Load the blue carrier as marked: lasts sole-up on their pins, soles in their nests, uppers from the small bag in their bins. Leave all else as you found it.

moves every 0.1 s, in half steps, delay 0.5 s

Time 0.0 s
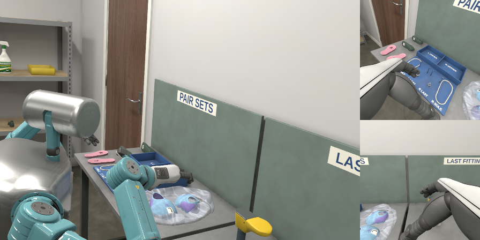C514 R506610502511566575595471512096t515488623i521606624m504606625e498633410 L421620616571566476494472404096t515512623i521394624m504394625e337636592

hold
R500496500 L500496500
R497484499e496496506 L497486499e493484499
R497470499e489488510 L497474499e488468499
R496458500e484476508 L496462500e486454502
R497452499499500498500e484466508 L497452499499500498500e488448508
R499444498e487460511 L500442500e492444515
R500448500e486462509 L500446500502500499500e494448516
R498454501e484464503 L500456500e494452512
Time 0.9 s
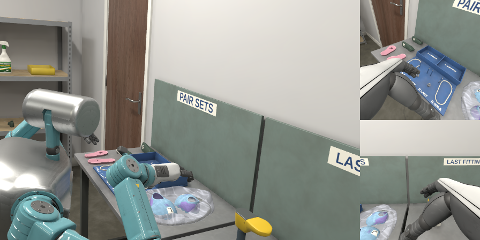C514 R506607502511566575595471512096t515488623i521606624m504606625e497631412 L421617616572566476494472404096t515512623i521394624m504394625e336632592

R500458500e482466500 L500460500e494456512
R500458500e482466500 L500458500e495456513
R501458502e482466500 L500458500e497454512
R500456500e483462501 L500456500e498452514
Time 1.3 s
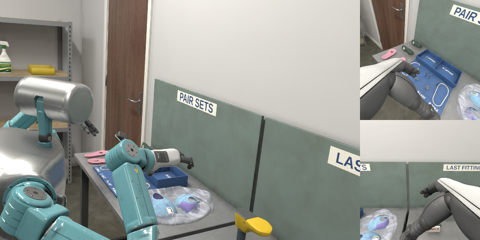C514 R505595502511566574595470513096t515488623i521606624m504606625e494623414 L420606616572565476493472404096t515512623i521394624m504394625e334621595

R502458499e483464501 L502456499e500454513
R502458499e484464503 L502456499e501456515
R503458501e485464505 L500456500e503458516
R501458502e485464505 L501458502e506460517
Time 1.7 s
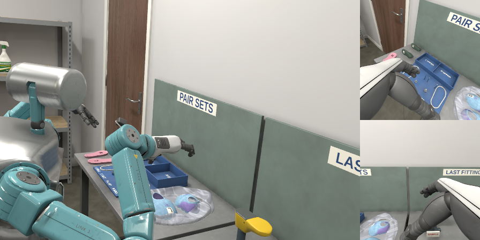C514 R505587502511566574595470513096t515488623i521606624m504606625e491617414 L420598616572565476493473404096t515512623i521394624m504394625e333614597

R501460502501500502500e485466505 L503458501e508462516
R502466499e484472503 L503464501e509466514
R504476498e481482502 L503474501498500501500e507476510
R503488501e487494506 Le511492510
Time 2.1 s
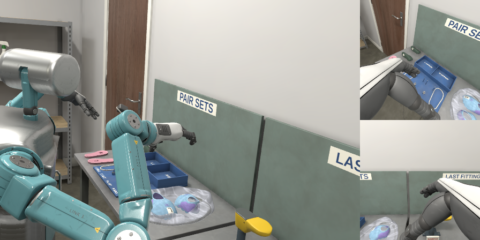C514 R505577502511566574595470513096t515488623i521606624m504606625e487607414 L420587616572565476493473404096t515512623i521394624m504394625e333602600

R501498502e496502506 L502498499501500502500
hold
hold
hold
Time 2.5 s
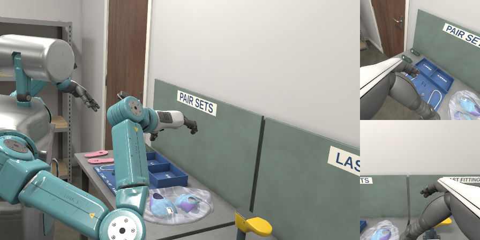C514 R506570502510566575595471513096t515488623i521606624m504606625e485602415 L421580616572565476493472404096t515512623i521394624m504394625e334596603

L498498501
B500501500
B500505500
B500512501
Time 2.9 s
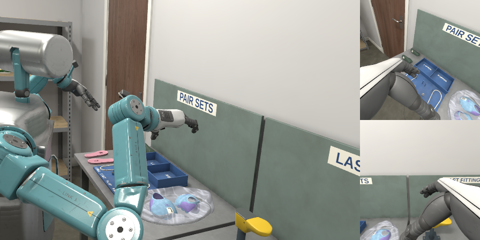C514 R506570502510566575595471512096t515488623i521606624m504606625e483602416 L421580616571566476494472404096t515512623i521394624m504394625e336595604

B500521502
B500529503
B500536504
B501542504
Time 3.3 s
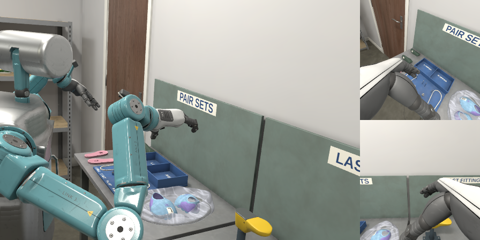C514 R506570502510566575595471512096t515488623i521606624m504606625e483602416 L421579617571566476494472404096t515512623i521394624m504394625e336595604

B501548504
B500554505
B500559506
B501562506
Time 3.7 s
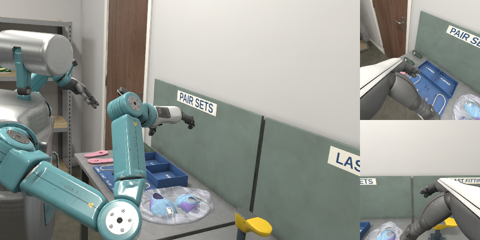C514 R503570515510566575595471513096t515488623i521606624m504606625e481602429 L417579629571566477495472404096t515512623i521394624m504394625e331595616

R501500502 B501565506
B500568506
B500569506
B500569507
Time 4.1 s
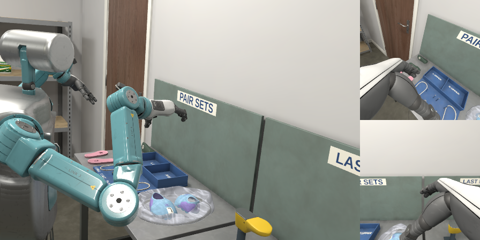C514 R497570537509566575595471515096t515488623i521606624m504606625e477602446 L410579649572566478496472404096t515512623i521394624m504394625e326595632

B501569507
B501568506
B500566506
B500562506
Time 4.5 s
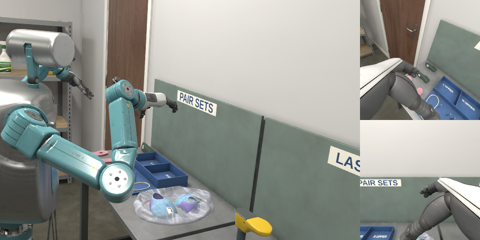C514 R488570572507566575594471517096t515488623i521606624m504606625e469602484 L398579682572566479498472404096t515512623i521394624m504394625e313595666

B501558505
B501553505
B500548505
B500542504
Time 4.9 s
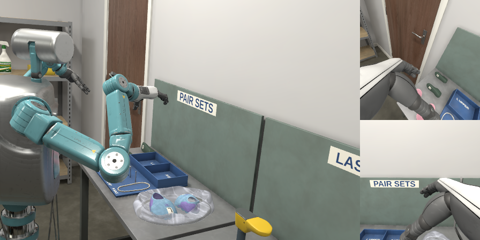C514 R479570603506566575594471518096t515488623i521606624m504606625e461602515 L387580712573566481500472404096t515512623i521394624m504394625e302595694

B500536503
B500529503
B500521502
B500513501
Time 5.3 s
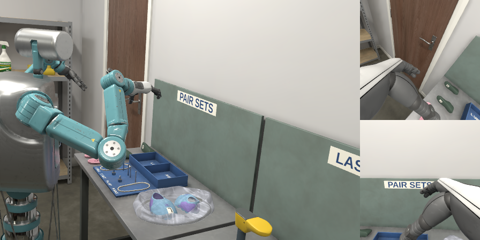C514 R472570626505566575594471520096t515488623i521606624m504606625e456602535 L378580733573566482501472404096t515512623i521394624m504394625e295595711

hold
hold
hold
hold
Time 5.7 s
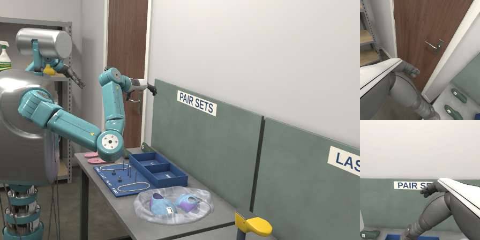C514 R466570642504566575593471521096t515488623i521606624m504606625e451602554 L371580748573566482502472404096t515512623i521394624m504394625e288595728

hold
hold
hold
R499512507492496493500 L519494507497500488500
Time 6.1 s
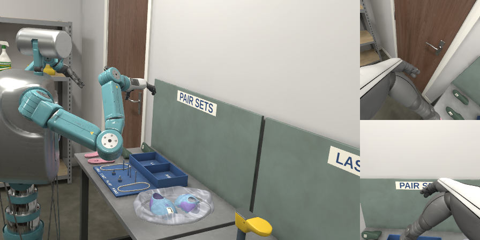C514 R466570643504566575593471521096t515488623i521606624m504606625e451602555 L371579749573566483502472404096t515512623i521394624m504394625e287595729

R498528514481490483500 L538486515493500472500
R495540522471484472500 L561476522490500456500
R492548526463480464500 L577466523487500444500
R491548527460478459500 L586458521486502438500
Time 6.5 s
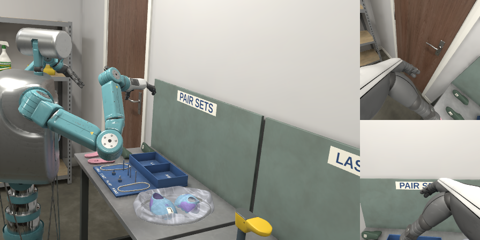C514 R466570643504566575593471521096t515488623i521606624m504606625e451602555 L371579749573566483502472404096t515512623i521394624m504394625e287595729

R488546526460476457500 L586452517485504436500
R487542524460476459500 L584446509488508437500e527518514
R486538522460476459500 L583442502488510437500e529512519
R486536522462476458500 L582438494490512438500
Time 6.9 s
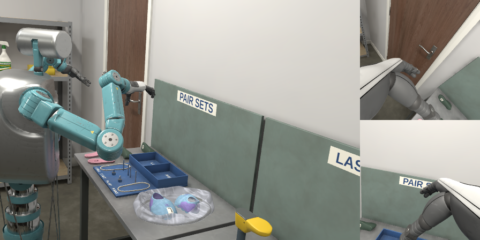C514 R465576646509576565586461534096t515488623i521606624m504606625e451601555 L381575752586546479495467406096t515512623i521394624m504394625e289598730

R486534522462474458500 L581438484494516441500
R485532520462474458500 L581440470500518445500
R485532520463474460500t500502501i500498501m500497500 L580448459505520451500
R485532520463474460500t500508501i500492501m500492500 L585466451515518462500
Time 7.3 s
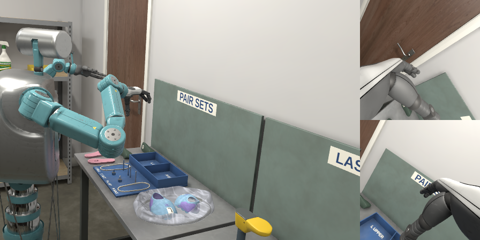C514 R463587651527587541561451563096t515488623i521606624m504606625e453597557 L402561755596497472472465410096t515512623i521394624m504394625e296603734

R485532520463474460500t500511501i500489501m500488500 L588486447524512475500
R484532521463474460500t500512500i500487500m500488500 L588510451532504493500
R484534523461474461500t500512500i500489500m500488500e507474528 L586532461538496506500
R483538524460474462500t500511500i500489500m500488500e507472532 L577554476539490517500
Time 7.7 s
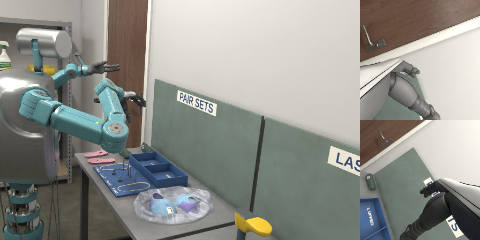C514 R461593654546585526536456582096t515488623i521606624m504606625e454595559 L416549750585464462452478415096t515512623i521394624m504394625e304604739

R483540524460472462500t500509500i500495500m500496500 L572570488539488526500
R481546525459472464500t500502500i500499500m500499500 L563580497538486533500
R480550527457472465500t500503500i500498500m500499500 L554584501536488534500
R478554528456472468500t500513499i500491499m500494499 L544588503535490536500
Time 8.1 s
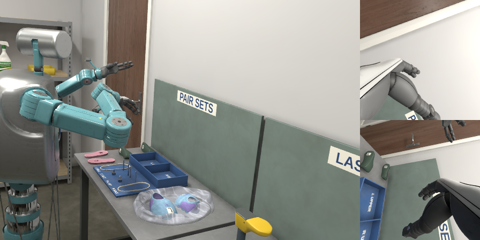C514 R459600658566573515507474596077t515501624i521592625m504593625e455591564 L434547740577462449444500417096t515512623i521394624m504394625e322605746

R475558527457472470500t500501500i500498500m500498500 L538592506533492537500t500498501i500502501m500503500
R471564527455472471500m500499500 L529594506532496540500t500492501i500508501m500508500
R469568528453472471500 L522598505531498541500t500489501i500511501m500512500
R467572524455472475500e483492566 L515598504531500541500t500488500i500513500m500512500
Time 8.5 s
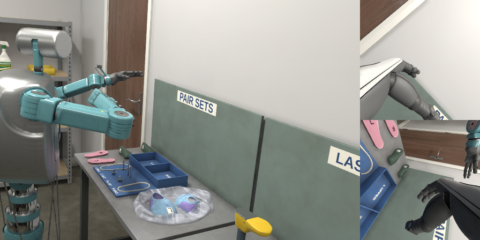C514 R456609663582556510485505599062t515509624i521585625m504587625e456586572 L449563737585491449450514415096t515512623i521394624m504394625e330601750

R466570523457472479500 L510600502529504542500t500488500i500511500m500512500
R474556515467480487500 L503600501527508543500t500488500i500511500m500512500
R482538509479488492500 L497600499524510542500t500487500i500512500m500512500
R490520503 L489598496524512542500t500495500i500502500m500501500e521494501
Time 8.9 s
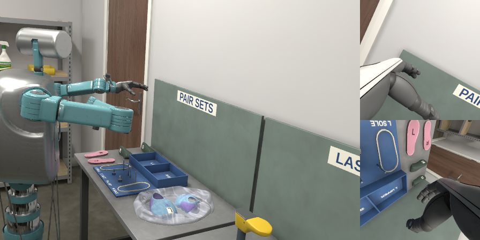C514 R450621669591539512471542586056t515512624i521582625m504583625e455584583 L457584739585527455449521417093t515507624i521400626m504399625e334595753

R496506502 L484598494523516542500t500486499i500508499m500503499
L479596492521520543500t500498500i500503500m500504500
L472596489519522544500t500494500i500506500m500504500
L466594485519524544500t501485497i500512498m500509499
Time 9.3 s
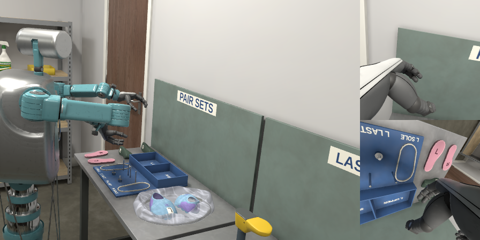C514 R445633673594530519466568565058t515511624i521583625m504583625e451584596 L458607740570559461440520423063t515492624i521415626m504414625e338593753

L461590483516526543500t500502500i500499500m500501500
L457584480511530541500
L458576478507530539500i500493501
L467558482506524531500
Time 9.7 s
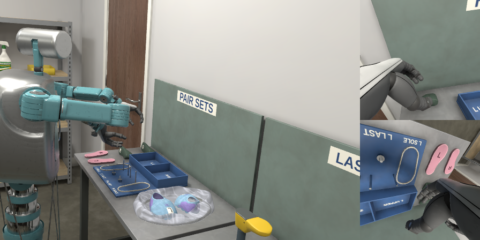C514 R444635674594529519465569563058t515511624i521583625m504583625e450584598 L453629738543583465426511434047t515483624i521422625m504420625e342593753

L477536489505514520500
L488516494502508508500
L497506499
hold
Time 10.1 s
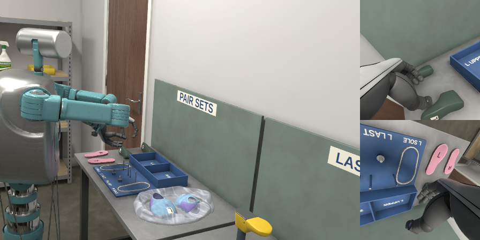C514 R444635674594529519465569563058t515511624i521583625m504583625e450584597 L442650734505595469413489453046t515483624i521422625m504422625e347596752

hold
hold
L499514498502498499500
L500532496503498501500
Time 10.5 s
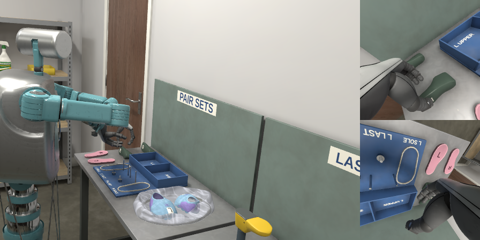C514 R444635674594529519465569563058t515511624i521583625m504583625e450584597 L439655732494595471411482459048t515485624i521422625m504421625e348597752

L498546492504500500500
L497548490504500500500t500497500i500503500m500502500
L498538492t500491500i500508500m500508500
L500526496t500488500i500512500m500512500
Lt500489500i500512500m500512500
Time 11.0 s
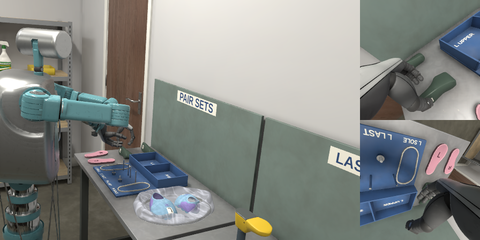C514 R444635674594529519465569563058t515511624i521583625m504583625e450584597 L439657732494596471411482458048t515485624i521422625m504421625e349599751

L499504498t500490500i500499500m500510500
Lt500496499i500503499m500499500
Lt501485495i499511496m500500498
Lt502477491i499519494m500503497
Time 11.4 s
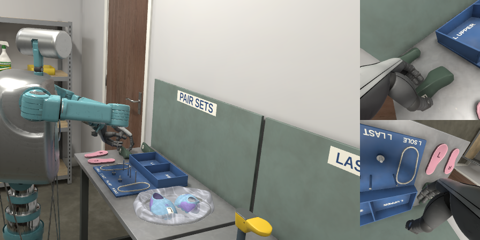C514 R444635674594529519465569563058t515511624i521583625m504583625e450584597 L439666731494596473411483458039t515480624i521427625m504426625e349602750

hold
Lt503476492i500521494m500508498
hold
Lt504476492
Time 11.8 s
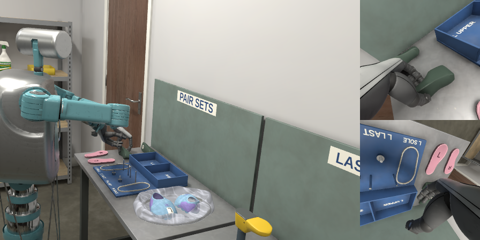C514 R444635674594529519465569563058t515511624i521583625m504583625e450584597 L438666730494596473411483458027t515474625i521429626m504435626e349602750

L500490500
L502470499
L509444491504506503500
L516422479509516509500e533474504
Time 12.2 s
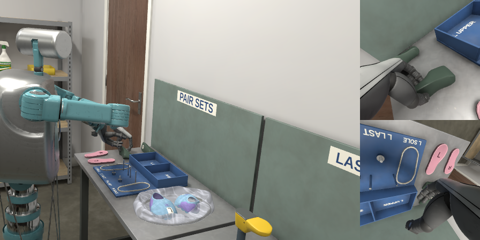C514 R444635674594529519465569563058t515511624i521583625m504583625e450584597 L438667730494596473411483458024t514471623i521431625m504434624e349602750

L525414464513524514500e555476498
L532418451515528517500t506475491e574480489
L539428442515528517500
L544436435515528517500
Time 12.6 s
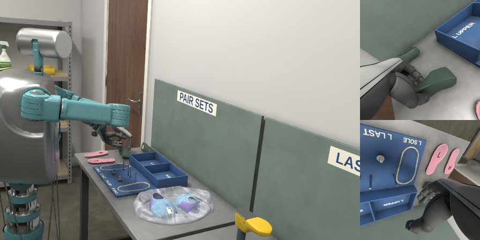C514 R444635674594529519465569563058t515511624i521583625m504583625e450584597 L439664730494596473411483458024t514472624i522432625m504435624e349601750

L548448428515528517500
L551458422515528517500
L553470417515528517500
L554480414514528515500
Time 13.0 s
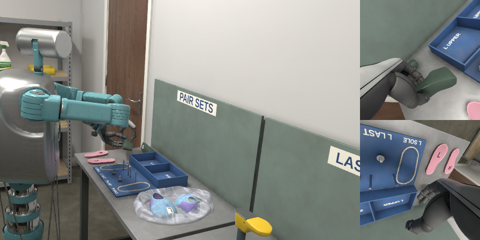C514 R444635674594529519465569563058t515511624i521583625m504583625e450584597 L443648724482597483407478470024t514472624i522432625m504435624e360597750

L550488414514528515500
L546496416514528515500
L534500428514526515500
L514498451511522513500
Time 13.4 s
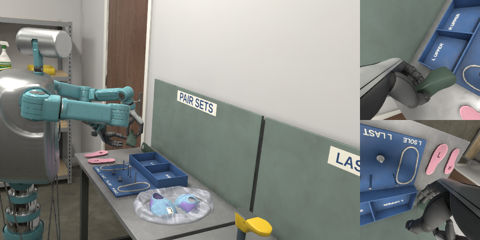C514 R444635674594529519465569563058t515511624i521583625m504583625e450584597 L454635708466594501406467488024t515472624i522432625m504435624e387593737

L501496475508516507500
L498498492
L501498497500502500500
Le501492502
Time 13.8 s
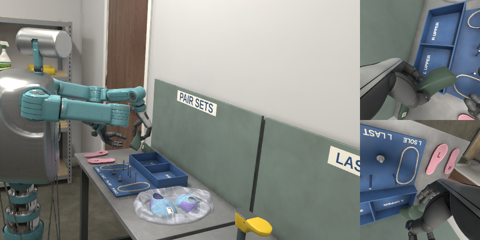C514 R444635674594529519465569563058t515511624i521583625m504583625e450584597 L464633691457588519410456503024t515472624i522432625m504435624e404589720

L500500500
Li498521493m501506498
R503500501
R520502504498498501500
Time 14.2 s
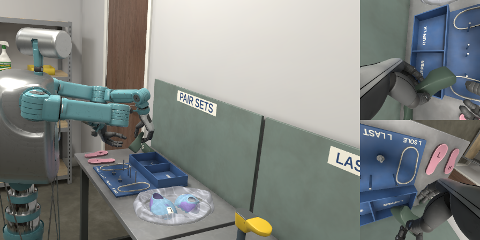C514 R444635674594529519465569563058t515511624i521583625m504583625e450584597 L465633686455585527413451509024t516472624i522432625m504435624e406588716

R538504511496498502500
R555510514497500504500
R558514514495500504500t500503500i500497500m500497500
R546514509497498504500t500509500i500492500m500492500
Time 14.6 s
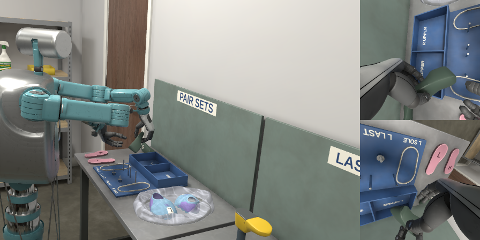C514 R444635674594529519465569563058t515511624i521583625m504583625e450584597 L465633686455585527413451509024t516472624i522432625m504435624e406587716

R529508506t500512500i500488500m500488500
R514504502t500511500i500488500m500488500
Rt500509500i500494500m500495500
Rt500498500m500499500
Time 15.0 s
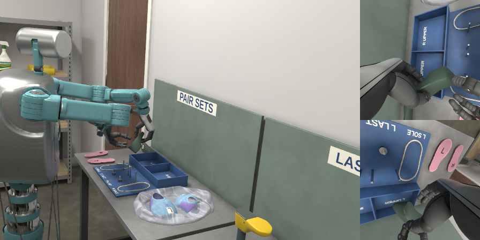C514 R451636676593531519464570562058t515511624i521583625m504583625e451584595 L465633686455585527413451509024t516472624i522432625m505435624e406587716

Rt501508498i500494498m500497498
Rt501519495i499487496m500492497
Rt502528492i499483495m500490497
R500500500t502526492
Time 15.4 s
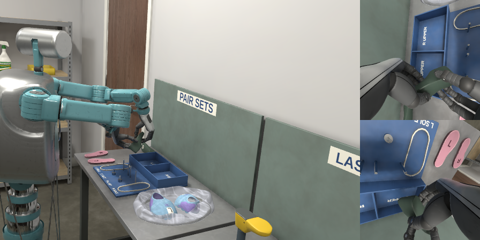C514 R458638677592533520462570561037t515521624i521572626m504573625e452584593 L465633686455585527413451509024t516472624i522432625m505435625e406587716

Rt502527492i500482495m500489497
hold
Lt502487497i499511497m500503499
Rt502526492i499483495 L500498500t499500500i500501500m500501500
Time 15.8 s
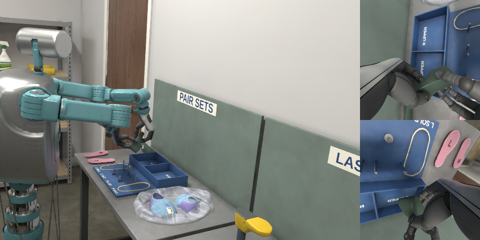C514 R458638677592533520462570561034t515522624i521569625m504573625e452584593 L465633686455585527413451509024t516472624i522432625m505435625e406587716

Lt500501500i500499500m500499500
Rt502524493i499484496 L502496499t500501500i500498500m500498500
Ri499485496m501490498 Lt500501500i500498500m500497500
L501496497t500502500i500498500m500497500
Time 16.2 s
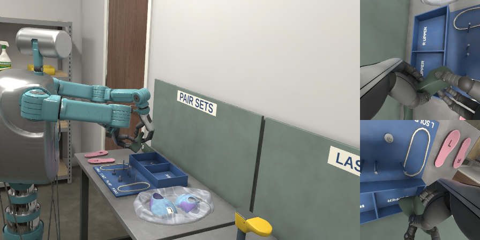C514 R458638677592533520462570561032t515523624i521569625m504572625e452584593 L465633686455585527413451509024t516472624i522432625m505435625e406587716

R495498498t502523494 L505490502t500508500i500493500m500491500
R487496495t502522494i500486496m500491497 L514476507t500510500i499492500m500490500
R480496490504504509500t502521494 L519474531499498498500
R473496482508508521500t501520494 L516486566496494497500i499498499
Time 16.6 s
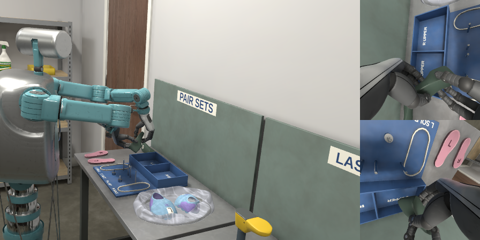C514 R458638677592533520462570561033t515523624i521569625m504572625e452584593 L465632686455585527413451509028t516474624i522430626m505433625e406587716

R472498474509510529500t501520495i499487497 L511504592491488491500m499499500
R472500469511510532500 L504516600486480485500
R475504466513510536500 L497522601483476479500
R479506466515512535500 L496524599483474477500
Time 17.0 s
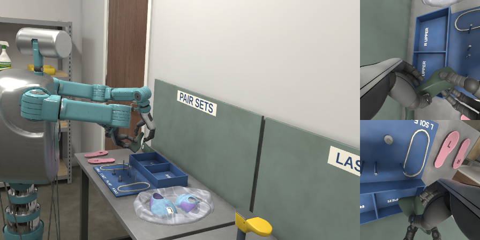C514 R457638677592533519462570561033t515523624i521569625m505572626e452584593 L466630686455585527413451509041t516480624i522424626m505426625e407585715

R481506465514512533500 L496528597483474477500e438520561
R481508465512510534500e506514444 L494530598482474480500
R483510464513510536500e503514441 L491532597482474480500
R485514465513512536500 L493534596481474478500
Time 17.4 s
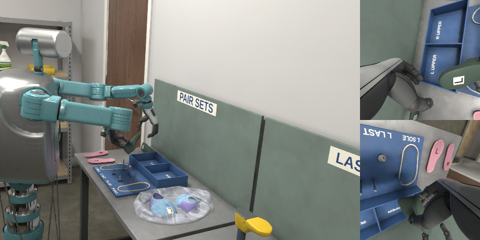C514 R450638670584551516453556569033t516522624i521569625m504572625e454587584 L469630706460590515409459503048t515485624i521422625m504422625e398587728

R485516465512512534500 L492538595483474477500
R486520467512512534500 L491542593483472479500
R489526472514512533500 L493546588483472479500
R493530477514512533500 L494552580481474478500
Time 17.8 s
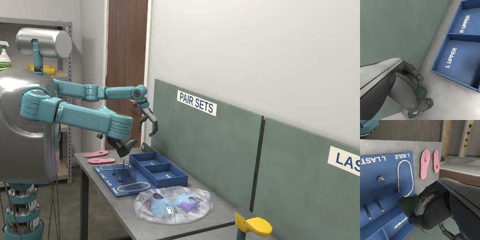C514 R446640664572568516448538576033t516522624i521569625m504572625e455590575 L468636723472596499404472491048t515485624i521422625m504422625e388591737

R497528484511508528500 L494550561483476479500
R500520491506504517500 L494542534487480482500
R499512498503502507500 L497526512492486488500
L500512504496492495500
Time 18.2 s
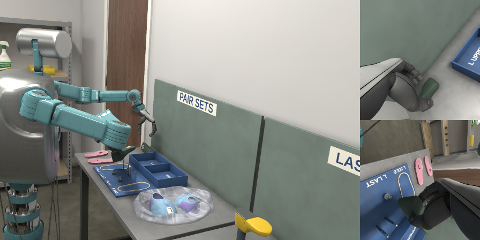C514 R442645657554583517447517583033t516522624i521568625m504572625e454594562 L467643743489598482404485475048t515485624i521422625m504422625e377596743

L502502499499498498500
hold
hold
R500506500500502496500
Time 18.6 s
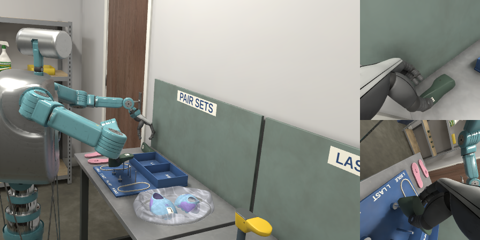C514 R441650653538590521451501587033t515522624i521568625m504572625e452599553 L466653755508595470409495460048t515485624i521422625m504422625e370602744

R499510503499502494500
R499510503
R500510500
R499510498
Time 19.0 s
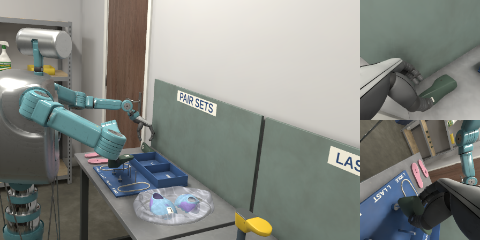C514 R441651653537591521451499587033t515522624i521568625m504572625e451600553 L467655756511594468410496457048t515485624i521422625m504422625e369603744

R499510498
R500506500
hold
hold
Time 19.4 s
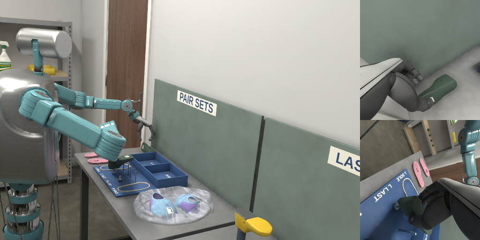C514 R441653654539590520452501588033t515522624i521568625m504572625e451601554 L467655756511594469410496457048t515485624i521422625m504422625e369603744

hold
hold
hold
R500498500
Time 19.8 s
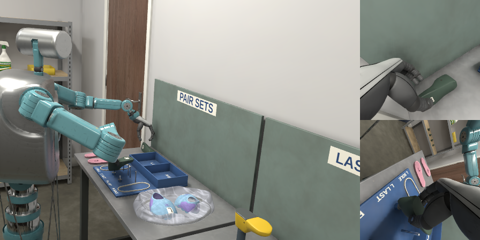C514 R440655653539590520452501588033t516522624i521569625m504572625e450602554 L467655756511594469410496457048t515485624i521422625m504422625e369603744

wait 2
R500504500 L503516496
R500512500t500515497i500491498m500494499 L505534493498498501500
R499514498t500505499i500497499m500498499 L505546491499498503500
R499510498t500499500i500501500m500501500 L504550489501498502500t500497500i500502500m500502500
R500506500t500499500i500501500m500501500 L503540492t500492500i500508500m500508500
R500502500t500498500i500502500m500502500 L504526494500498500500t500488500i500511500m500512500
Rt500498500i500502500m500502500 L501512497t500489500i500511500m500512500
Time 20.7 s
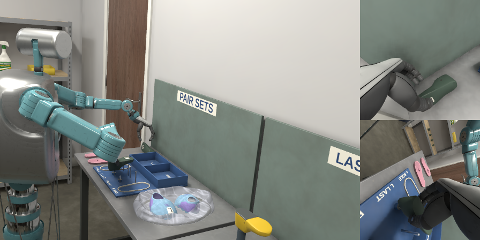C514 R441655653539590520452501588033t516522624i521569625m504572625e450602554 L467656755511594469410496457048t515485624i521422625m504422625e369604744

Rt500495500i500507500m500505500 Lt500490500i500498500m500510500
Rt500492500i500510500m500508500 Lt500503500m500505500
Rt500494500m500506500 Lt500497499i500504499m500500499
Lt501487496i499513498m501504498
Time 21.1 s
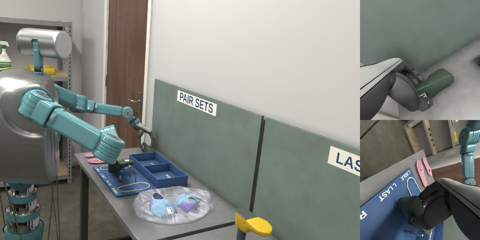C514 R441657653539590520452501588037t516520624i521570626m504573626e450604554 L468666753510594468410495456039t516480624i521426625m504427625e372608740

Lt502474492i499519496m501506497
Lt502473491i499518495m501508497
Lt502473491i499518495m500509497
Lt503474491
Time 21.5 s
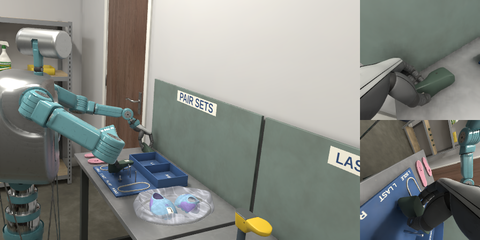C514 R440657653539590520452501588047t515516624i521577626m504578626e450604554 L468667753510594468411495455028t516474625i521428625m504436626e372608740

R499496498 L500490500
R496488497 L500470496501502502500
R491474500500500496500 L502444486504506505500e495470518
R488462503498498492500 L501422471511516508500
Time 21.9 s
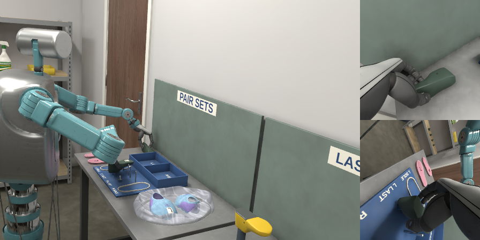C514 R440657653539590520452501588054t515512624i521581626m504581626e450604554 L468667753510594468411495455024t515473624i521432625m505436625e372608740

R488458508495496485500t500498500i500502500m500502500 L504414452514522511500
R490458516490492474500 L503418437515526513500
R489462523488490466500 L503430423516526515500
R491464528487488464500 L503442414516528515500
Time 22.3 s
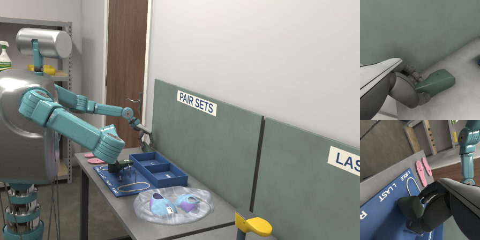C514 R440656653539590520452501588054t515512624i521581626m504581626e450603554 L468664753510594468410494456024t515473624i520432625m504436625e372607741

R495468531487488464500e510464573 L503452408516528515500
R499470534487490464500 L501460404516526515500
R499472536487490464500 L501468400516526515500
R500476538487490464500 L502478397517528516500
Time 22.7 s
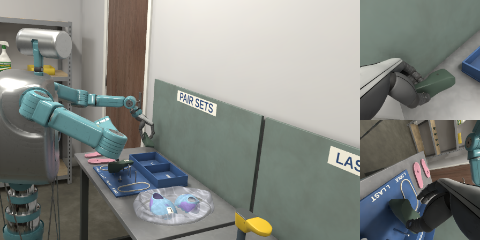C514 R438648655549585519450510586056t515511624i521582626m504583626e452600559 L468648743499597477406491468023t515473624i520432625m504436625e373599744

R504480540487490464500 L501484395517528516500
R506484539488488466500 L498490394516526515500e554484456
R511490537488488466500 L496494398515526513500e551484453
R516500534487490464500 L491500402516526515500
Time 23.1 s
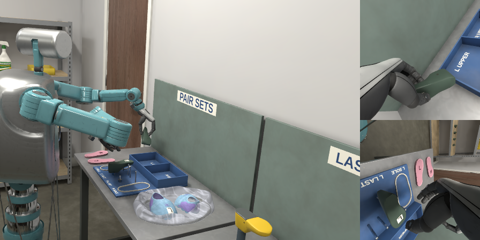C514 R438640661569571516449531580057t515511624i521583626m504583626e454593574 L468637725485598491402484486023t515473624i520432625m504436625e381595741

R519506526488490466500 L488500419515524513500
R514512515490492474500 L484498448512522512500
R507510505493494481500 L487496473509516509500
R503506501 L493498490i500519494
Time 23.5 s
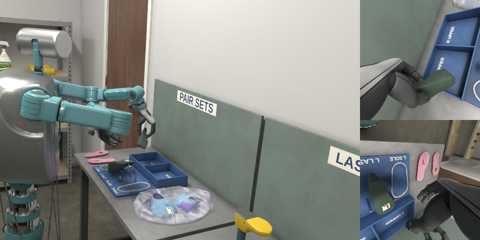C514 R439635669584552517454551572057t515511624i521583626m504583626e453588589 L468634703474596507404473503023t515473624i520432625m504436625e393592733

hold
R500500500
hold
hold
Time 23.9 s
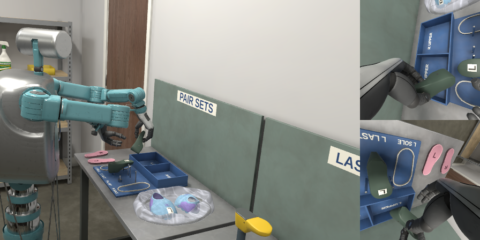C514 R443635675593531519464568564057t515511624i521583626m504583626e449585598 L465633687467591524409462517023t515473624i520432625m504436625e402589723

hold
hold
R500502500
hold
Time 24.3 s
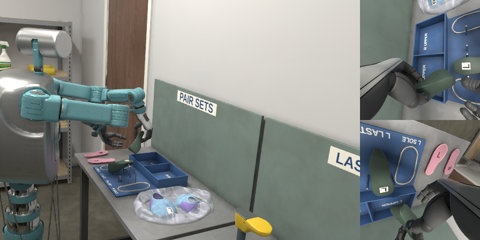C514 R443636675594529520465569563057t515511624i521583626m504583626e449585598 L464633686466591526410461518023t515473624i521432625m504436625e402589722

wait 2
R518506505
R536514511501502497500
R553518513
R557518513501502497500t500503500i500497500m500497500
R548514508502502499500t500509500i500492500m500491500
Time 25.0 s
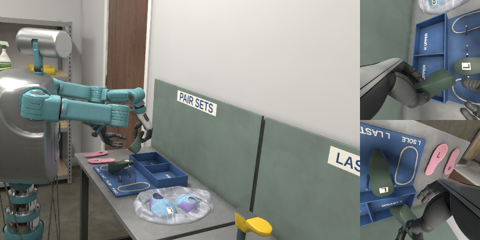C514 R443636675593529520465569563057t515511624i521583626m504583626e449585598 L464633686466591525410461518023t515473624i521432625m504436625e402589723

R531510505t500512500i500488500m500488500
R515504504t500511500i500488500m500487500
Rt500509500i500494500m500494500
R500500500t500499500i500499500m500499500
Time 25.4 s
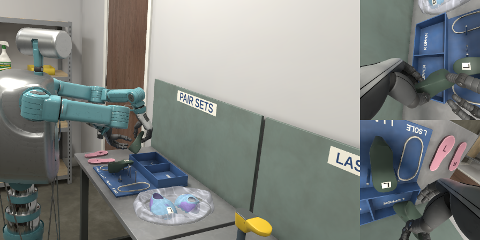C514 R453639678594528519467570564057t515511624i521583626m504583626e450586597 L464633686466591525410461518023t515473624i521432625m504436625e402589723

Rt500509498i499494498m500496498
Rt501519495i499487497m500492497
Rt502526492i499484495m500490496
hold
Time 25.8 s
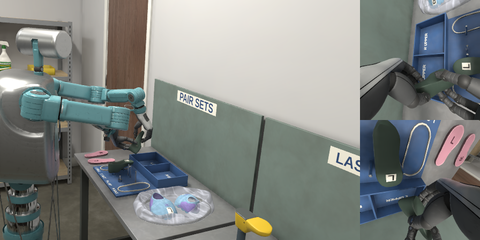C514 R457640679594528519467569564035t515521625i521570626m504572626e450587596 L464633686466591525409461518023t515473624i521432625m504436625e402589723

Rt502526492i500483495m501488496
Rt502525493
Rm501489497 Lt502487496i500510497m500504498
Rt501524493i499485496 L500498500t499500500i500501500m500501500
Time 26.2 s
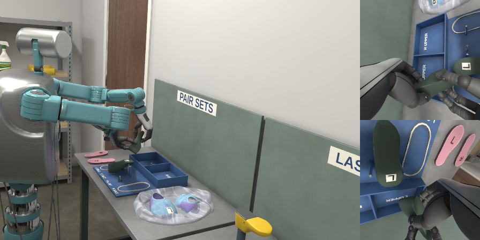C514 R457640679594528519467569564032t516523624i521569625m504571625e450587595 L464633686466591525410461518023t515473624i521432625m504436625e402589723

Rt501523493i499486496m500490497 L501496497t500501500i500499500m500499500
Rt501521494i499487496 Lt500501500i500498500m500498500
Rt501520495i499488497m500491498 L502496499t500501500i500498500m500497500
Lt500502500i500497500m500497500
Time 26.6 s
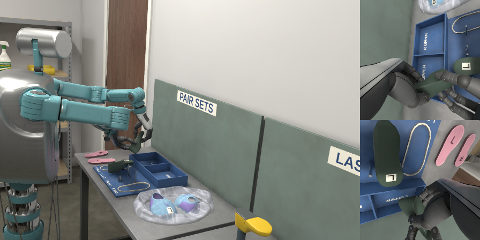C514 R457640679594528518467569564032t516523624i522568625m505571625e450587595 L464633686466591525410461518024t515473624i521432625m504436625e402589723

R496498495t501519495 L501486502t500508500i500492500m500490500
R487496491 L502468504t500509500i500491500m500489500
R481492478503502507500t501518496i500489497m500491497e507492486 L492448515499502498500i500494500
R478490464507504519500 L474436528498504496500i500498500
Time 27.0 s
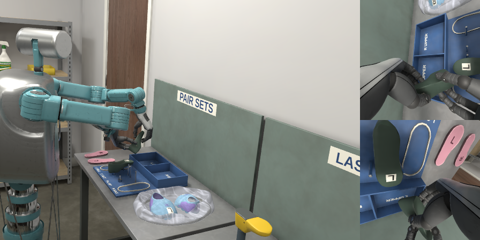C514 R457640679594528518467569564032t516522624i521568625m504571625e450587595 L464633686466591525410461518028t515475624i521430626m504434625e402589722

R483490450508508527500 L448446540499508494500t500503500i500499500m500497500
R488492446510508531500 L426480544497516490500t500508500i500493500m500492500
R494492445510508531500 L412512547495520489500t500509500i500491500m500491500
R496494444511510532500 L408532544492520488500i500493500
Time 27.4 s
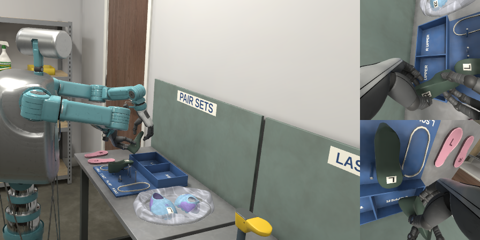C514 R455640677594528519467569565032t516523624i521568625m504571626e450587595 L465628687467591525410462518044t515482624i521422626m504424625e402587722

R497496444511510532500 L411542540494520487500e388520571
R499496443511508532500 L414546539494522487500
R500498445510508531500 L414550539495522489500
R500500445508508531500 L416552538492520488500
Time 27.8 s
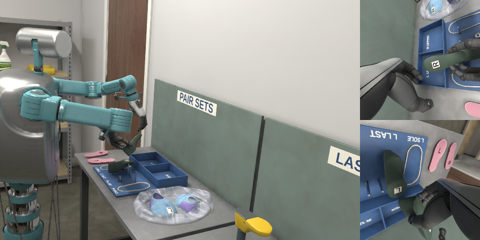C514 R452639665586548516456555571032t516522624i522568625m504571626e455586581 L450621696476594526409469529059t515490624i521415626m504416625e388587738

R500506445509508533500 L417556535492520488500
R502508444511510532500e484496417 L417556535494522487500
R503514445510510531500 L420558536494522487500
R503522450510508531500 L422562535494520487500
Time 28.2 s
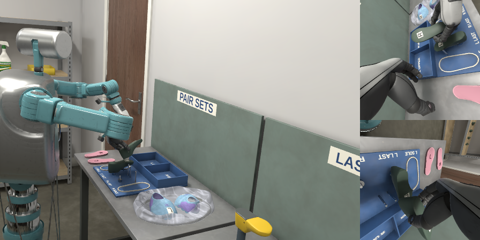C514 R451639655575564516450540577032t516522624i522568625m504571626e456587567 L435629704488596525412479542065t515493624i521413626m504413625e370590748

R503532459511508532500 L427566533494520487500
R502540468509508533500 L434568529494522487500
R504538480508508525500t501520495 L452560525494520487500
R503528492505504515500 L473546517495516489500
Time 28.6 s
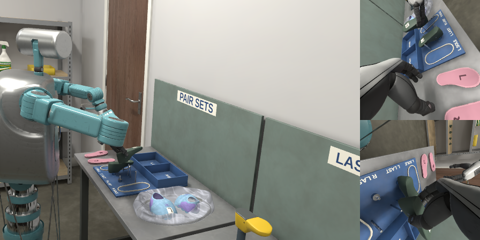C514 R451641643559579517448522583032t516522624i522568625m504571626e454587550 L417641711502598521418489556066t515493624i521413626m504413625e341588755

R501516497 L489528510497512493500
L497512504
hold
R500500500
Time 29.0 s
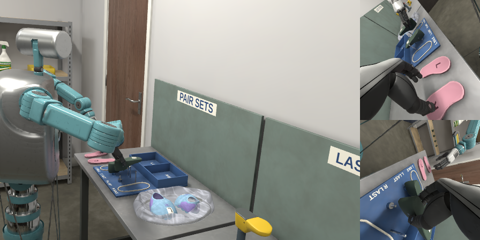C514 R451649635540590520451502587032t516522624i522568625m504570626e449589535 L402656718515598515428500569066t515493624i521413626m504413625e320576753

hold
hold
R500506500503500496500
R498512501505500493500
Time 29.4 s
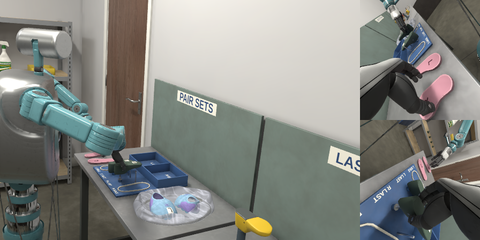C514 R451651634537591521451500587032t516522624i522568625m504571626e448590535 L401660719519597513432504573066t515493624i521413626m504413625e319576753

R497512499
R498508501
R500508500
R500510500
hold
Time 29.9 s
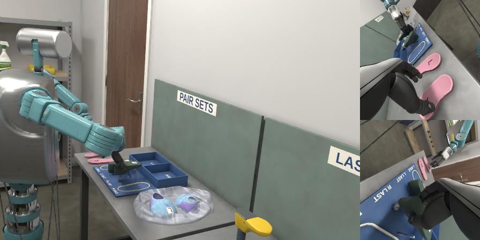C514 R451653635539589522451500587032t516522624i522568625m504571626e448592534 L401659719519597513432504573066t515493624i521413626m504413625e319576753

hold
hold
R500506500t500517496i499491498m500492497 L501514502
R500514500t500512498i499494499m500494498 L503530501
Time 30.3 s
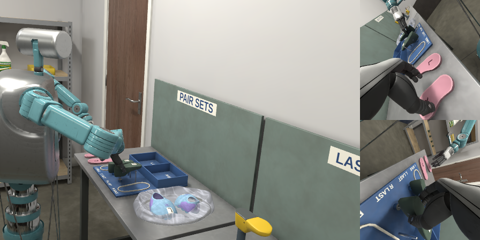C514 R451654635540589523451499587032t516522624i522568625m504571626e447593534 L401659719519597513432504573066t515493624i521413626m504413625e319576753

R500514500t500504500i500498500m500498500 L504542503
R500510500t500499500i501500500m500501500 L504544503t501495500i500501500m500503500
Rt500499500i501501500m500501500 L503536501t501490500i500507500m500508500
Rt500499500i500502500m500502500 L503522501t500487500i500511500m500512500
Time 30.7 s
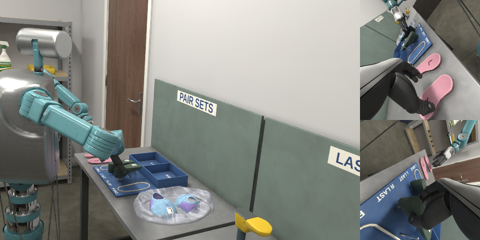C514 R451655635540589523451499587032t516522624i522568625m504571626e447593534 L401660719519597513432504573066t515493624i521413626m504413625e319576753

Rt500498500i500503500m500503500 L500510500t500501500i500511500m500512500
Rt500495500i500506500m500506500 Lt499500500i500499500m500501500
Rt500492500i500510500m500509500 Lt500495499i500499499
Rt500494500i499509500m500507499 L499504503t501488499i500500499m501499499
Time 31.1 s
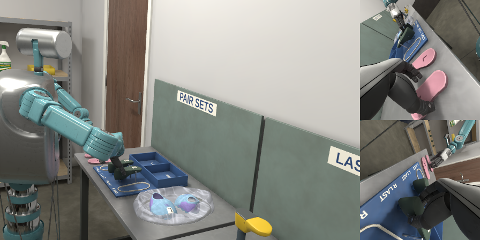C514 R451658635540589523451500587036t516520625i522569625m504572626e447595535 L402669719519597513432504573060t515490624i521414626m504416625e323582753

Lt501487499i500505499m501502499
Lt501490500m500504499
Lt501489499i500506500m500506499
hold
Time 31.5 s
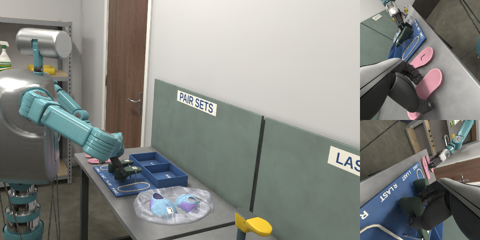C514 R451658634540589523451499587043t516517625i522574625m504576626e447595535 L402670719519597513432504573054t515489624i521420626m504421626e323583753

Li500506500
R501492497 L502490499t502489499m500505500
R502476490 L503470496
R512458479 L509442487
R532448465501504502500 L517420472500502500500
R550450456503512507500t500495500i500505500m500504500 L529414453500504500500
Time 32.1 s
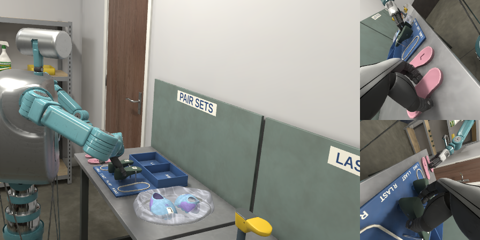C514 R451658635540589523451499587054t515512625i521581625m504582625e447595535 L402670720519597513432503573049t515485624i521421625m504420625e323583753

R562456453506524513500t500490500i500510500m500510500 L538420440500506500500
R569464454510534517500t500485500i500515500m500515500 L544432430t500490499i499507499m500506499
R572470452512540521500t500485500i500515500m500515500e476480465 L548442424498504501500
R577476452511544523500 L550450419500504500500e586544503
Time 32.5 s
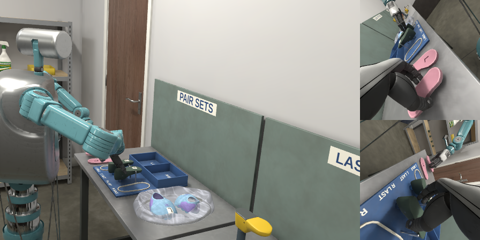C514 R452651631540589523451499587054t515512625i521581625m504582625e446589530 L403662718519597513432503573047t516483624i521422625m504421626e322579753

R577480452511546523500 L552456415500506500500e600548496
R577484452510544522500 L554462414e611550487
R577488452510544522500 L555466412499504498500
R577492452513544523500 L555472412499504498500t499490499
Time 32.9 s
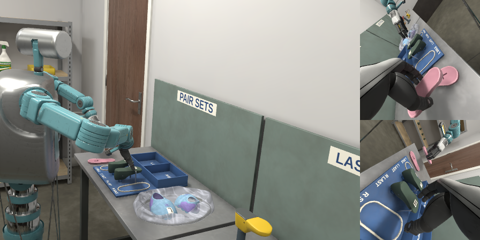C514 R463643623536591521466492594072t515503625i521591626m504591625e442584523 L410647707519597513434503575046t516483624i521422625m504422626e327582754

R579496451513546523500 L557476411499506498500
R579500451510544522500 L556480409
R579502451510544522500 L556484409500504500500
R579506451510544522500 L555488407500506500500
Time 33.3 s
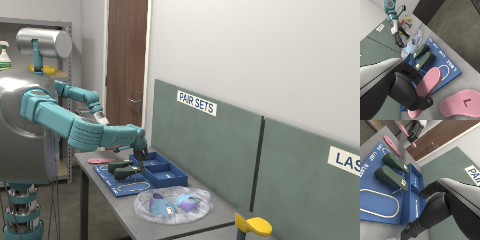C514 R481639612525595518504480598092t515493625i521601625m504600625e438582517 L423637687519597512437503577045t516483624i521423625m504423626e353595752

R580510453510544522500 L555494407
R578516454510544522500e517504521 L555500407499504498500
R576520455512546521500e517504523 L558504408499506498500
R572526457512544521500e520508528 L556512409
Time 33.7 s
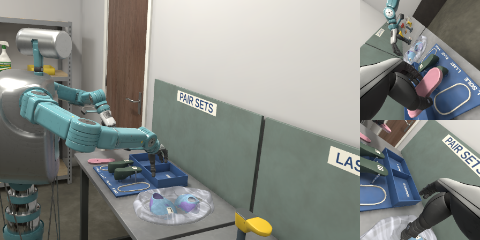C514 R496638603516597520535476591092t515493625i521601625m504600625e437582516 L433632670520597511439503579044t515482625i521424625m504423626e372600744

R568536461510542522500 L554520410499504498500
R552538471509536518500 L554532414499506498500
R531534485505526511500 L552544418
R513522496503514505500 L543562428499504498500
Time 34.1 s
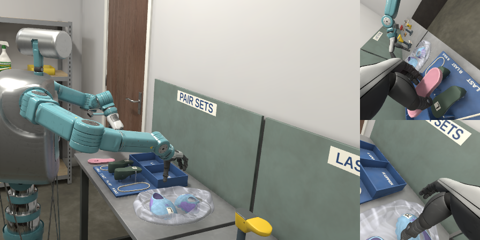C514 R512640593506597524565478572092t515493625i521601625m504600625e440583520 L445631651520597511442503581044t515482625i521424625m504423626e392602728

R504510498 L535580443497506499500e509524440
L526590461497506499500
L516586477499504498500
L506572490499504498500
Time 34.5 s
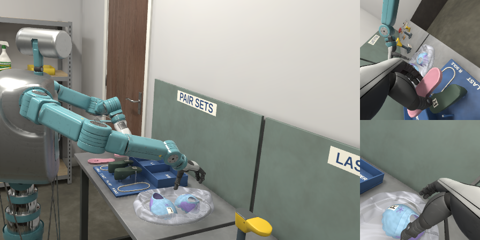C514 R526647585499595532588486545092t515493625i521601625m504600625e445587527 L459636629520597510445503584044t515482625i521424625m504423626e405604706

R500500500 L502550499
L501528502
hold
L500502500
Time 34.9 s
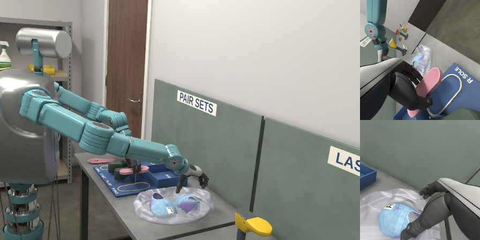C514 R527649585499595532590487542092t515493625i521601625m504600625e445587528 L466653618521597509448503585044t515482625i521424625m504423626e406610695

hold
hold
R503518510 L498506505504502500500t500491499i501504500m500504499
R504540518500502500500 L496514506509506500500t500493499i501503500m500503499
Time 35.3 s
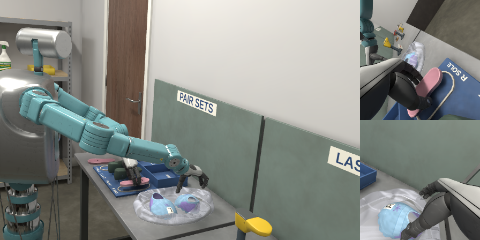C514 R527649585499595532590487542092t515493625i521601625m504600625e445587528 L466662617521597508449504586044t515482625i521424625m504423626e404613694

R504558518 L498516505512506501500t500495499i500502500e508488494
R502564514500502500500t500501500i500497500m500497500 L498514501512506501500t500497500i500501500m500502500e512484492
R502554508t500507500i500492500m500491500 L499508498t500499500m500501500e508488494
R500536504500502500500t500511500i500489500m500488500 L501504497t500499500i500499500m500499500
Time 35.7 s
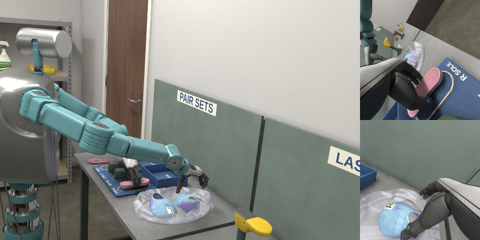C514 R528650585499595532590487542092t515493625i521601625m504600625e445587528 L466662617521597508449504586044t515482625i521424625m504423626e404613694

R499516503t500510499i500489499m500488500 Lt500501500m500499500
Rt500509499i500489500m500488500 Lt500501500i500498500m500498500
R500502500t499510500i500490500m500494500 Lt500502500i500498500m500498500
Rt499505500i500494500m500495500 Lt500502500i500497500m500497500
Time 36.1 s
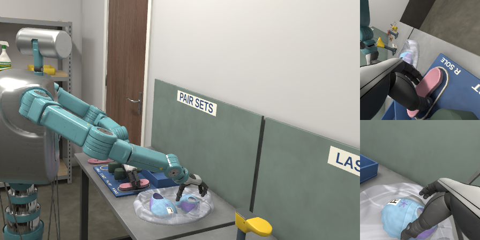C514 R528662588499595532590487541090t515494625i521599626m504599625e446593533 L466665618521597515453497588046t515483625i521423625m504422626e406611693

Rt500505500i500496500m500496500 Lm500498500
Rt500504500 Li500499500m500500499
Rt501500500i500499500m500499500 Li500501500m500501500
Rt500502500i500498500m500499500 Li500501500
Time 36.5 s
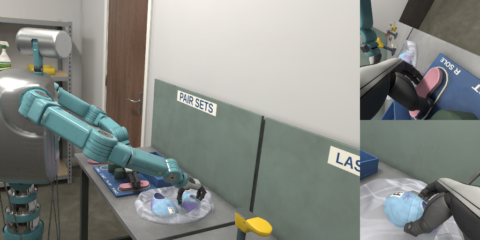C514 R528665589499595532591487540061t515507624i521583625m504583625e446596535 L466665618521596515453497588050t515485625i521421626m504420626e406611692

Rt500502500i500497500
hold
Rt500503500m500499500
Ri500498500m500498500
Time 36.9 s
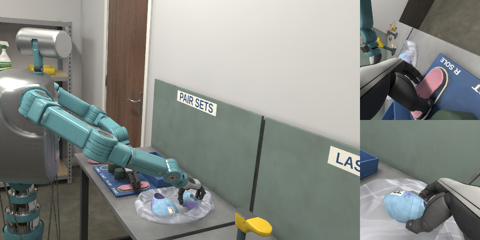C514 R528665589499595532591487540052t515512624i521579625m504580625e446596535 L466665618521596515453497588052t515487625i521420626m504419626e406611692

hold
Ri500498500
Rm500499500
Rm500499500
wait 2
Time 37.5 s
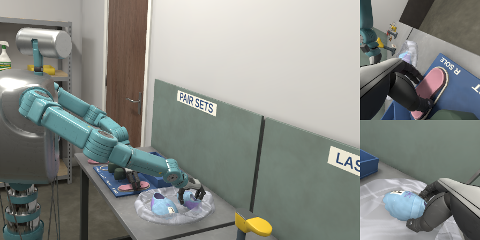C514 R528665589499595532591487540049t515514624i521577625m504578625e446596535 L466665618521596515453497588052t515487625i521420626m504419626e406611692

R500486500i500499500m500499500 L498484501
R500468500 L495468504
R502438499 L491452513502496499500
R501414502t500501500e501444475 L483442524500488500500
R499400503500496500500e500440476 L477442535499472498500
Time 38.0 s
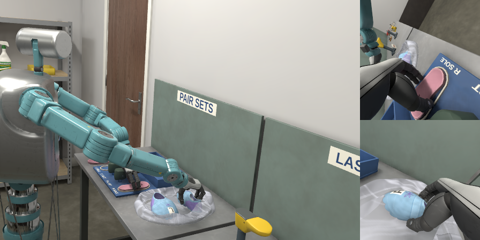C514 R528665589499595532591487540047t515514624i521576625m504577625e446596535 L466665618521596515453497588052t515487625i521420626m504419626e406611692

R495400509500492500500 L474452543499456498500
R487410528500490500500 L470460550499444498500
R476426551500488500500 L469468555499436498500t500503500i500497500m500497500
R466450574500486500500 L469474559501434497500t500507500i500493500m500493500
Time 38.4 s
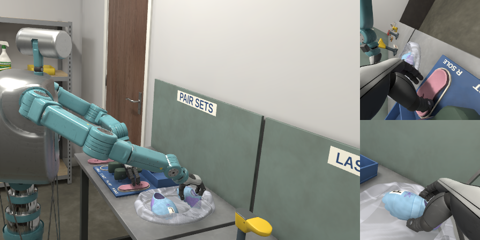C514 R528656589500595532591487540046t515514624i521575625m504576625e447589531 L464658620522596516451496587052t515487625i521420626m504419626e407608697

R460474588500486500500 L469480559501434497500e495508507
R459490595501486502500e516484528 L469484559502434499500
R458496598501486502500e520486537 L468488562500434500500
R457498596500486500500e519490540 L466492563499432498500
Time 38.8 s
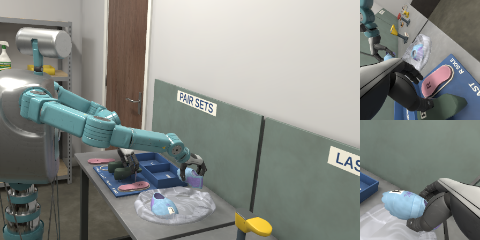C514 R526636593498595532588486545046t515515624i521575625m504576625e446579529 L458648630517596521425498566052t515487625i521420626m504419626e404609703

R457498596500486500500e518494542 L466496563501432497500e498500505
R458500593500486500500e518496547 L467500560502436499500e520452519
R460502592500486500500e517498550 L469502561502438499500e539398530
R461502590502486499500e516498552 L469504566502436499500e538378528
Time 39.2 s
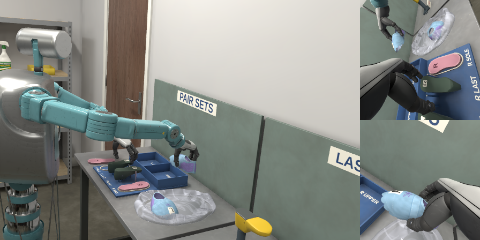C514 R519631609495595532584487553046t515515624i521575625m504576625e449577532 L452644641508596527405499530065t515493625i521413626m504413626e403610704

R461504585502488499500 L466506567500434500500e526392521
R471506565500490500500 L466508567500432500500e514418515
R480508543500490500500 L466512567500432500500e505442515
R492506520 L467514565500432500500e498460519
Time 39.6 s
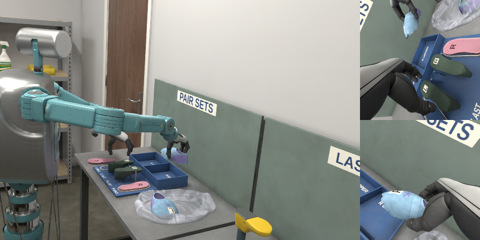C514 R510631629492595531578487561046t515515624i521575625m504576625e453575542 L444642654497596527402501482066t515493625i521413626m504413626e403608707

L467516565500434500500e494464520
L467520565500434500500e491464522
R500500500 L466524563499434498500e489464523
L467526560499434498500e489466523
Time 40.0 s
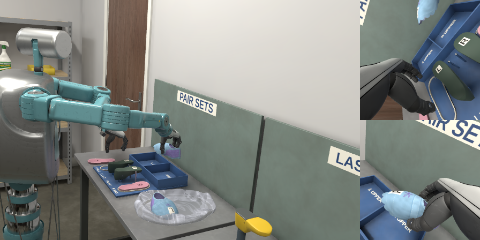C514 R502631646489595530572487568046t515515624i521575625m504576625e456575552 L437643668487597523421503439066t515493625i521413626m504413626e408587712

L467530560499434498500e488470521
L471534556501436497500e485492525
L471538547501440497500e481516529
L479536530500454500500
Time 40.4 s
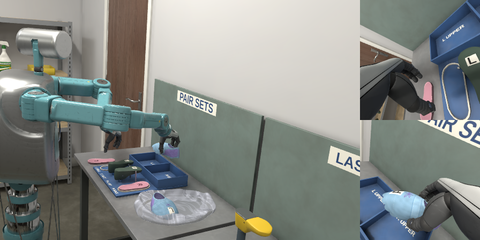C514 R501632648489595530571486570046t515515624i521575625m504576625e456576554 L428648683478597512464503407066t515493625i521413626m504413626e407577718

L490526516500470500500
L495514504500484500500
hold
hold
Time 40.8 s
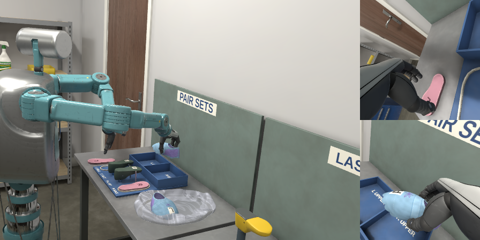C514 R500632649488595530571486570046t515515624i521575625m504576625e456576554 L421654694477597501511503401066t515493625i521413626m504413626e403575723

L496514502
L493530503500500500500
L493544503
L494546501500498500500t500499500i500502500m501503500
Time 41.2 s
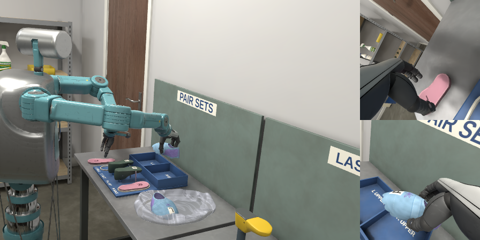C514 R501632648488595530571486569046t515515624i521575625m504576625e456576554 L419659697477597496531503405066t515493625i521413626m504413626e402578725

L496538500t500493500i500508500m501509500
L497524499t500490500i500512500m500512500
L500512500t500490500i500512500m500512500
Lt500490500i500505500m500499500
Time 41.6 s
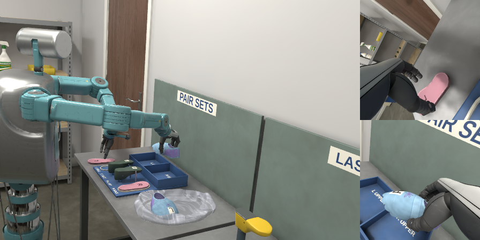C514 R501632649488595530571486570046t515515624i521575625m504576625e456576554 L418662698477597496531503405066t515493625i521413626m504413626e402580725

R500500500 Lt501499500i500501500m500501499
Lt501495499i500502499m500502498
Lt502492499i499506499m500506499
Lt502490499m500505499
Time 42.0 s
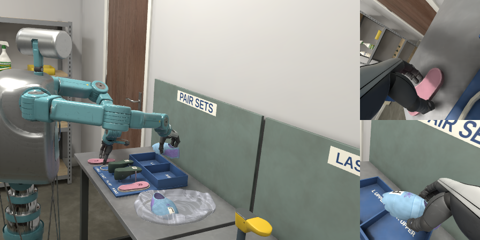C514 R501632649488595530571486570046t515515624i521575625m504576625e456576554 L417670698477597496532504405054t515489625i521420626m504420626e402585724

Lt502489499i500507499m500505499
hold
Lt502488499m500505499
L498500501m500504500
L498494501502502499500m500504500
L500484500502514499500
L501474497500530500500
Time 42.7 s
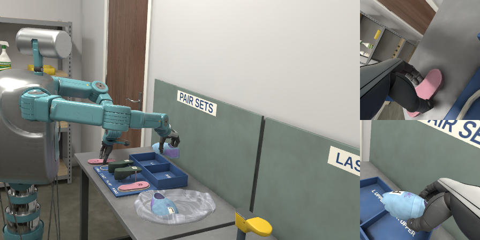C514 R500632648488595530571486570046t515515624i521575625m504576625e456576554 L418670697478597495532503405048t514487624i521425625m504423625e402585724

L502470495501544502500e507464497
L504470494501556502500
L505472491500562500500
L506472488500564500500t499489499i499507499m500506499
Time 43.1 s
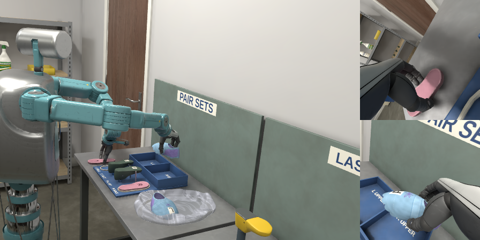C514 R500632649488595530571486570046t515515624i521575625m504576625e456576554 L417669698478597497528503404046t515485624i521426625m504424625e402584724

L507474486500566500500
L507476483500566500500e501464497
L509478482500564500500e501460497
L512482479500564500500e499466498
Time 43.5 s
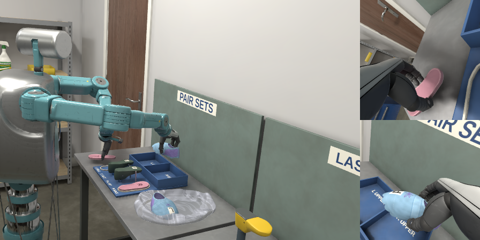C514 R501632648488595530571486570046t515515624i521575625m504576625e456576554 L418663697478597504496503400044t516485624i521426625m504424625e403579724

L513486476500564500500e492486511
L515490475500564500500e485500520
L516494477498564501500e474514534
L516496477498564501500e466522545
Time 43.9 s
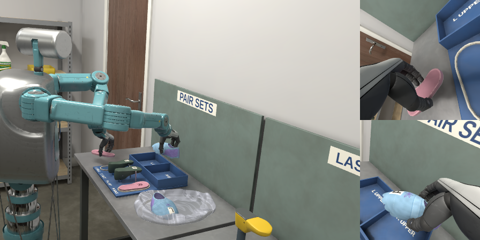C514 R500632648488595530571486570046t515515624i521575625m504576625e456576554 L420658694482597514450503414043t514484624i521427625m504426625e403572723

L515498475500564500500e460530550
L513500476500566500500e452534552
L514500478499566498500e448530549
L514504478499564498500e451520546
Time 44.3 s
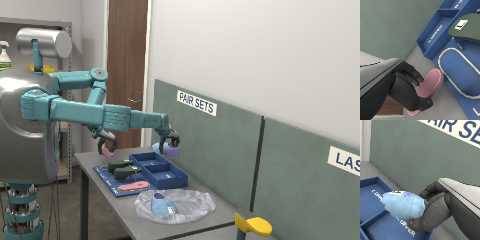C514 R500632648488595530571486570046t515515624i521575625m504576625e456576554 L423655689491597521416503446042t514484624i521427625m504426625e402568725

L516504477500564500500e458510533
L516506477500566500500e461504530
L515508480500566500500e466500525
L515510480500566500500e478492515
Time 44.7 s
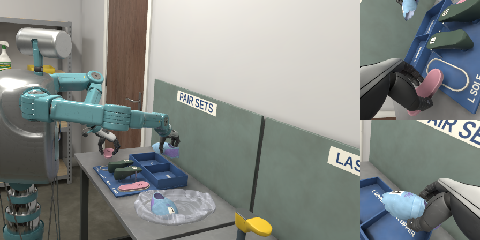C514 R500632648489595530571486570046t515515624i521575625m504576625e456576554 L426655684501597523400503491042t514484624i521428625m504426625e394573735

L516512481498564501500e486490509
L513514481498564501500
L510516484498560501500
L508518489500554500500
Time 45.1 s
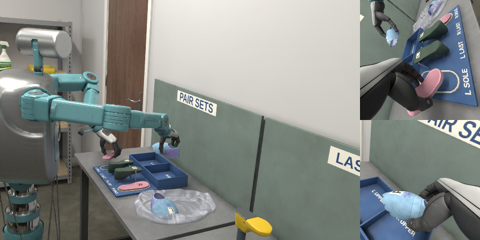C514 R500632648488595530571486570046t515515624i521575625m504576625e456576554 L431656679513597519410503544042t514484624i521428625m504426625e383576743

L504516494500538500500
L501512497500520500500
L499508498500508500500
hold
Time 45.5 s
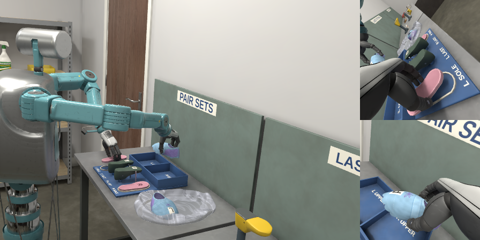C514 R500632649488595530571486570046t515515624i521575625m504576625e456576554 L433659675519597512435503576042t514484624i521428625m504426625e382574744

hold
L500500500
hold
hold
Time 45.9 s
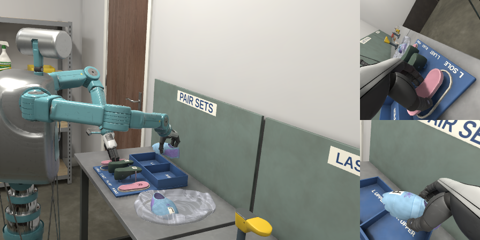C514 R500632649488595530571486570046t515515624i521575625m504576625e456576554 L434662674522597507455503589042t514484624i521428625m504426625e387569740

L501506497496500497500
L501514497496500495500
L500516500495500494500
L501514502495500494500t499493499i500504500m500503499
Lt500497500i500501500m500501500
L499502503499500498500t500501500i500499500m500499500
Lt500501500i500499500m500499500
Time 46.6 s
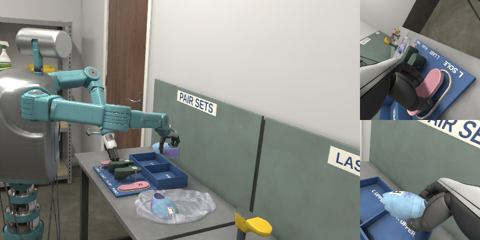C514 R500632648488595530571486570046t515515624i521575625m504576625e456576554 L435662674522597506455504589042t514484624i521428625m504426625e387570740

L498500501t500502500i500498500m500498500
Lt500502500i500498500m500498500
Lt500503500i500496500m500496500
Lm500497500
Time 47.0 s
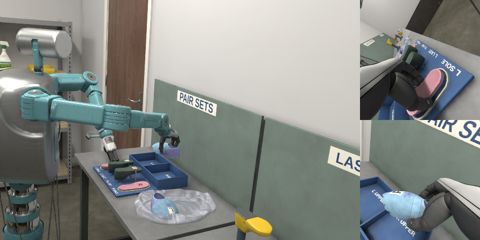C514 R500632649488595530571486570046t515515624i521575625m504576625e456576554 L435665674526597503456509589043t514484624i521427625m504426625e384576743

Lm500497500
Lt501499500i500498500
R500512500 L500490500
R502534499 L498470501i500498500
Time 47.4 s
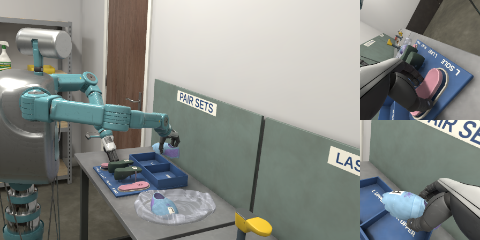C514 R500632649488595530571486570046t515515624i521575625m504576625e456576554 L435665674526596503456509589048t514487625i521425625m504424626e383576743

R503562496 L496444502
R505588496 L492422502
R503598496 L487408504
R502592499 L479406508
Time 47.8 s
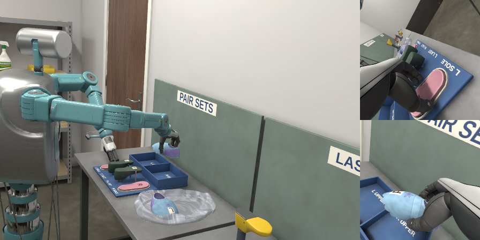C514 R500632649488595530571486569046t515515624i521575625m504576625e456576554 L434665674526596503456509589053t514488625i521421625m504420626e383576743

R502572499t500499500i500502500m500502500e496536520 L474410510
R502548499t500491501i500511501m500511501 L472418511
R502526499t500482501i500521501m500520501 L472432511t500504500i500495500m500495500e452434496
R500510500t500481500i500519500m500521500 L477450509t500508500i500491500m500491500e454466506
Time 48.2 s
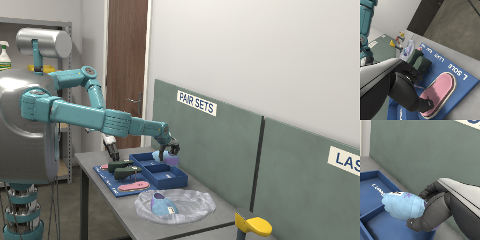C514 R501644648488595530571487570046t515515624i521575625m504576625e456583556 L434654674527596503456509589053t515487625i521420625m504420626e382566744

Ri500514499 L487470506e469486508
R500500500 L495488503e487494502
Ri500503499 Le498500501
L500500500
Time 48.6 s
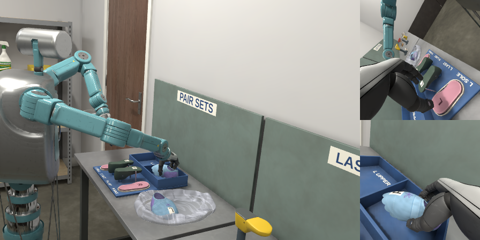C514 R501660648488595530571487570052t515512625i521579626m504579626e455591559 L429635676527596503456509589053t515487625i521420625m504420626e374546743

hold
R500498500
R501482497
R502462490
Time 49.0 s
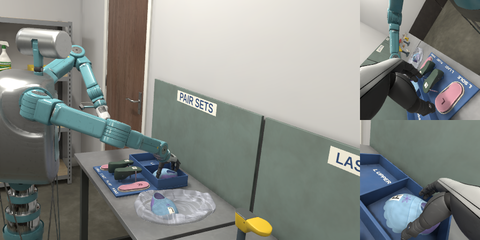C514 R501661648488595530571486570091t515494625i521600626m504600626e455592560 L425628677526596503456509589069t515495625i521411625m504411626e367542744

R501440471
R502426448499502503500
R501434424499506503500
R499452410499510503500e481462418
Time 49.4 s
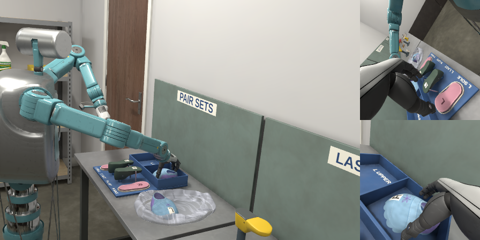C514 R501661648488595530571486570092t515494625i521600625m504600626e455591559 L425628677526596503456509589069t515495625i521411625m504411626e367542744

R499468401500510504500e474472417
R499478396500510504500
R500488394498510505500
R500494394497510504500
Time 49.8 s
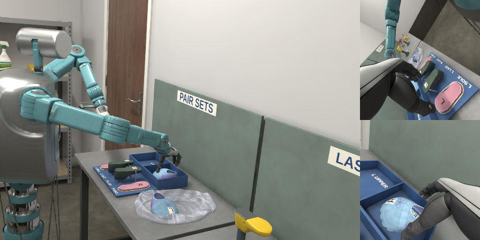C514 R502650642488595530571487569092t515493625i521600625m504600626e455585552 L425628677526596503456509589069t515495625i521411625m504411626e367542744

R498500394499512503500
R498504394500512504500
R500508394498510505500
R501512395498510505500e458498454
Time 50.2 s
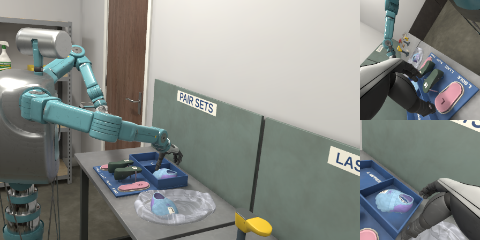C514 R502642621489594531576488564092t515493625i521600625m504600626e449579534 L425628677526596503456509589069t515495625i521411625m504411626e367542744

R499520401499512503500e458496458
R498526408499512503500
R497532433499510503500
R499530465499508503500
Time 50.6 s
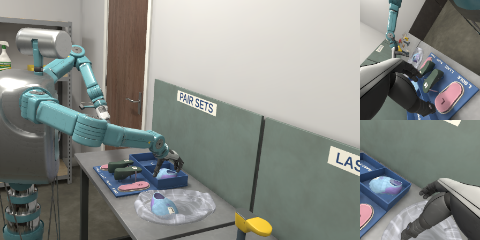C514 R502641599489594531582491557092t515493625i521600625m504600626e440579519 L425628677526596503456509589069t515495625i521411625m504411626e367542744

R499522489499504503500
hold
hold
hold
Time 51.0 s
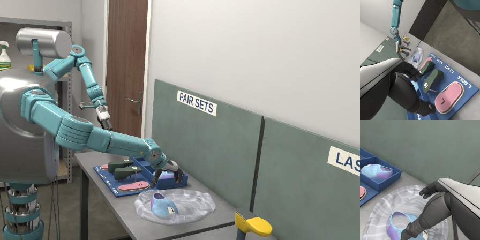C514 R502645578489594531586493550092t515493625i521600625m504600626e431579510 L425628677526596503456509589069t515495625i521411625m504411626e367542744

R503510507
R505524515500502500500
R503538516500504500500
R500548513500504500500
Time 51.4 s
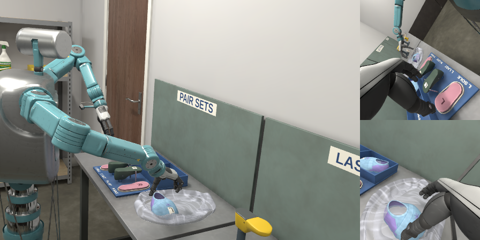C514 R502650573489594531588495547092t515493625i521600625m504600626e430580509 L425628677526596503456509589069t515495625i521411625m504411626e367542744

R498550510500504500500
R497548508t500501500i500497500m500498500
R498536505500502500500t500507500i500491500m500492500
R499522503t500510500i500488500m500489500
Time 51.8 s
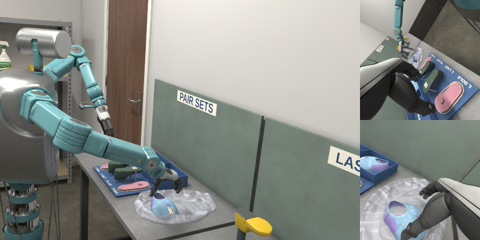C514 R502652574489594531588495547092t515493625i521600625m504600626e431581510 L425628677526596503456509589069t515495625i521411625m504411626e367542744

R499510503t500510500i500488500m500489500
Rt500509499i500488500m500488500
R500502500t500509500i500495500m500489500
Rt500509500i500495500m500495500
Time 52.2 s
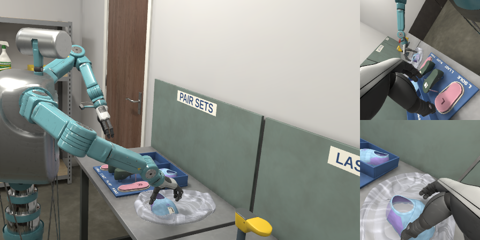C514 R502662577489594532590495544091t515494625i521599625m504600626e434585513 L425628677526596503456509589069t515495625i521411625m504411626e367542744

Rt500504500i500497500m500496500
Rt500503500
Rt500503500
Rt500502500i500498500
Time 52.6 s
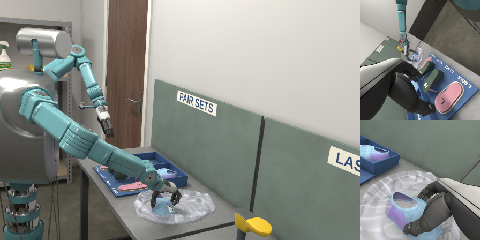C514 R502665577490594532590495544066t515505625i521585625m504587626e434586514 L425628677526596503456509589069t515495625i521411625m504411626e367542744

hold
Rt500502500i500497500m500498500
hold
R500492500
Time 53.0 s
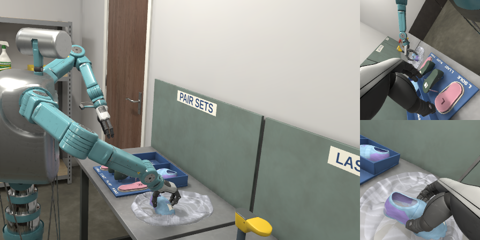C514 R502665577490594532590495544053t515512625i521579625m504580626e434586514 L425628677526596503456509589069t515495625i521411625m504411626e367542744

R500478500t500502500i500498500m500498500
R500454500
R500426500e487464482
R499406503m500498500
R499398507500496500500
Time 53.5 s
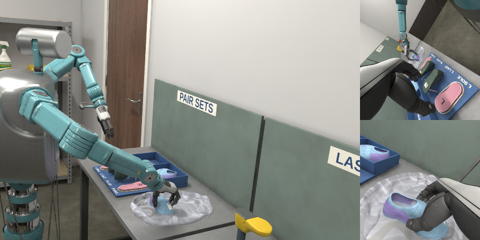C514 R502665577490594532590495544049t515514625i521577625m504579626e434586514 L425628677526596503456509589069t515495625i521411625m504411626e367542744

R496406524500494500500i500499500
R489422552500492500500
R484444578500492500500
R483466595500492500500t500501500m500499500e536484534
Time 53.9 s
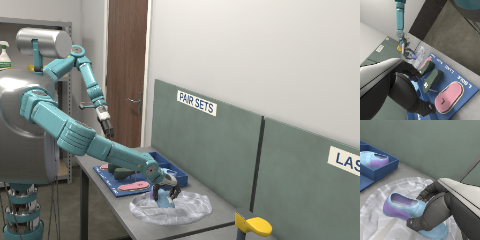C514 R502656577490594532590495544046t515515625i521575625m504577626e433582512 L425628677526596503456509589069t515495625i521411625m504411626e367542744

R482482602500492500500
R480490603500490500500
R478494603501490502500i500499500
R478496603501492502500t500501500
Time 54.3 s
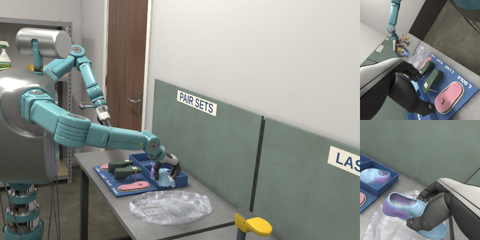C514 R500635585489594531588495548045t515515625i521575625m504576626e433576511 L425628677526596503456509589069t515495625i521411625m504411626e367542744

R480498603502492499500e544494565
R480498603502492499500t500502500m500499500
R480498603500492500500
R478498603500492500500
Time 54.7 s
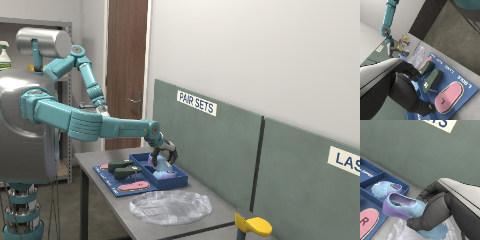C514 R497631603487595530585495552045t515515625i521574625m504575626e440574518 L425628677526596503456509589069t515495625i521411625m504411626e367542744

R478500603500490500500i500499500m500498500
R480502603500492500500e525500585
R481500604502492499500e521498590
R481500604502492499500t500502500i500499500e514500591
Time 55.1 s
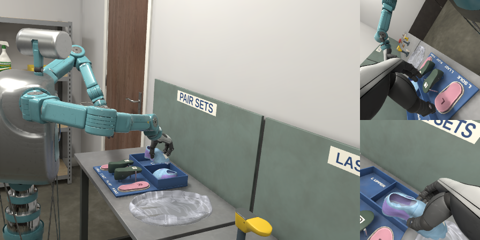C514 R491630628485594529581495558043t515516625i521574625m504575626e451573536 L425628677526596503456509589069t515495625i521411625m504411626e367541743

R480502603502492499500
R480502603499492498500
R479504601499492498500i500499500m500499499
R480502598502492499500
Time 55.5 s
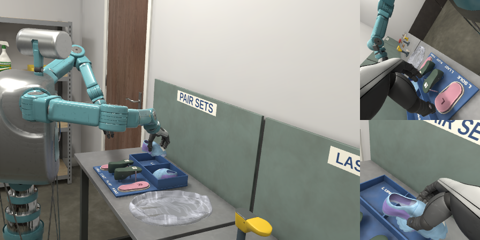C514 R487631647482594528578496563042t515517625i521573625m504574626e455574549 L425628677526596503456509589069t515495625i521411625m504411626e367541743

R483504581502492499500t500502500m500498500e487506575
R489506556500494500500m500499500
R497504530500496500500i500499500
R499502512m500499500
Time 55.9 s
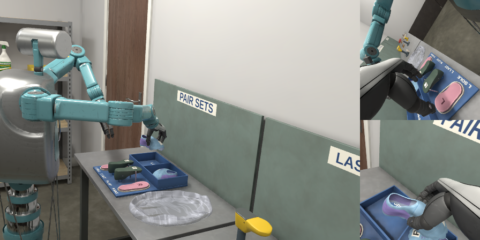C514 R482631672481594527573495568040t516518625i521572625m504573626e457576574 L425628677526596503456509589069t515495625i521411625m504411626e367542744

Ri500499500
Rt500502499i500499500
Rm500499500
R500504500
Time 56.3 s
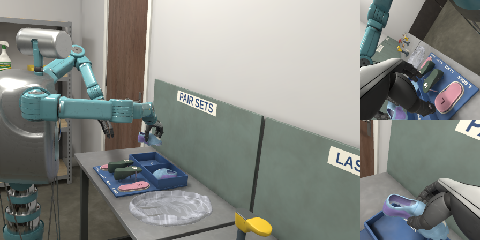C514 R479632686480594526570495571038t516519625i521572625m504572625e455577586 L425628677526596503456509589069t515495625i521411625m504411626e367542744

R500522500
R500546500
R498576501
R498596501
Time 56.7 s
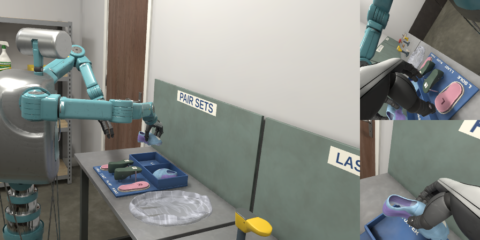C514 R479632687479594526569495572036t516520625i521571625m504572625e454577587 L425628677526596503456509589069t515495625i521411625m504411626e367542744

R500598500e485552516
R500586500e485544516
R500560500t499494501i500507501m500506501e488532512
R500538500t499482502i500520502m500519501
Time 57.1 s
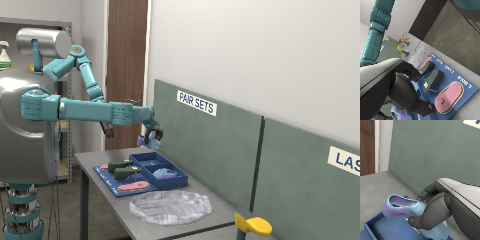C514 R479639688479594526569495572035t516520624i521570625m504571625e454580588 L425628677526596503456509589069t515495625i521411625m504411626e367542744

R500516500t500475500i500524500m500526500
Rt500479499i500522499m500522499
hold
hold
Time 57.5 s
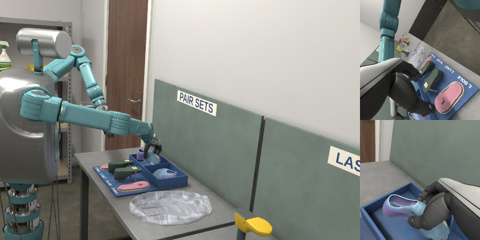C514 R479658688479594526569496572036t516520624i521570625m504571626e451591591 L425628677526596503456509589069t515495625i521411625m504411626e367542744

hold
hold
R502480499
R503458496
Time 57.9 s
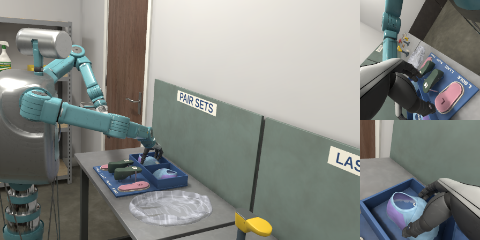C514 R479661688479594526569495572089t515495625i521599626m504599626e450594592 L425628677526596503456509589069t515495625i521411625m504411626e367542743

R501434493
R498418487
R495410480e519440465
R491412471
R484422461
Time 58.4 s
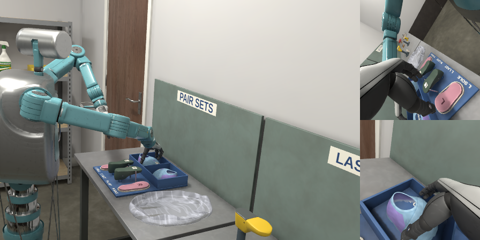C514 R479658687479594526569495572092t515493624i521600626m504600626e451591591 L425628677526596503456509589069t515495625i521411625m504411626e367542743

R479434457
R482452462
R488470475
R494488487
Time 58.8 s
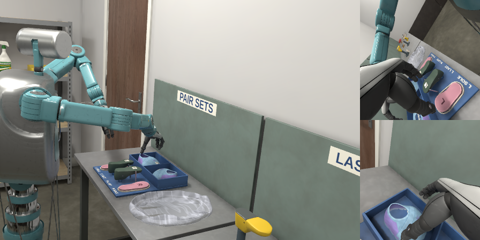C514 R479644685480594526569495572092t515493624i521600626m504600626e454583586 L425628677526596503456509589069t515495625i521411625m504411626e367542744

hold
hold
R500500500
hold
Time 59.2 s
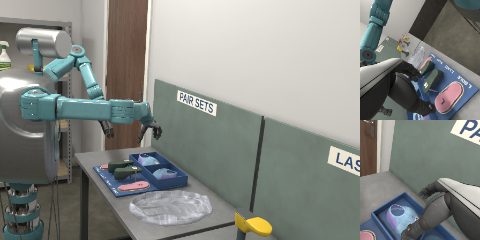C514 R475629676480594526570495572092t515493624i521600626m504600626e457574574 L425628677526596503456509589069t515495625i521411625m504411626e367542744

hold
hold
hold
hold
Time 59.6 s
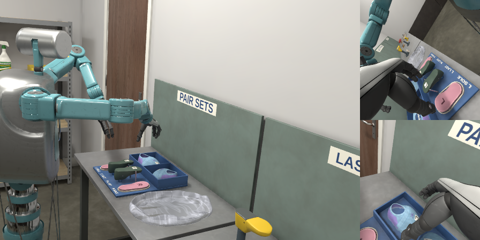C514 R474628675479594526569495572092t515493624i521600626m504600626e457574573 L425628677526596503456509589069t515495625i521411625m504411626e367542744

hold
hold
hold
hold
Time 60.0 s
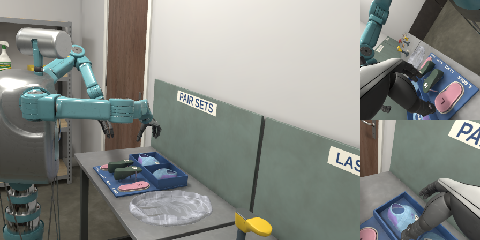C514 R474628675479594526569495572092t515493624i521600626m504600626e457574573 L425628677526596503456509589069t515495625i521411625m504411626e367542744

hold
hold
hold
hold
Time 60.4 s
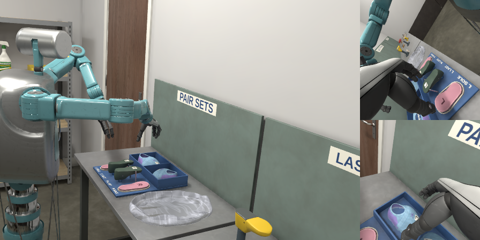C514 R474628675479594526569495572092t515493624i521600626m504600626e457574573 L425628677526596503456509589069t515495625i521411625m504411626e367542744

done
